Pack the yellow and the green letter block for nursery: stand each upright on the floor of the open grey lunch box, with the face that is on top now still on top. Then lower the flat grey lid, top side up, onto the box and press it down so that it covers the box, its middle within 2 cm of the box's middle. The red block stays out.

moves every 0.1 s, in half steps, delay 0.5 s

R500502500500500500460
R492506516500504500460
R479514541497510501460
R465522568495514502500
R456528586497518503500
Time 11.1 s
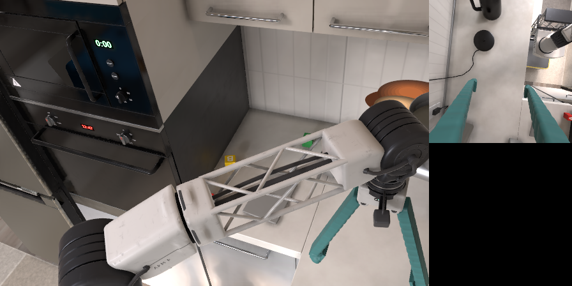C544 R554723369500600500409500541190e433644335

R452528595499520504460
R451528599499522504460
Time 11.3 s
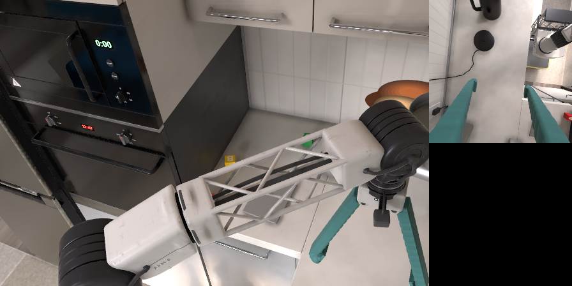C544 R554723369500600500409500541190e433644335

R450532601498522506460
R449530598500522506460
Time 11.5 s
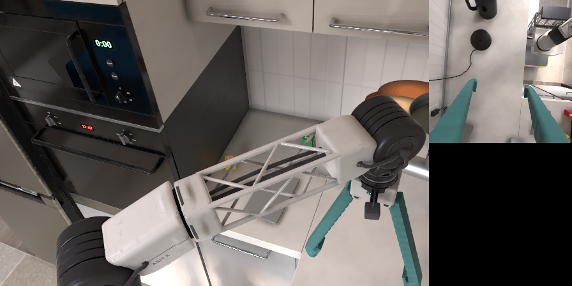C544 R551725375500600498411501546187e432644336

R449530596502522505460
R449530596502522505460
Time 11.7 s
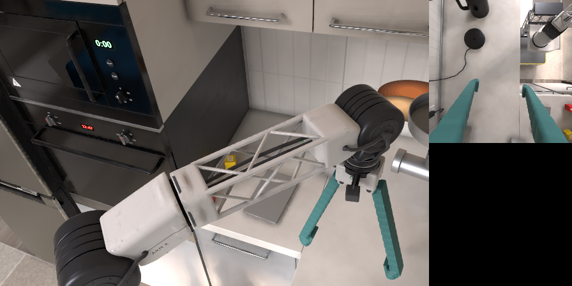C544 R546728384499600496415501552171e431644339

R451532599502522507460
R452532601499522508460
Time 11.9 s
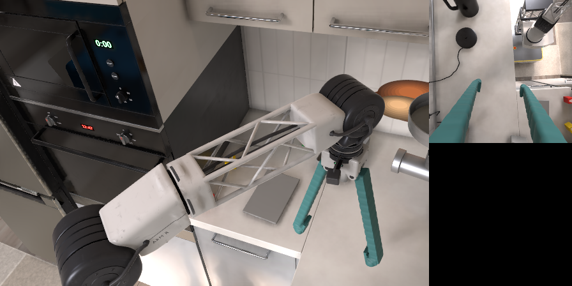C544 R543730392498600494418502557158e430644343

R451530599500522506460
R451530599502524507460
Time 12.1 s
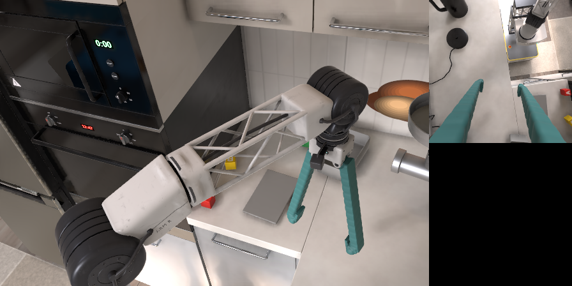C544 R536734405496600492424502565135e430645347

R449530598503524508500
R451532599502522507500
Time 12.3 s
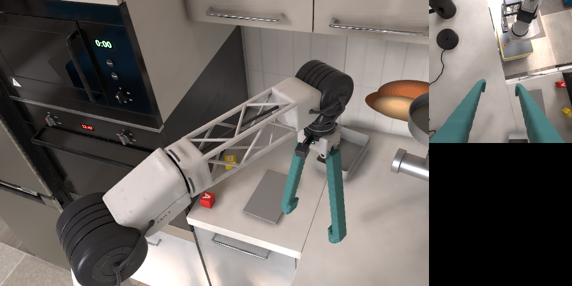C544 R530737416495600492430502571117e430645350

R451532599502522507500
R451532599501522509500
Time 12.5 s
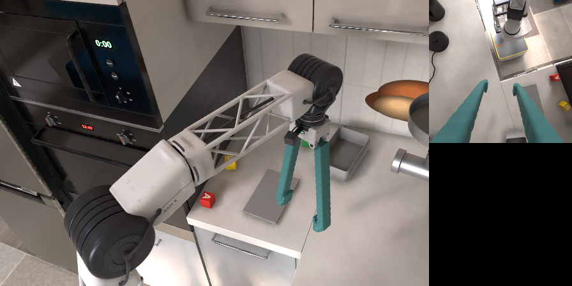C544 R525740426492599490436503576099e432647355

R451530599501524509500
R450532601503524508500
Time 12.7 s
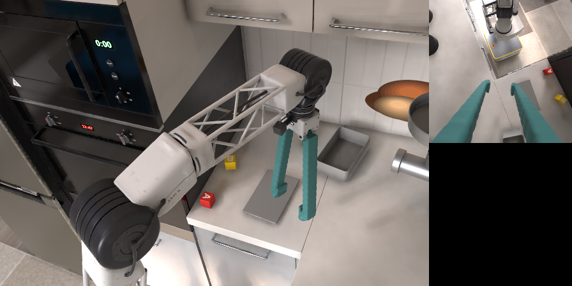C544 R520743437490599490442502582081e434648361

R451530599503522508500
R451530599503522508500
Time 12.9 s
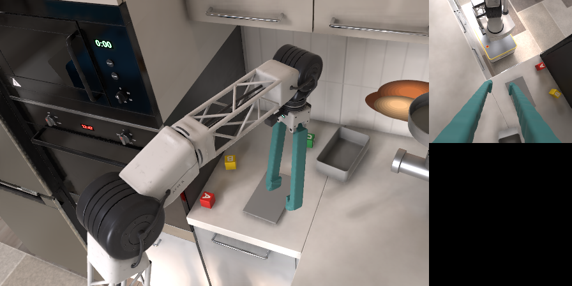C544 R516745445489599490447502585068e435650366

R452532599502524507500
R451530599503524508500
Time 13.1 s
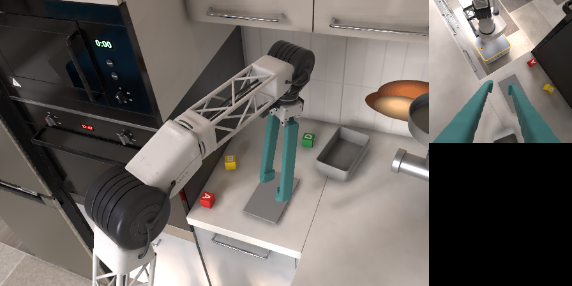C544 R510748455486599490454502589064e437652372

R452532599503524510500
R451530599503524510500
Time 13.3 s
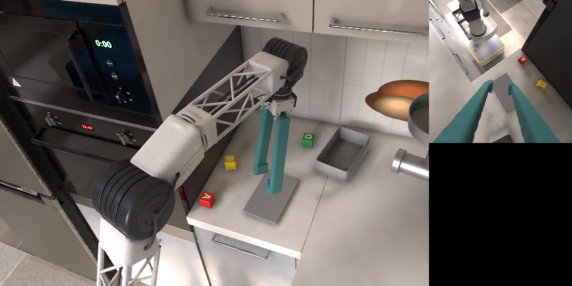C544 R503752468483598491464502593064e438654378

R451532599503522508500
R451530597503522508500
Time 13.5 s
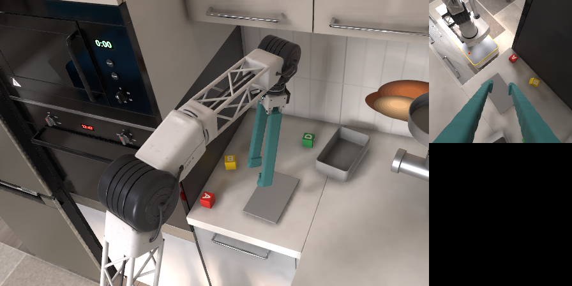C544 R498755479480598492471502596064e439657384

R458532585505520509500
R466536566504518506500
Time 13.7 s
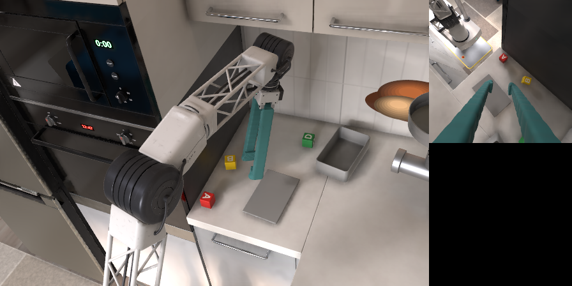C544 R493758489478597493480502598064e440660390

R476526540505512504500
R489516517
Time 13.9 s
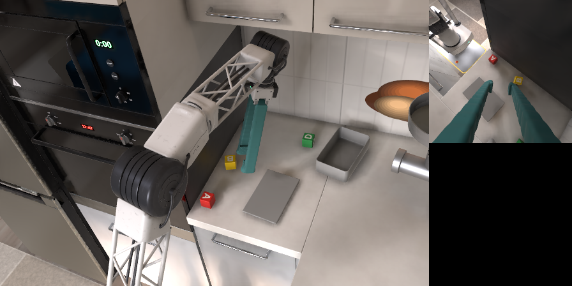C544 R489760497476597494486502599064e441663397

hold
hold
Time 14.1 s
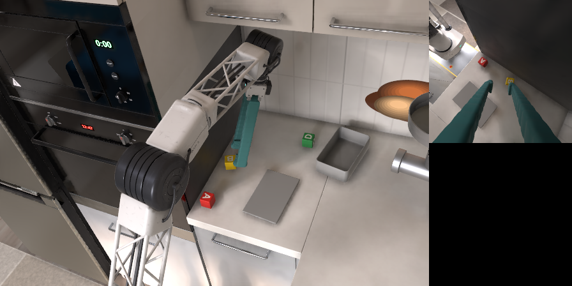C544 R482764510473596497495502600064e442666403

hold
hold
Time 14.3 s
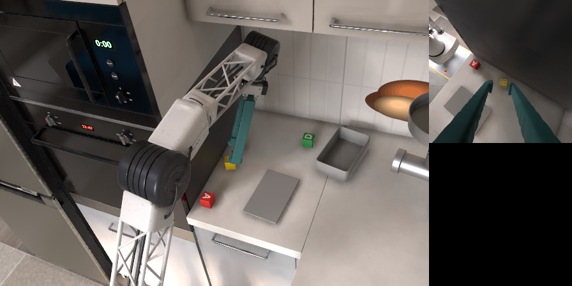C544 R479767515472596498500502600064e442669407

R499506502
R493526506500502500500
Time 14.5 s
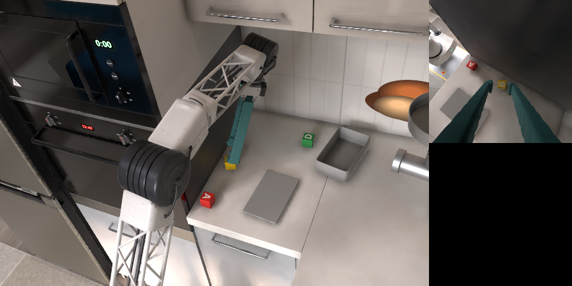C544 R478769517471596499502501600064e442669408

R487548512
R484560509
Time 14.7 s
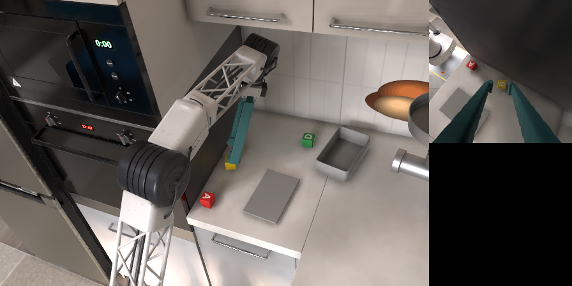C544 R478769517471596500502501600064e442668407

R484558502500500500480
R487544499
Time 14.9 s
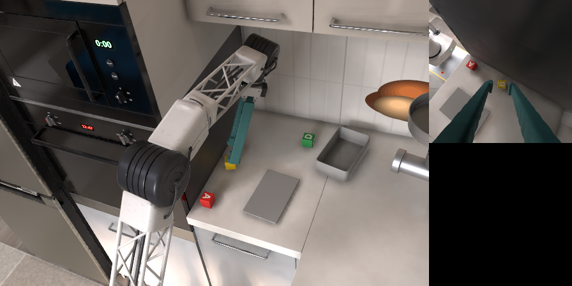C544 R478769517471596500502500600064e442668407

R491532501
R496516500
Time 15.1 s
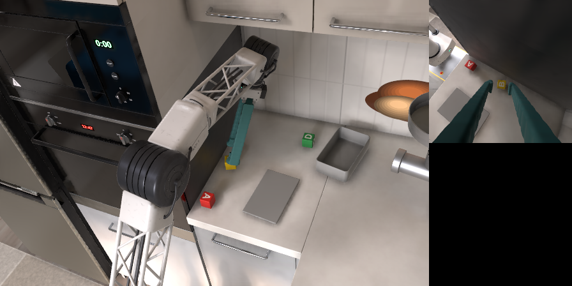C544 R477770517471596500502500600064e442668407

hold
R500502500
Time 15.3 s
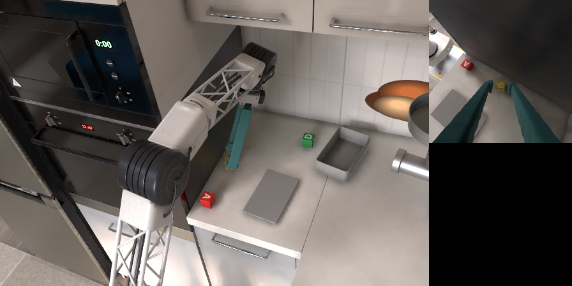C544 R476777518470596500503501600064e441669408

R500502500500500500480
hold
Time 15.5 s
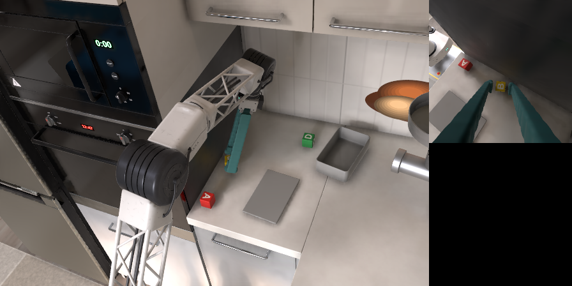C544 R474782518470595500503501600064e441669408

hold
hold
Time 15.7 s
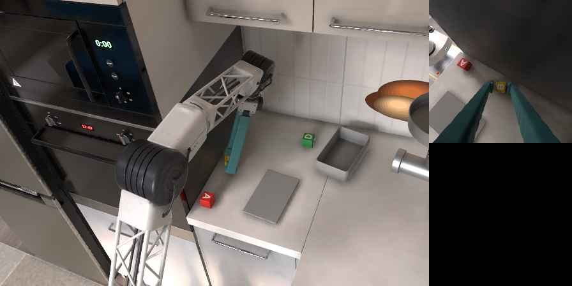C544 R474784519470595500503501600052e440669408

hold
hold
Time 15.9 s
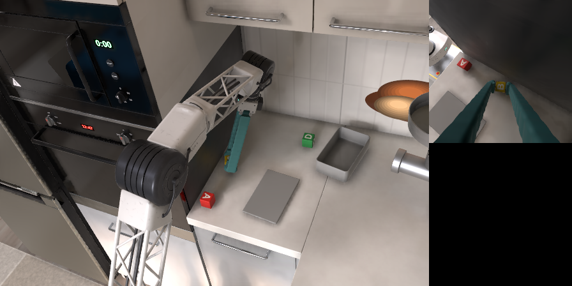C544 R474784519470596500503500600042e440669408

hold
hold
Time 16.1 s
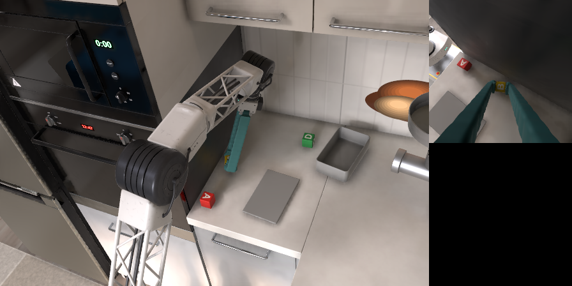C544 R474784519470595500503501600039e440669408

R500504500
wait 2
R510484495500494500500
R522464494500486500500
R530456490500474500500
R534464485500466500500
R540472481500460500500
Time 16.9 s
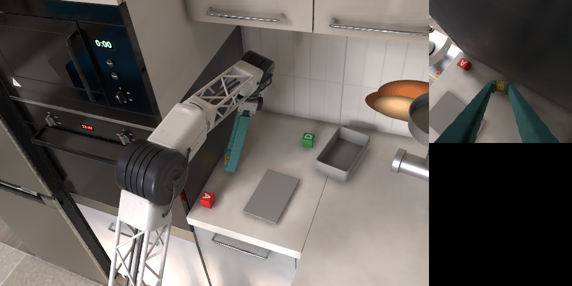C544 R474784519470596500503500600039e440669408

R542476480497460501500
R540482479497460501500
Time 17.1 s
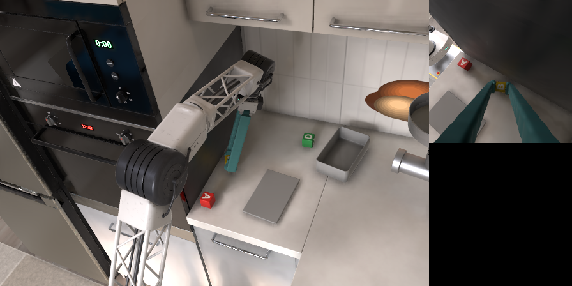C544 R474782518470596500501500600039e441669408

R541484477498460499500
R544486476498460499500
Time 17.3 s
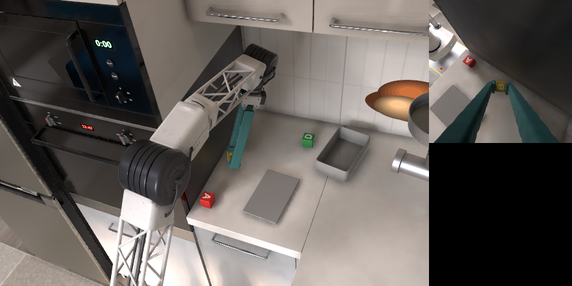C544 R477777517471596498493500600039e442670409

R546490475498462499500
R546492475498462499500
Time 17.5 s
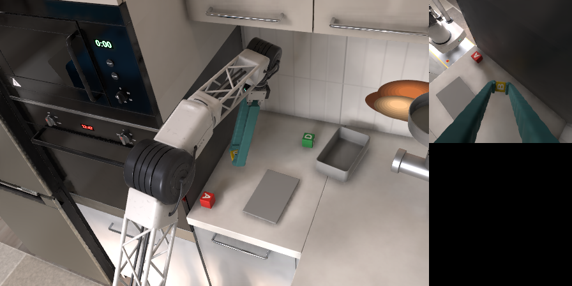C544 R480775516471596496482499598039e444672411

R546494475498460499500
R546496475496460499500
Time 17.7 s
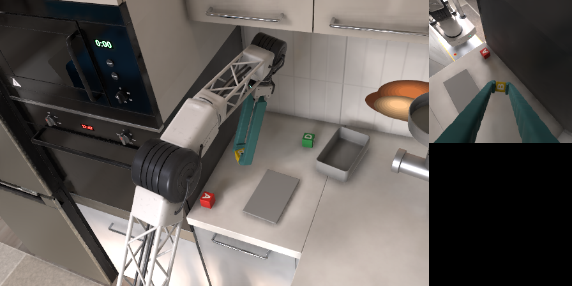C544 R486772513472596490465499593039e447675414

R544496474496460499500
R546496477498460499500
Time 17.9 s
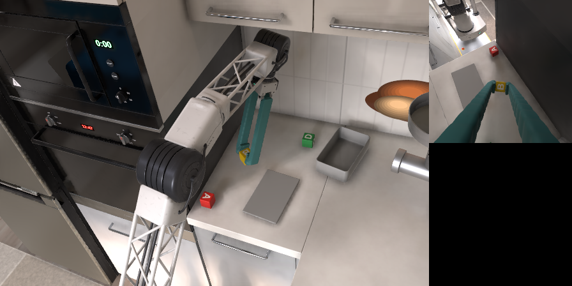C544 R491770511474596487451499587039e450677416

R547498478499462497500
R550498481499462497500
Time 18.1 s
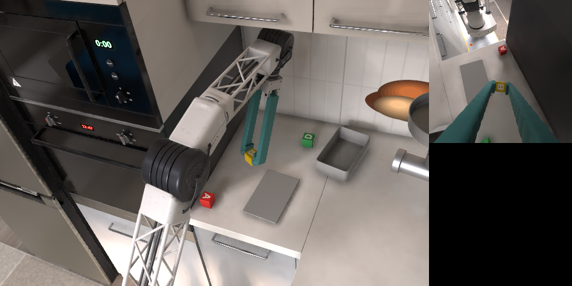C544 R496769508476596483440499580039e452679418

R549496485499460497500
R550496487499460497500
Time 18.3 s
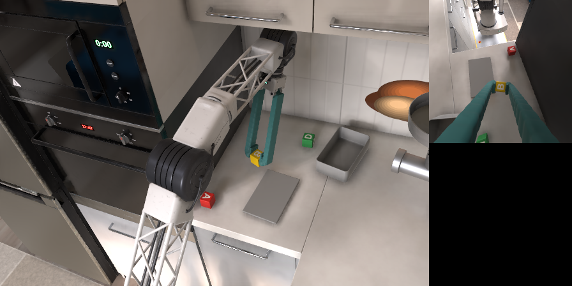C544 R499768506478596481431499572039e453681420

R550498487499460497500
R552500493498462499500
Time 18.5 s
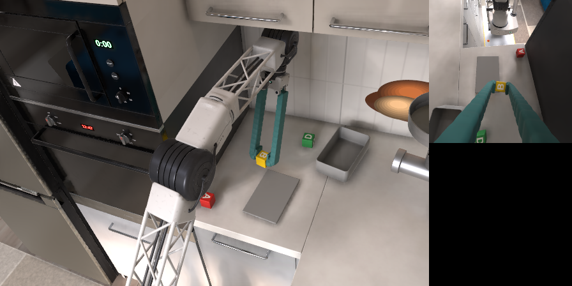C544 R504767504481595477421499562039e455683421

R552498494498462499500
R553500495499460497500
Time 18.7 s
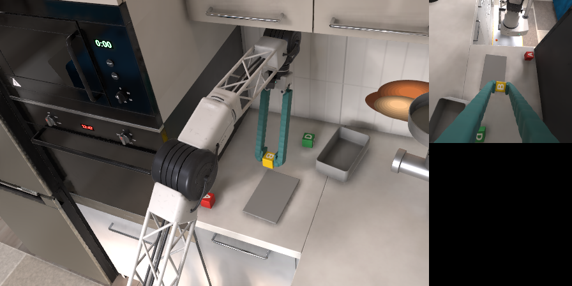C544 R511767501486596475412499547039e456684422

R553498497501460498500
R551498501501460498500
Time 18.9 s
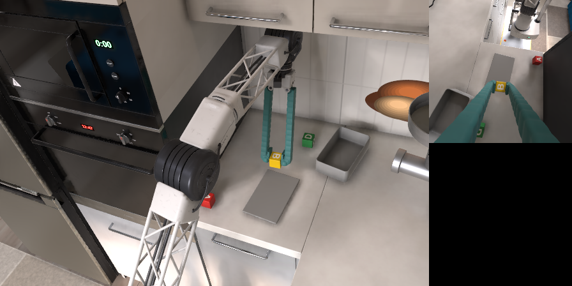C544 R516766500490596473406499533039e457685423

R552500503499462497500
R554500506500462496500
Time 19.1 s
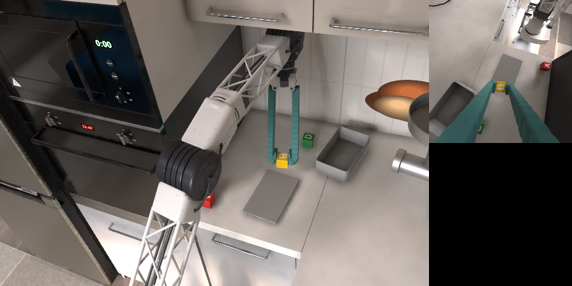C544 R522766499493596471402499520039e458687424

R554500506501460498500
R551498507501460498500
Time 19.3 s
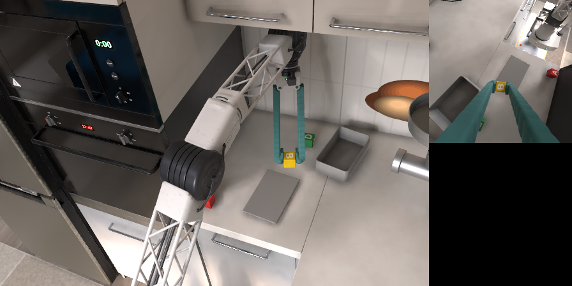C544 R528765498497595470400499505039e459688425

R553500508501462498500
R551502512501462498500
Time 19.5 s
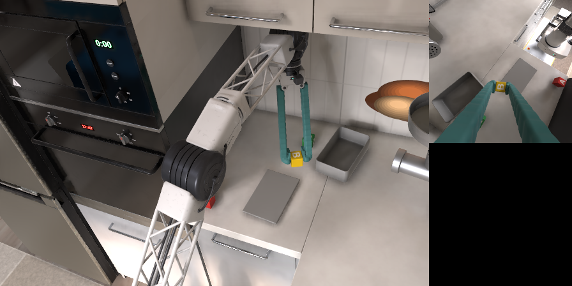C544 R533765498501596471400499490039e460689425

R551500513501460496500
R551500513501460496500
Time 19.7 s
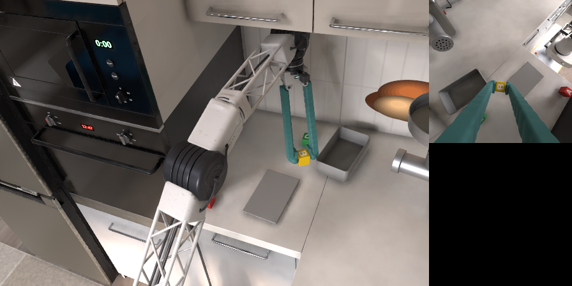C544 R539765499506595471403499477039e461690426

R550498515501460496500
R552500516501460498500
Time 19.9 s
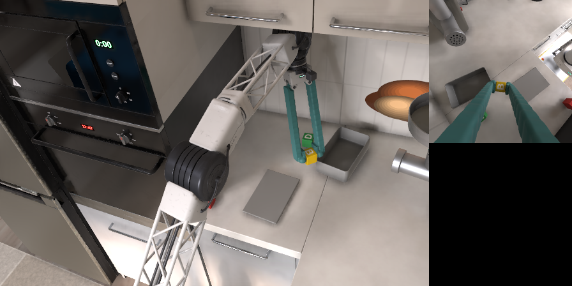C544 R545764500510596472407499463039e462690426

R552500516501464498500
R557500518503478499500
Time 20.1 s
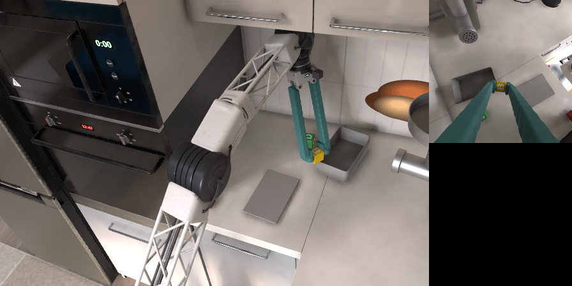C544 R550765501513596474413499450039e463691426

R559500519
R541504512501498498500
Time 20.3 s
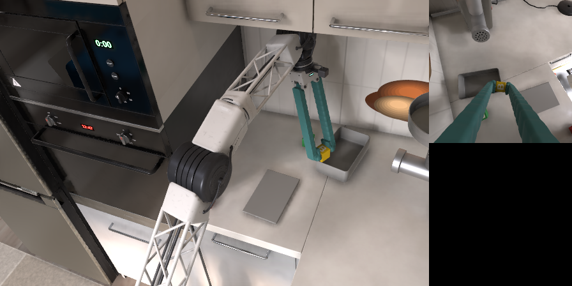C544 R555764502518596476422499438039e464691425

hold
hold
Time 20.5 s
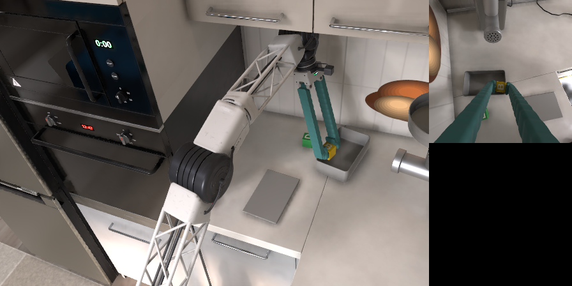C544 R559764504520596478429499430039e465691425

hold
hold
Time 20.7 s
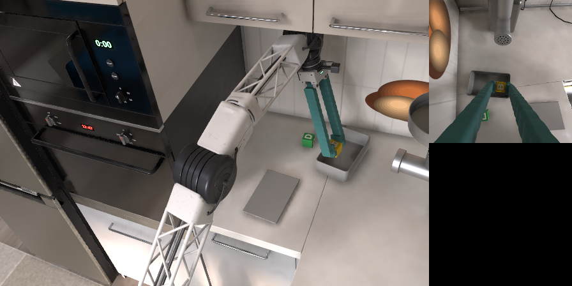C544 R565764506522596481438499422039e467693425

R498524499
R498548499
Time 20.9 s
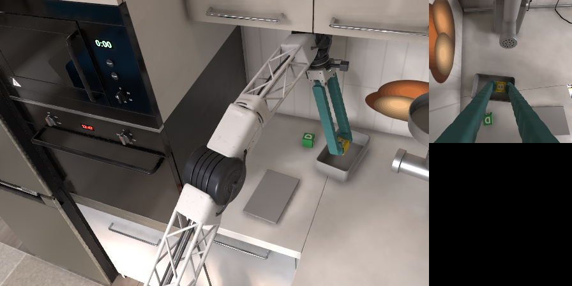C544 R572764508522596482439500421039e472699428

R500562500
R500560500
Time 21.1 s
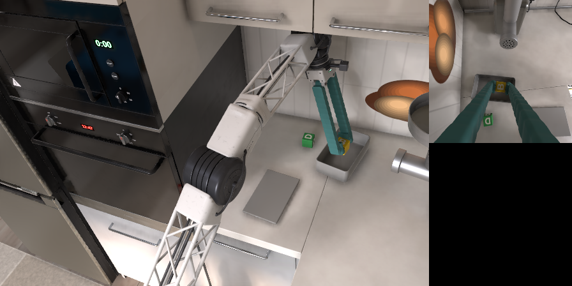C544 R572764508524596482439500420039e471698428

R500552500
R498542499
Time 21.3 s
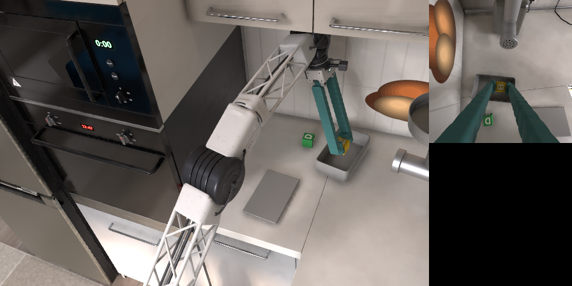C544 R572764508524595482439500420039e471698428

R498532499
R498524499502500501513
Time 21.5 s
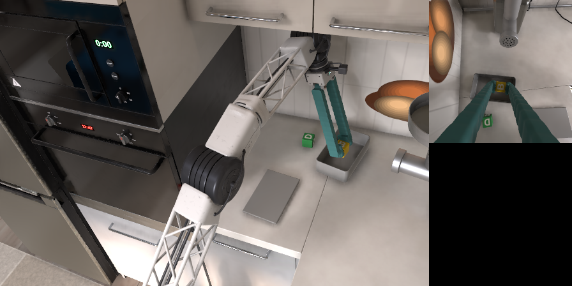C544 R572767508524595482439500421039e470697427

R500514500
hold
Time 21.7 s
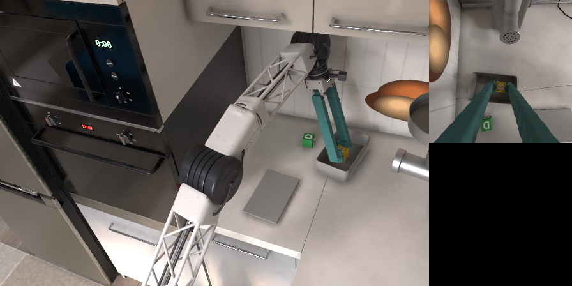C544 R572775508524595481439499421039e470696426

hold
R500502500
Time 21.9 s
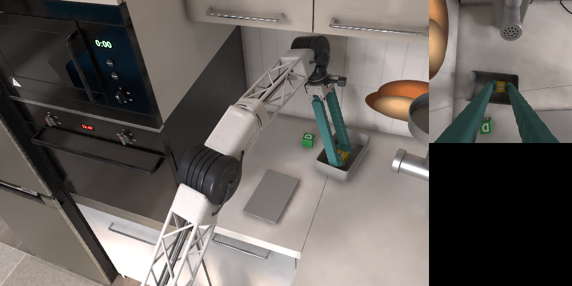C544 R572779508524595481439500421039e469694426

hold
hold
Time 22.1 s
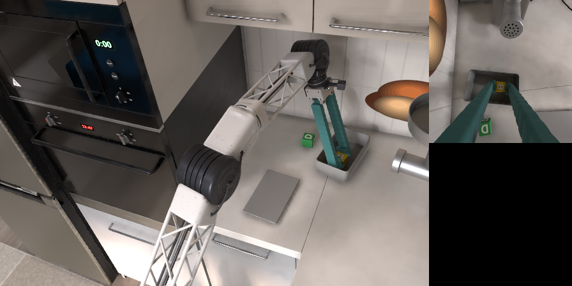C544 R572782508524595482439500421039e469694425

hold
R500474500
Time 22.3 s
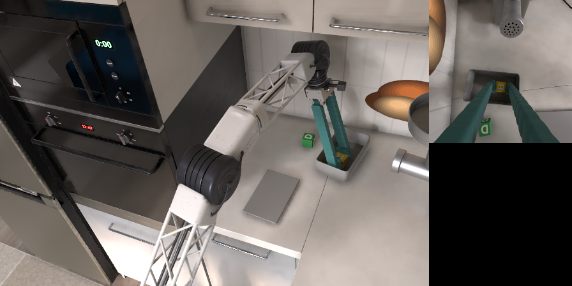C544 R572783508523596482439500421041e469694425

R498448499
R493434497501506503500
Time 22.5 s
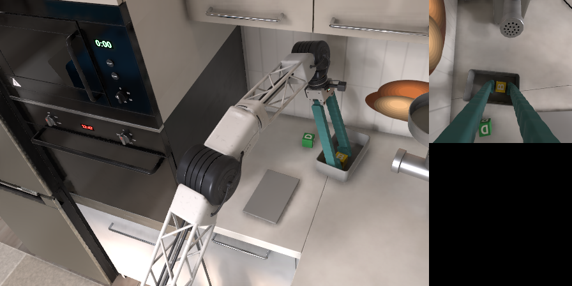C544 R572783508523596482439500421052e469694425

R490438494502514505512
R482454491505524509500
R475470488509532510500
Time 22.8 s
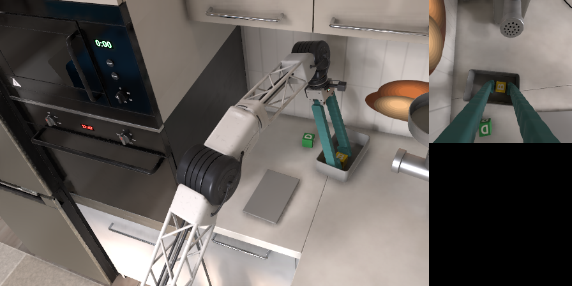C544 R572783508523596482439500421052e469694425

R466486487511534511500
R461496491511534511500
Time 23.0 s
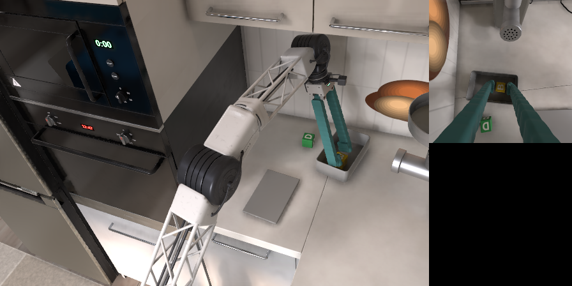C544 R572777508523596483439500420052e469694425

R461500502511534511500
R464502514513534511500
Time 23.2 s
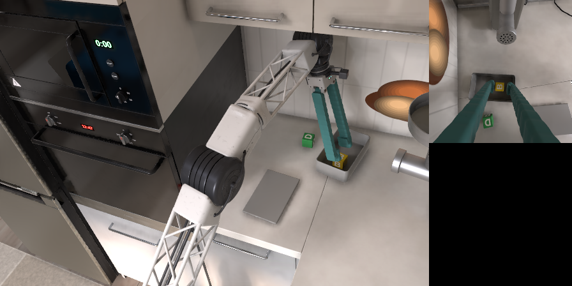C544 R570769507520596483434501425052e471696426

R468502522513534510500
R472502528516534508500
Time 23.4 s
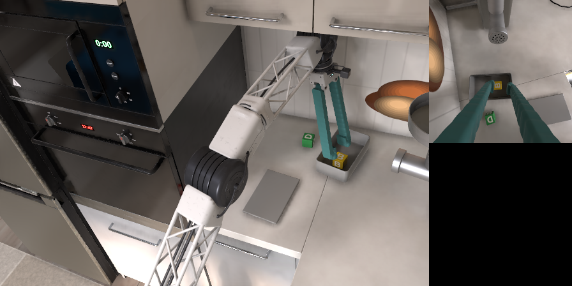C544 R567766506515598485425501433052e473697426

R476504534516534508500
R480502535517534507500
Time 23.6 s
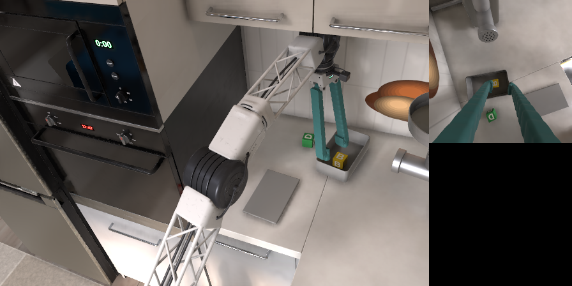C544 R563766505510599487418501443064e473695423

R480504539516532504500
R479498537516532502500
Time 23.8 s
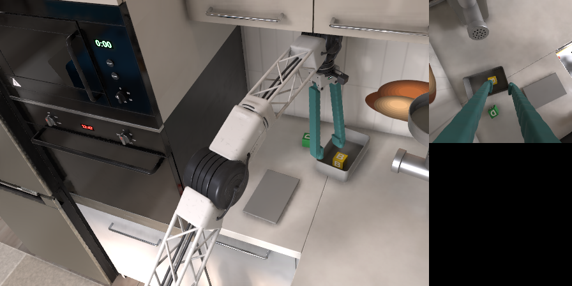C544 R559766507505599491411501454064e473694422

R479500537518534503500
R480500535519534501500
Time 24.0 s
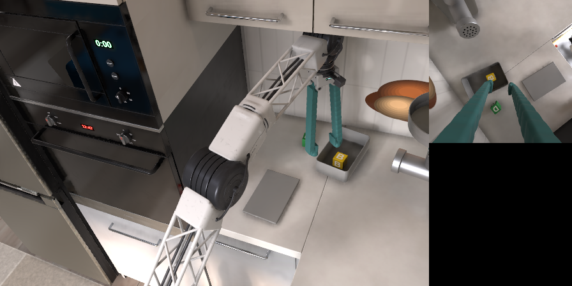C544 R557766510503600494407501463064e473693420

R482502536517532500500
R481502538518532498500
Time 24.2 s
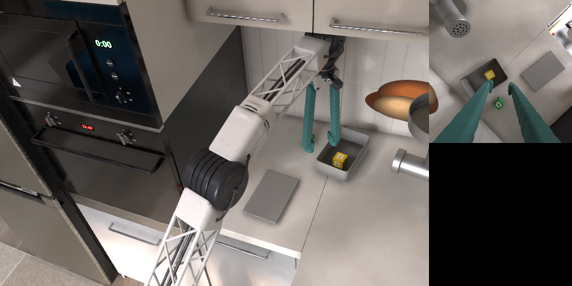C544 R554766514500600501403500478064e473692419

R485508537519534497500
R484508535519534497500
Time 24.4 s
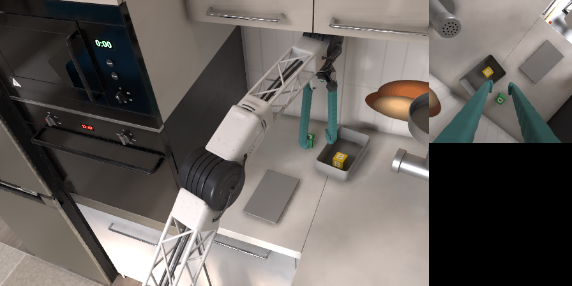C544 R552766518500600506401500490064e471689417

R488518532517532496500
R492522527515530495500
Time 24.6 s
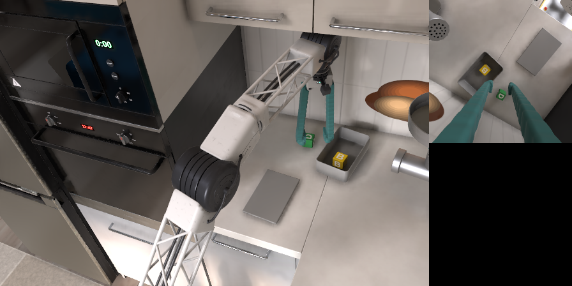C544 R550766522500599512400500502064e468685414

R496516516510520495500
hold
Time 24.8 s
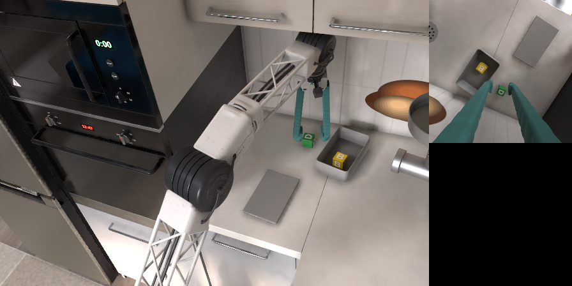C544 R548766526502598517401500514064e465681411

R500500500
hold
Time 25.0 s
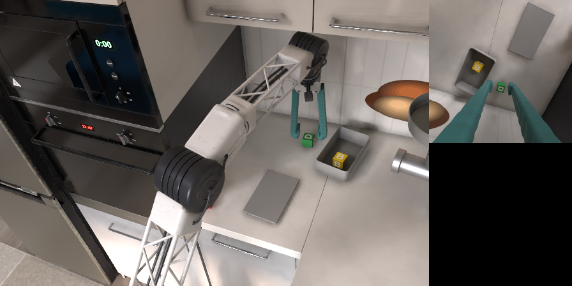C544 R547768530506597522404500527064e460677408

hold
R504526506
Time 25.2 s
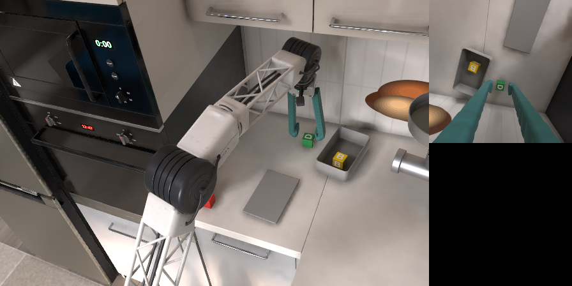C544 R546769532509596525406500535064e456673405

R508548514500502500500
R508560518
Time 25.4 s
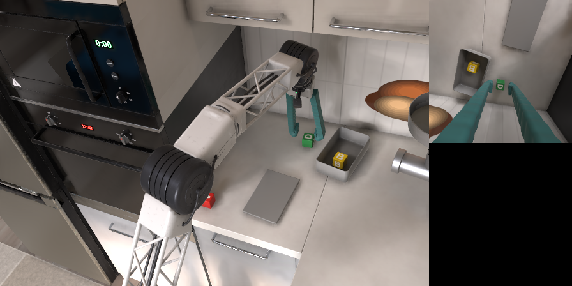C544 R546770533511596527407500538064e455672404

R507548516501502498480
R506538513
R503530508
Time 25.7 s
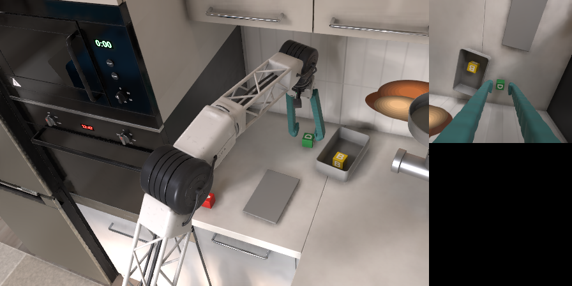C544 R546770533511596527407500538064e454672404

R501518503
R500506500
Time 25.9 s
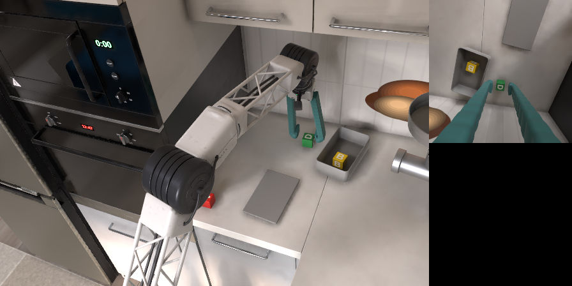C544 R547773534511596527407500538064e455673405

hold
R500502500500500500475
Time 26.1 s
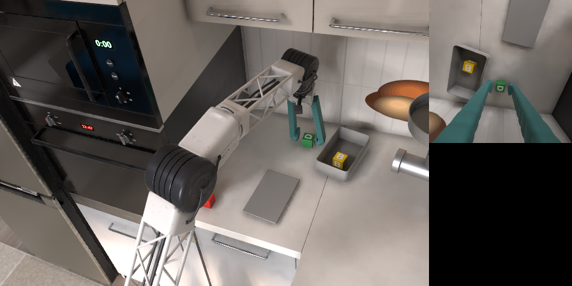C544 R547779536511596527408500539064e456674407

hold
hold
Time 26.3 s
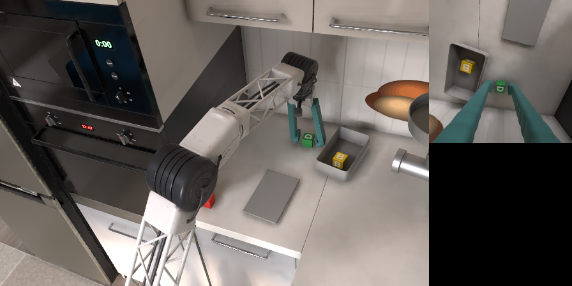C544 R548783537512596527408501539064e456675408

hold
hold
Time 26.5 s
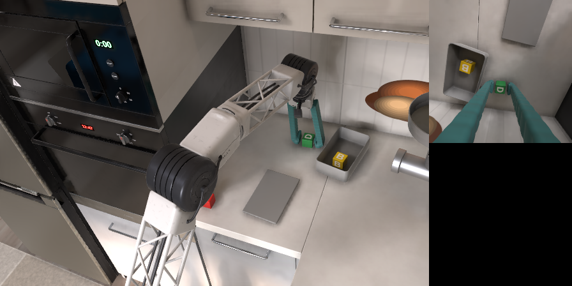C544 R548784537512596527408501539052e456675408

hold
R502474501
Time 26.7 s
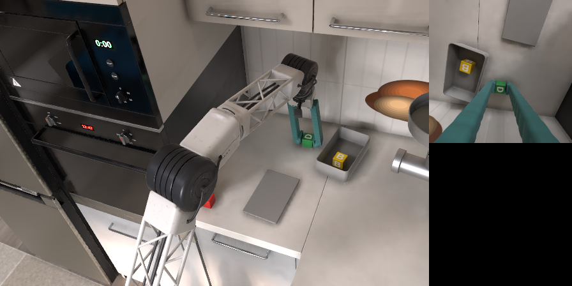C544 R548784537512596527408501539042e456675408

R507444498500504500500
R523420490500510500500
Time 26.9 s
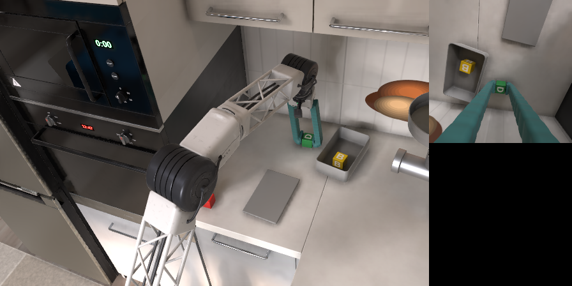C544 R548784537512596527408501539039e456675408

R546420481500514500500
R572440470501516503500
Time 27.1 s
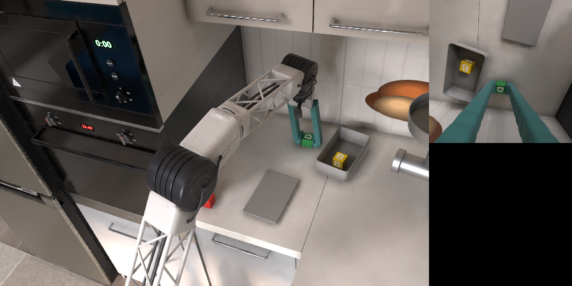C544 R548784537512596527408501539039e456675408

R592466463500518500500
R603488461500518500500
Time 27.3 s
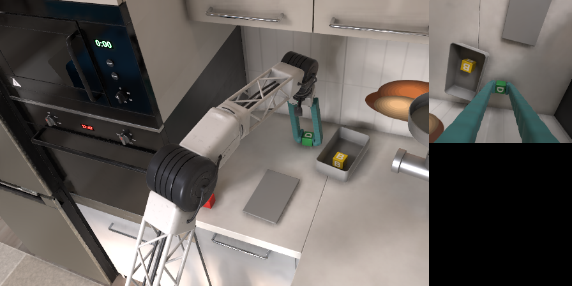C544 R548780537512596527408501539039e456675408

R601498462501518498500
R589506466501516498500
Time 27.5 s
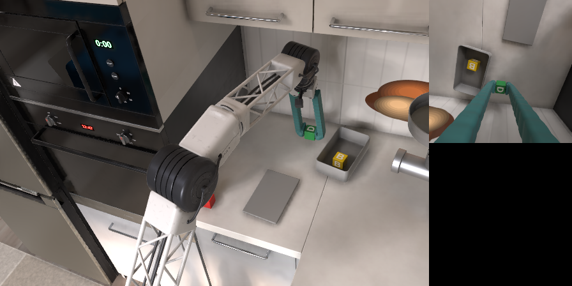C544 R550773537513596527409501542039e457675407

R569502473499514497500
R541502484
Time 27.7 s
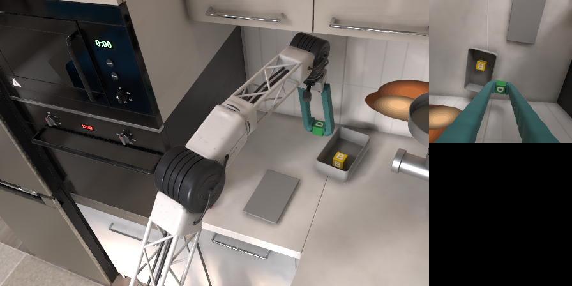C544 R557766534514596526412500547039e461677408

hold
hold
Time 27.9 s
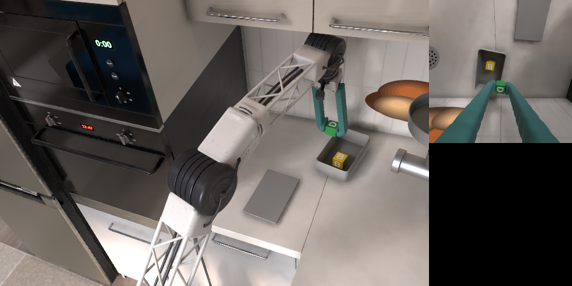C544 R568764529515596525415499553039e467681408

hold
R500502500501500498500
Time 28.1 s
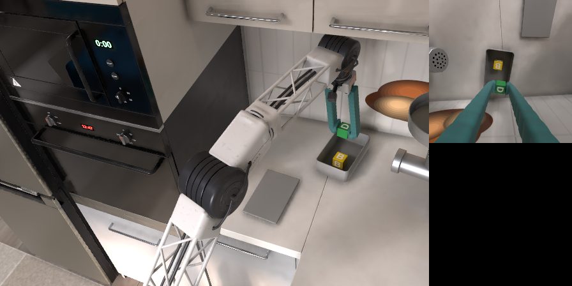C544 R578764526516596525418499558039e473684408

hold
hold
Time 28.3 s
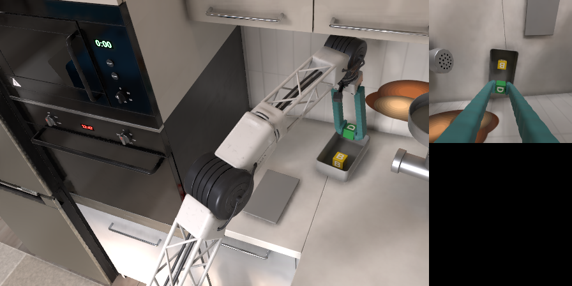C544 R583764524517596523420499560039e476687409

R498502499
hold
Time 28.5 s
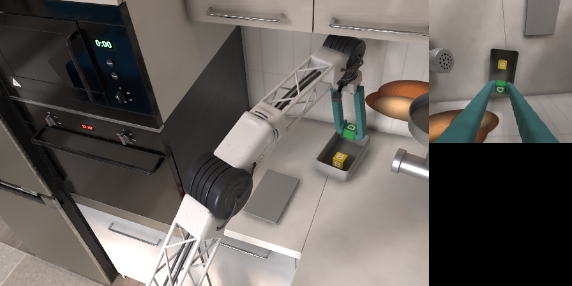C544 R583764524518596523420500560039e475686409

hold
R498502499
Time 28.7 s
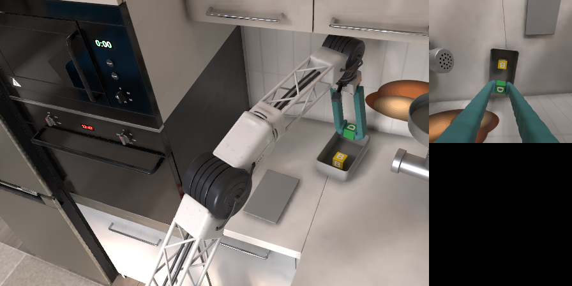C544 R583764524518596523420500560039e475686409

hold
hold
hold
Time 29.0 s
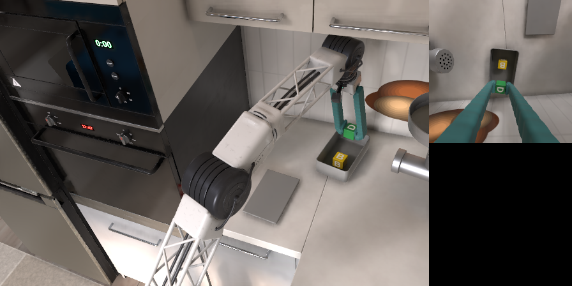C544 R583764524518595524420500560039e475685409

R500524500500498500500
R497546501500496500500
R497560501
R498560499
R498554499
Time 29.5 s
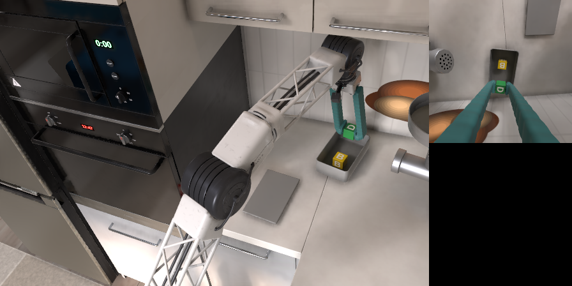C544 R583764524518595524420500560039e474685408

R498544499
R498532499
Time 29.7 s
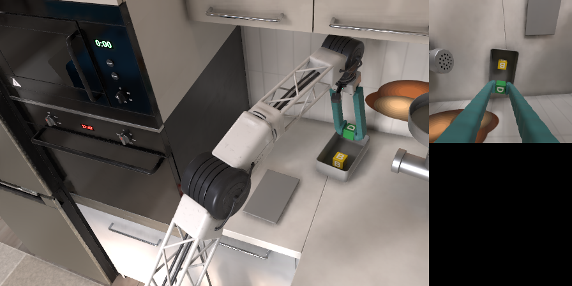C544 R583764524518595524420500560039e474685408

R500524500500500500510
R500514500500500500507
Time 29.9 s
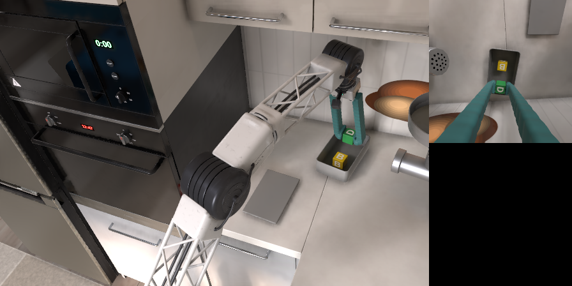C544 R583772524518596524419500559039e474684408

hold
hold
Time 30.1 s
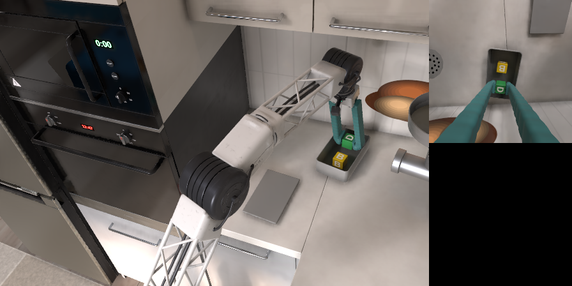C544 R583778524518595524419500559039e474684407

hold
hold
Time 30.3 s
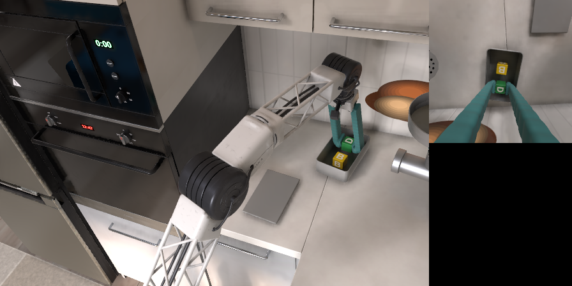C544 R582781524518595524419500559039e473684407

hold
hold
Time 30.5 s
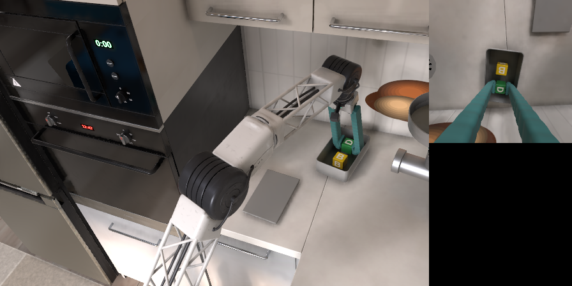C544 R582783524518595524419500559039e473684407

R498472499
R497440497
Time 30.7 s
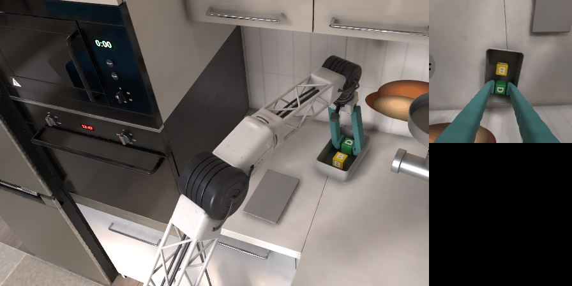C544 R582783524518595524419500559047e473684407

R487416484
R475418466499498502500
R454432441497496503500
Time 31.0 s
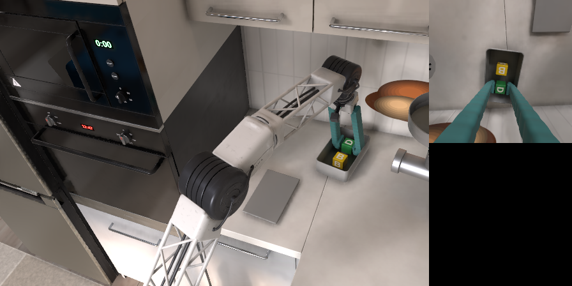C544 R582783524518595524419500559046e473684407

R439458425497496503540
R422478420497496503540
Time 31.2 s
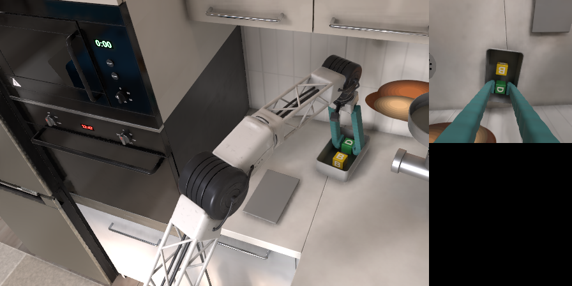C544 R582781524518595524419500559046e473684407

R413488425497496503540
R405500437497496503540
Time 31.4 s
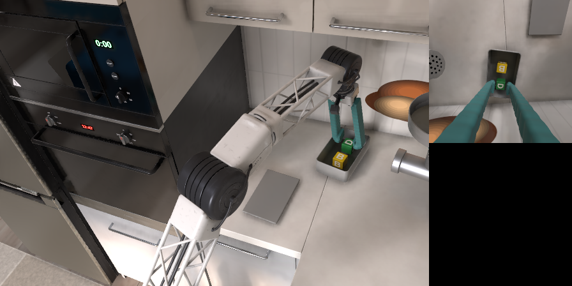C544 R581772523518595524419500559046e472682406

R399504445495496502540
R397508451494496504540
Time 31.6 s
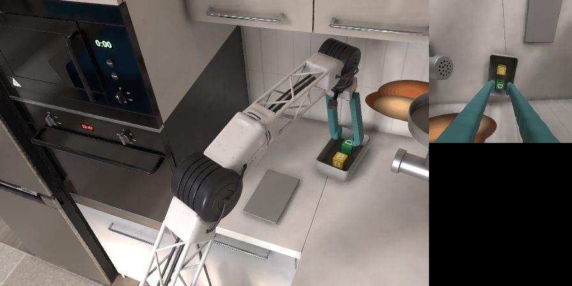C544 R579766519517596524419500558046e469677401

R395512455494496504540
R397512451496496505540
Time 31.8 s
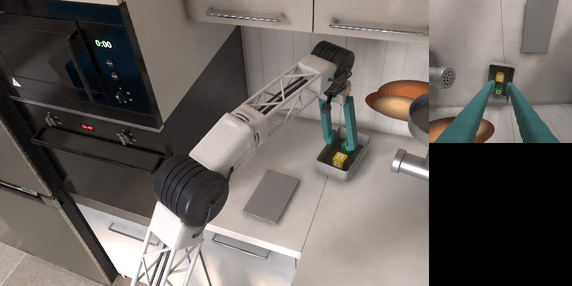C544 R569762508516596524418500557048e461669393

R396508453496496505540
R396510453493496506540
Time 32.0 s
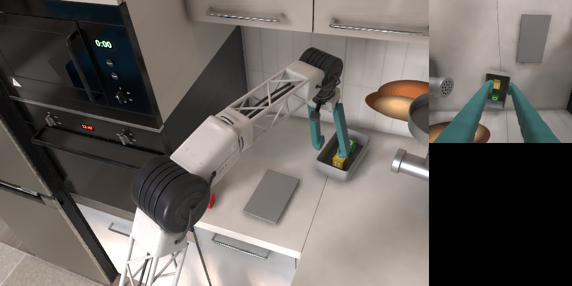C544 R559761501516596524417500556064e452662385

R397514455493496506537
R401526457496496505500
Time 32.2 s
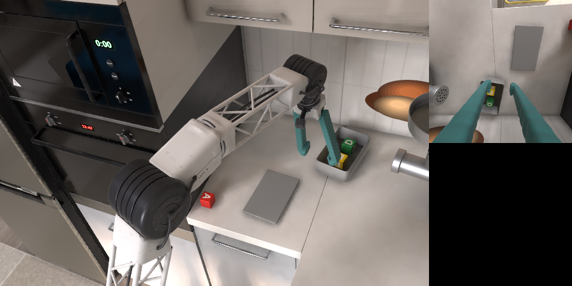C544 R548762496516596523416501554082e443656379

R413540464496496505500
R445556483496496505500
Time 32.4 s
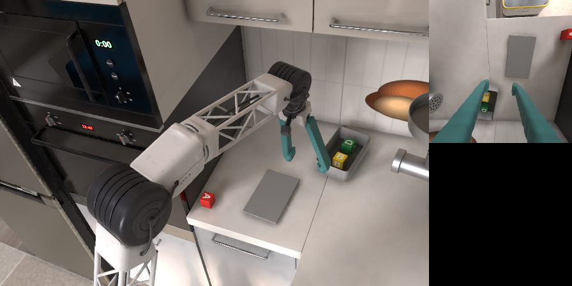C544 R540763492515596522416501554095e435652372

R477564498496496505500
R495542502
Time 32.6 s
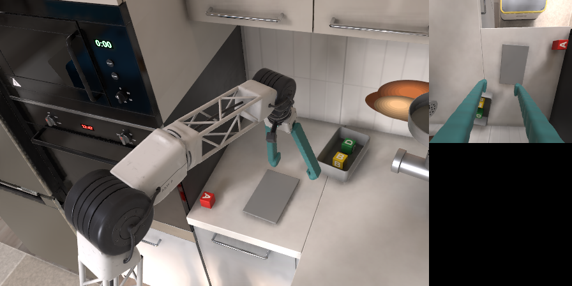C544 R526764486514597521415501552118e428648366

hold
R500502500
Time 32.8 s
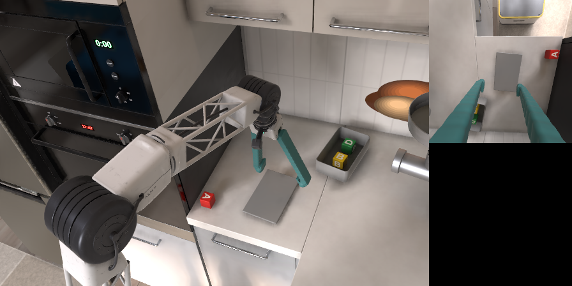C544 R516766481514597521414501551136e421646361

hold
hold
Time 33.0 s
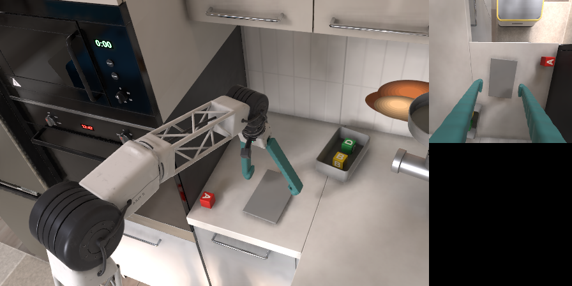C544 R510770479513597520414501550146e418645358

hold
hold
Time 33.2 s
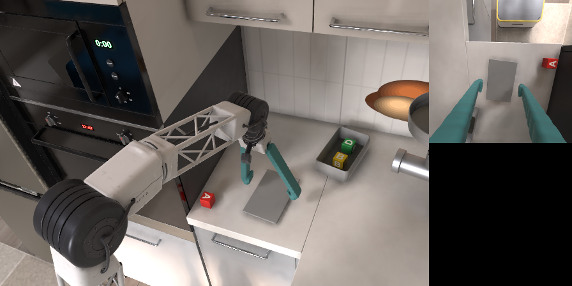C544 R508776479512597519413501549146e419645360

hold
R502504501
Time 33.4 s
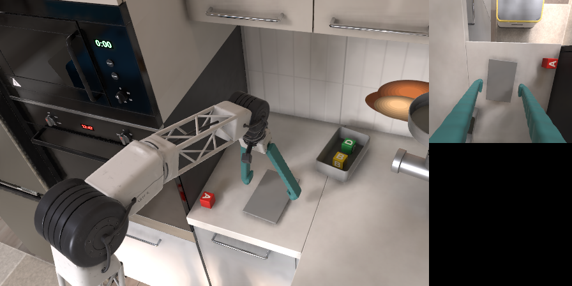C544 R508777479512597519413501549146e419645360

hold
R500502500
hold
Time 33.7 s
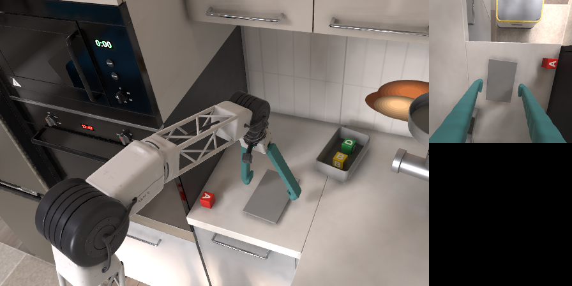C544 R508777479511598519413500549146e420645360

hold
R503522503
R504540506
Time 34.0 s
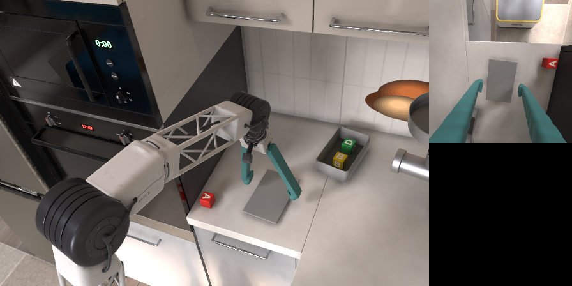C544 R508777479511598519413500549146e420645361

R505548509500502500500
R504540506
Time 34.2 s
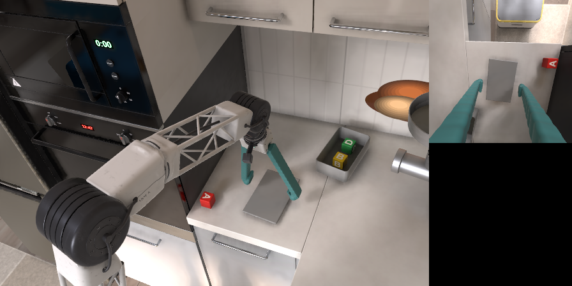C544 R508777479511598519413500549146e420645361

R504532506
R501524503
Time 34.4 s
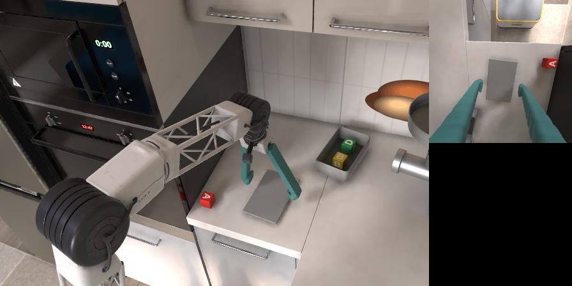C544 R508777479511598519413500549146e420645361

R501514503
R502508501500500500468
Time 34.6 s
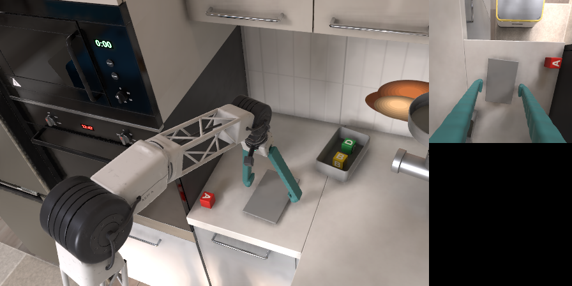C544 R509782480511598519413500549146e421646362

hold
hold
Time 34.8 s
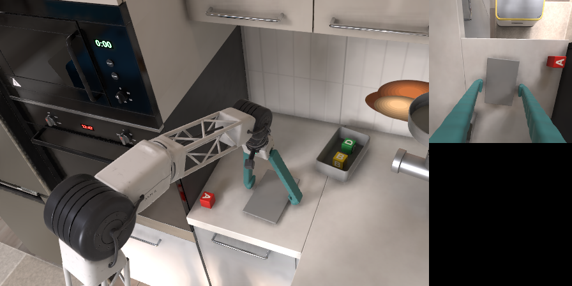C544 R509786481511598519413500550146e422646364

hold
hold
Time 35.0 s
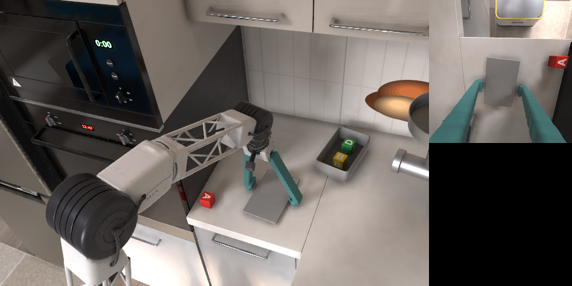C544 R509787481511598519413500550146e423647364

hold
hold
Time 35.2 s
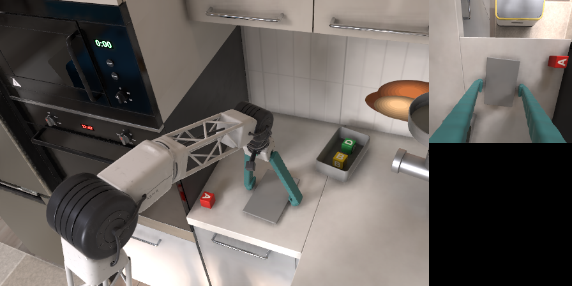C544 R509787481511598519413500550146e423647365

hold
hold
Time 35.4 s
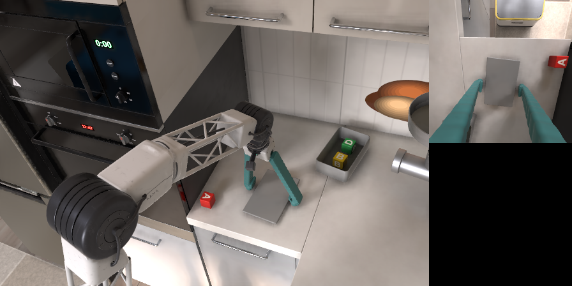C544 R509787481511598519413500550145e423647365

R502512501
hold
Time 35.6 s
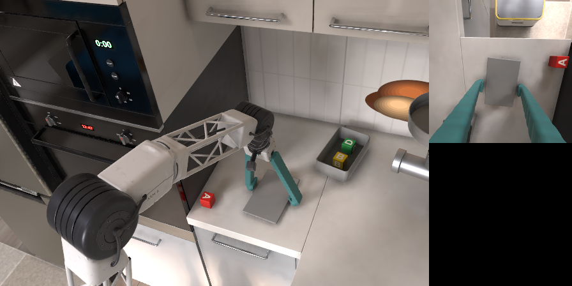C544 R510787481511598519413500550138e423647365

hold
R502482501
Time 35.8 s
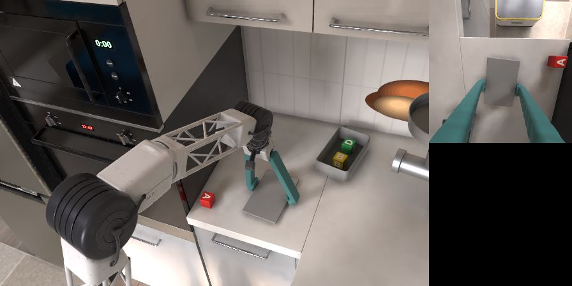C544 R509787481511598519413500550125e423647365

R506448502
R516420508500502500500
R532416517
R557434529500504500500
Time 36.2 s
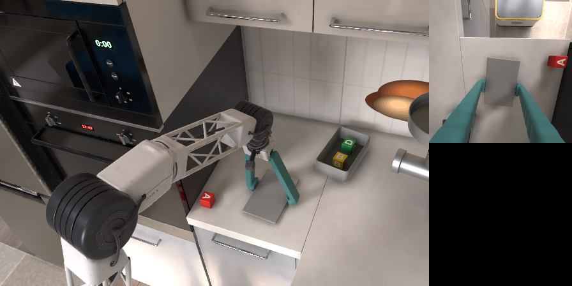C544 R509787481511598519413500550125e423647365

R577454539500504500500
R591482548500504500500
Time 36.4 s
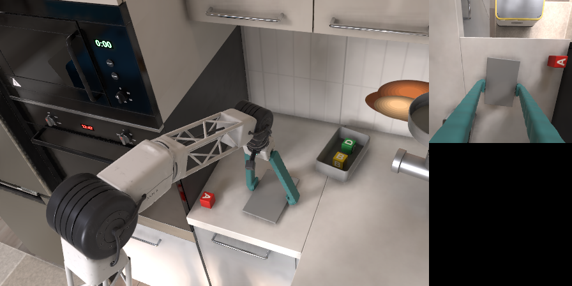C544 R509787481511598519413500550125e422647364

R594494550501504498500
R594502550501504496500
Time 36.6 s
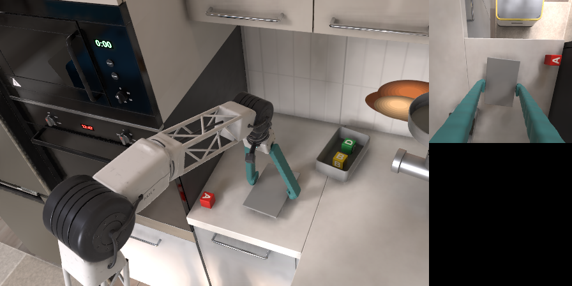C544 R510780482511598519413500550125e422646363

R591504548501504496500
R578504541
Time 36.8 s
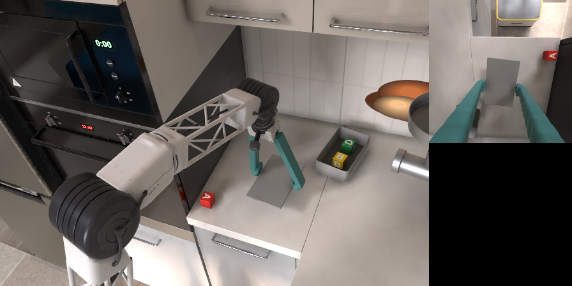C544 R514771484511598519414500551125e425648366

R561504530503504497500
R534500518503502497500
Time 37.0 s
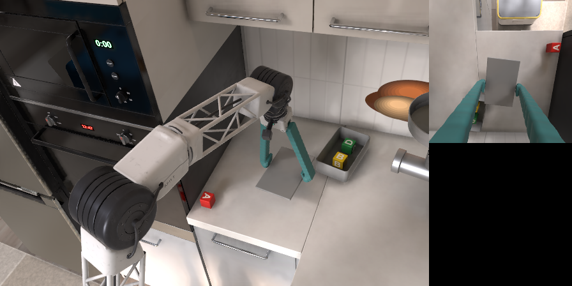C544 R525766490510598518415499552125e432651373

R512502507
hold
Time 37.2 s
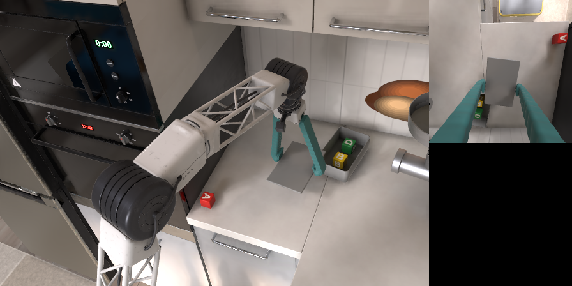C544 R535766495510598517415499553125e440656380

hold
hold
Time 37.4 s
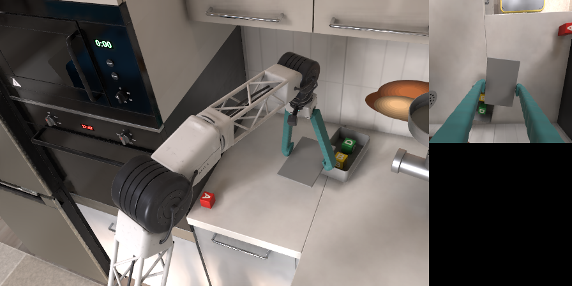C544 R544766499510598517416500554125e447660386

R525502514500502500500
R550502526
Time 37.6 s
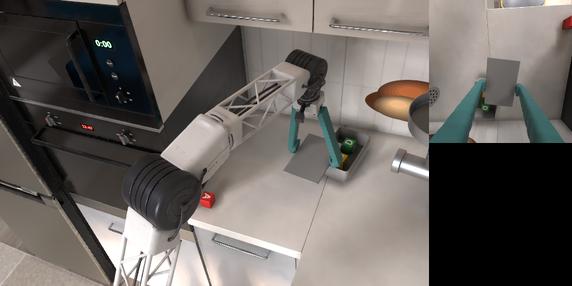C544 R548766502511598518416499555125e450662388

R566508534500504500500
R568506535
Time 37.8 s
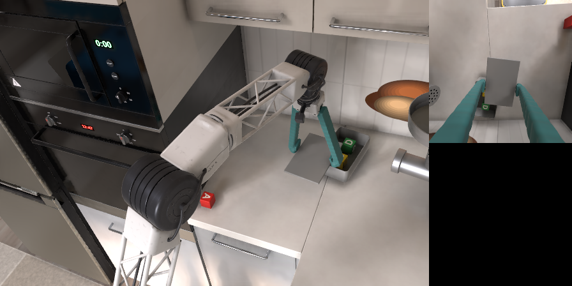C544 R549766502512598518416500555124e449662387

R567506533501504498500
R561506530
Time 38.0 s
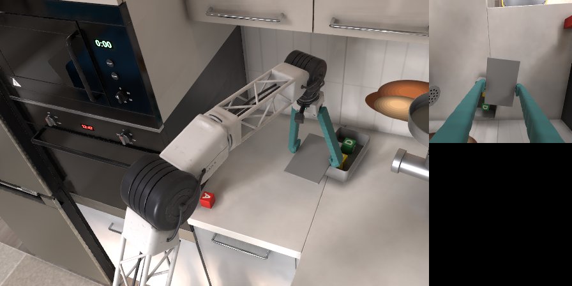C544 R548766502512598518416500555125e449662387

R556504528501502498500
R548504525501502498500
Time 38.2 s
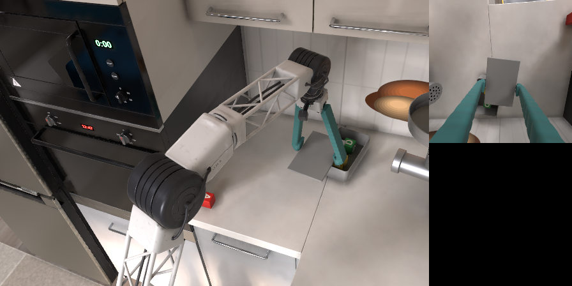C544 R553766504512598518417500556125e453665391

R541510521
R532516517501502498500
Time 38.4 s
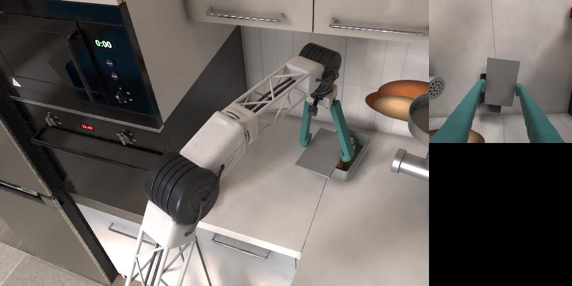C544 R561766508512598518418500557125e460670396

R520522510
R507524505
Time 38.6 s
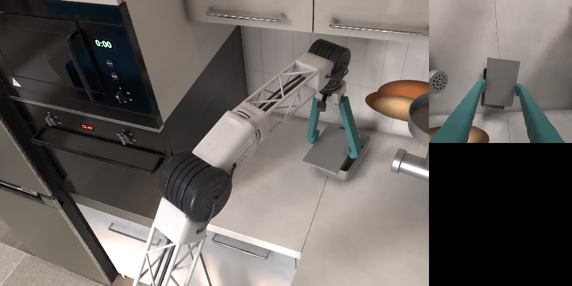C544 R567767511512598517418500558125e466676401

R502522501
R500518500
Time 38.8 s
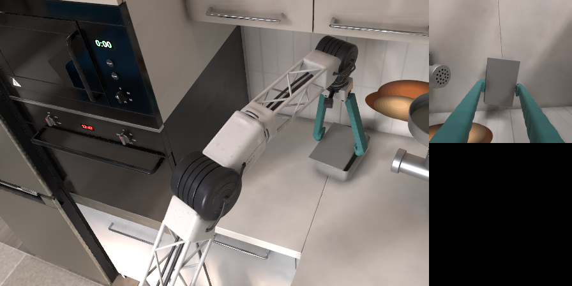C544 R571767514512598517419500558125e471681405

hold
hold
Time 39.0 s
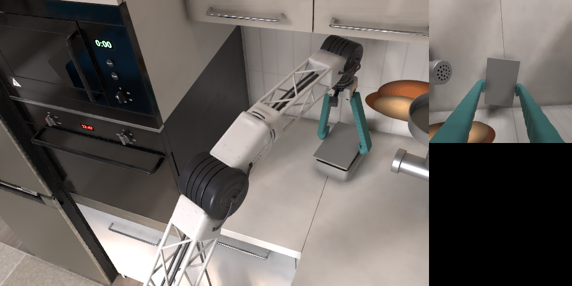C544 R576769516512598517419500559125e474684408

hold
hold
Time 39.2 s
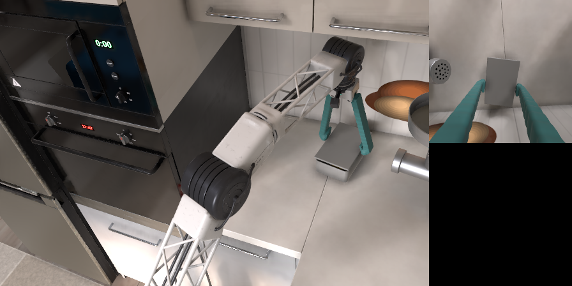C544 R577770517512598517419500559124e474685408

R500506500
R500512500
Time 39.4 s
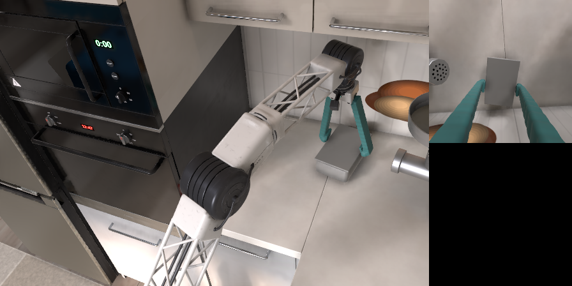C544 R577772517513598517419500559124e474684408

R500516500
R500518500
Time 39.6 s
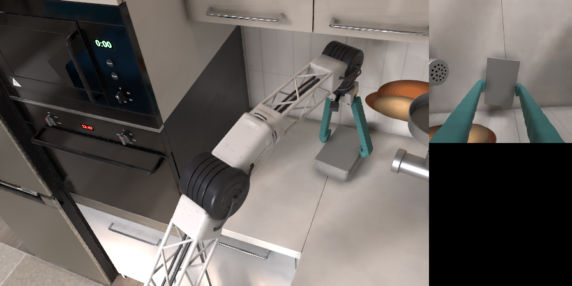C544 R577773517513598517419500559124e474684407

R500520500
hold
hold
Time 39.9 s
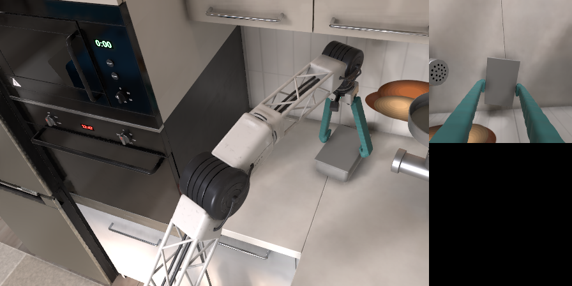C544 R577773517513598517419500559124e474684407

R500512500
R500506500500500500521
R500504500
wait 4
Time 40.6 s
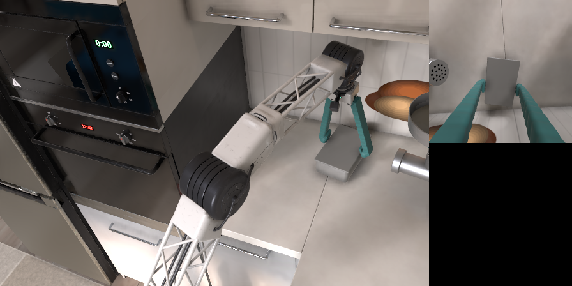C544 R577773517513598517419500559124e474684407

hold
hold
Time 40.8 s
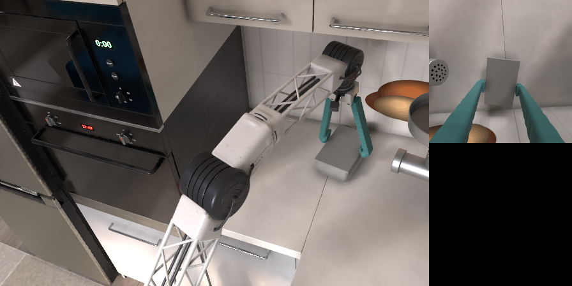C544 R577773517513598517419500559125e474684407

R500498500
R500482500
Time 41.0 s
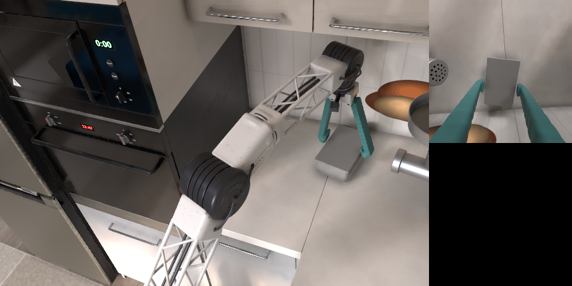C544 R577774517513598517419500559137e474684407

R498464499
R490446492
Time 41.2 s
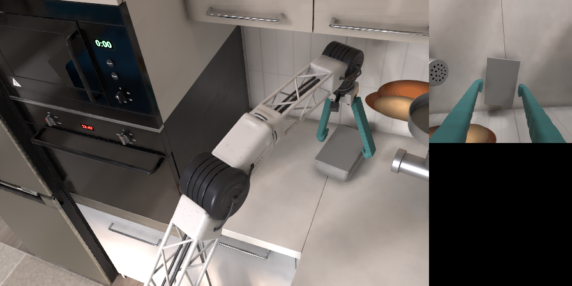C544 R577773517513598517419500559146e474684407

R481440482
R462454459
R444478441
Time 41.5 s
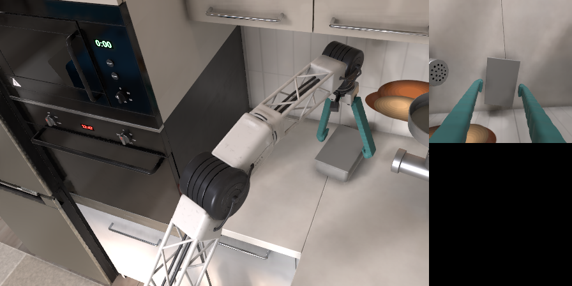C544 R577773517513598517419500559146e474684407

R432490432
R432492432500500500500
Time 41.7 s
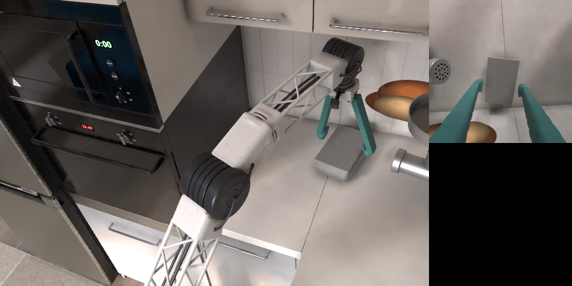C544 R577769517513598517419500559146e474684408

R442494441
R454496452
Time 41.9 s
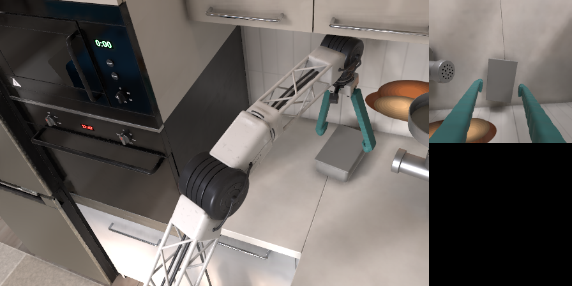C544 R575763515513598517419500559146e473683406

R474500473
hold
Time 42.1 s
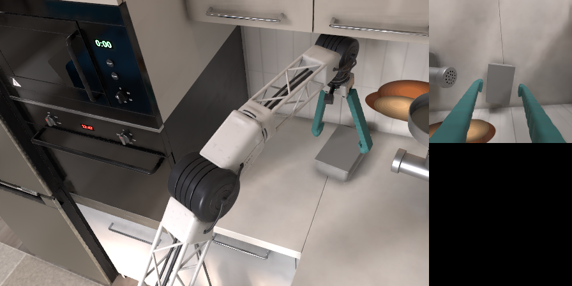C544 R572760511513598518419500559146e466675400

hold
R500502500
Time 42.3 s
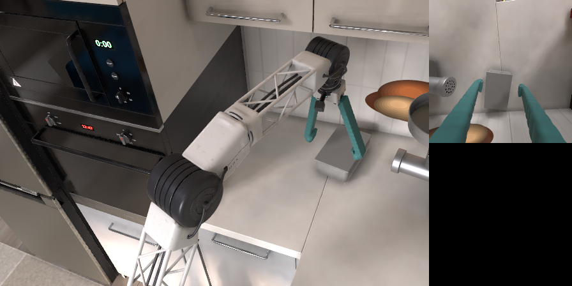C544 R564759504513597518419500559146e458667391

hold
hold
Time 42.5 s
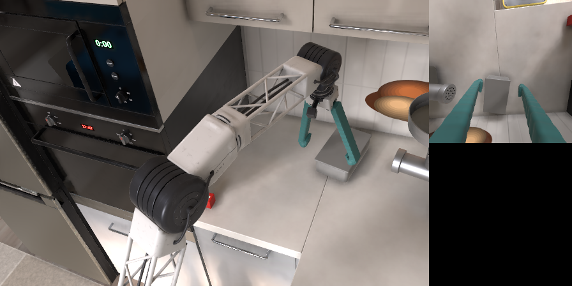C544 R559758497514597519419500559146e452662385

hold
hold
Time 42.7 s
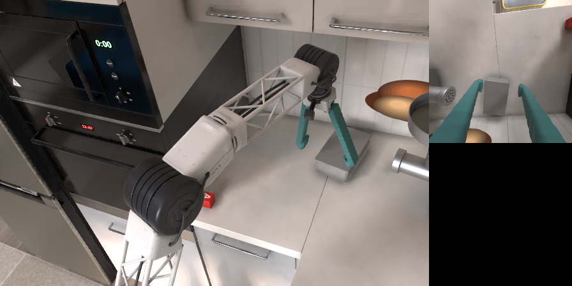C544 R556758495514597518419500559146e451661384

hold
hold
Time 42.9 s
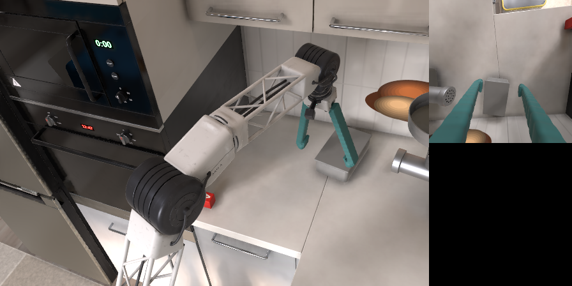C544 R556758495513598518419500559146e452662385

hold
hold
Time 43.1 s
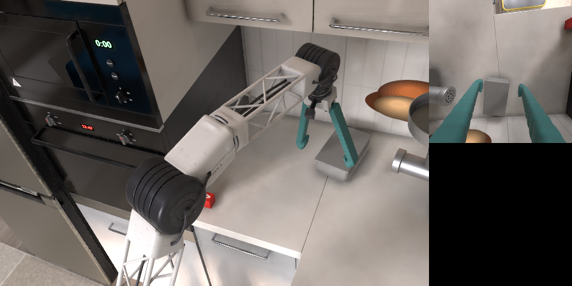C544 R556758495513598518419500559146e452662385

hold
hold
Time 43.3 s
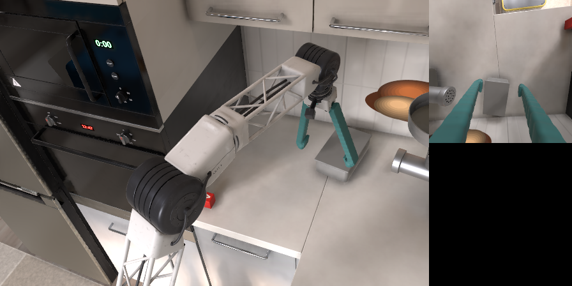C544 R556758495513598518419500559146e452662385

hold
hold
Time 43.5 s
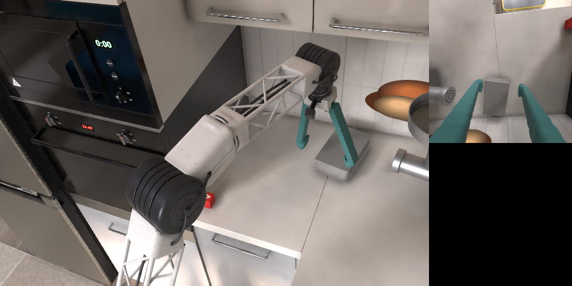C544 R556758495513598518419500559146e452662385

hold
hold
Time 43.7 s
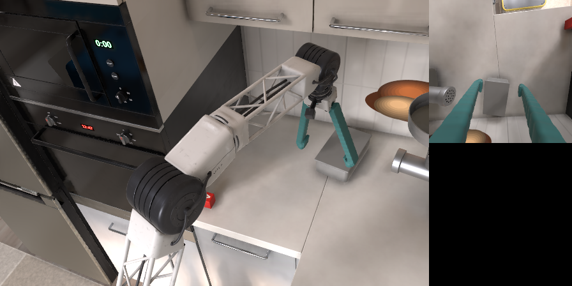C544 R556758495513598518419500559146e452662385

done
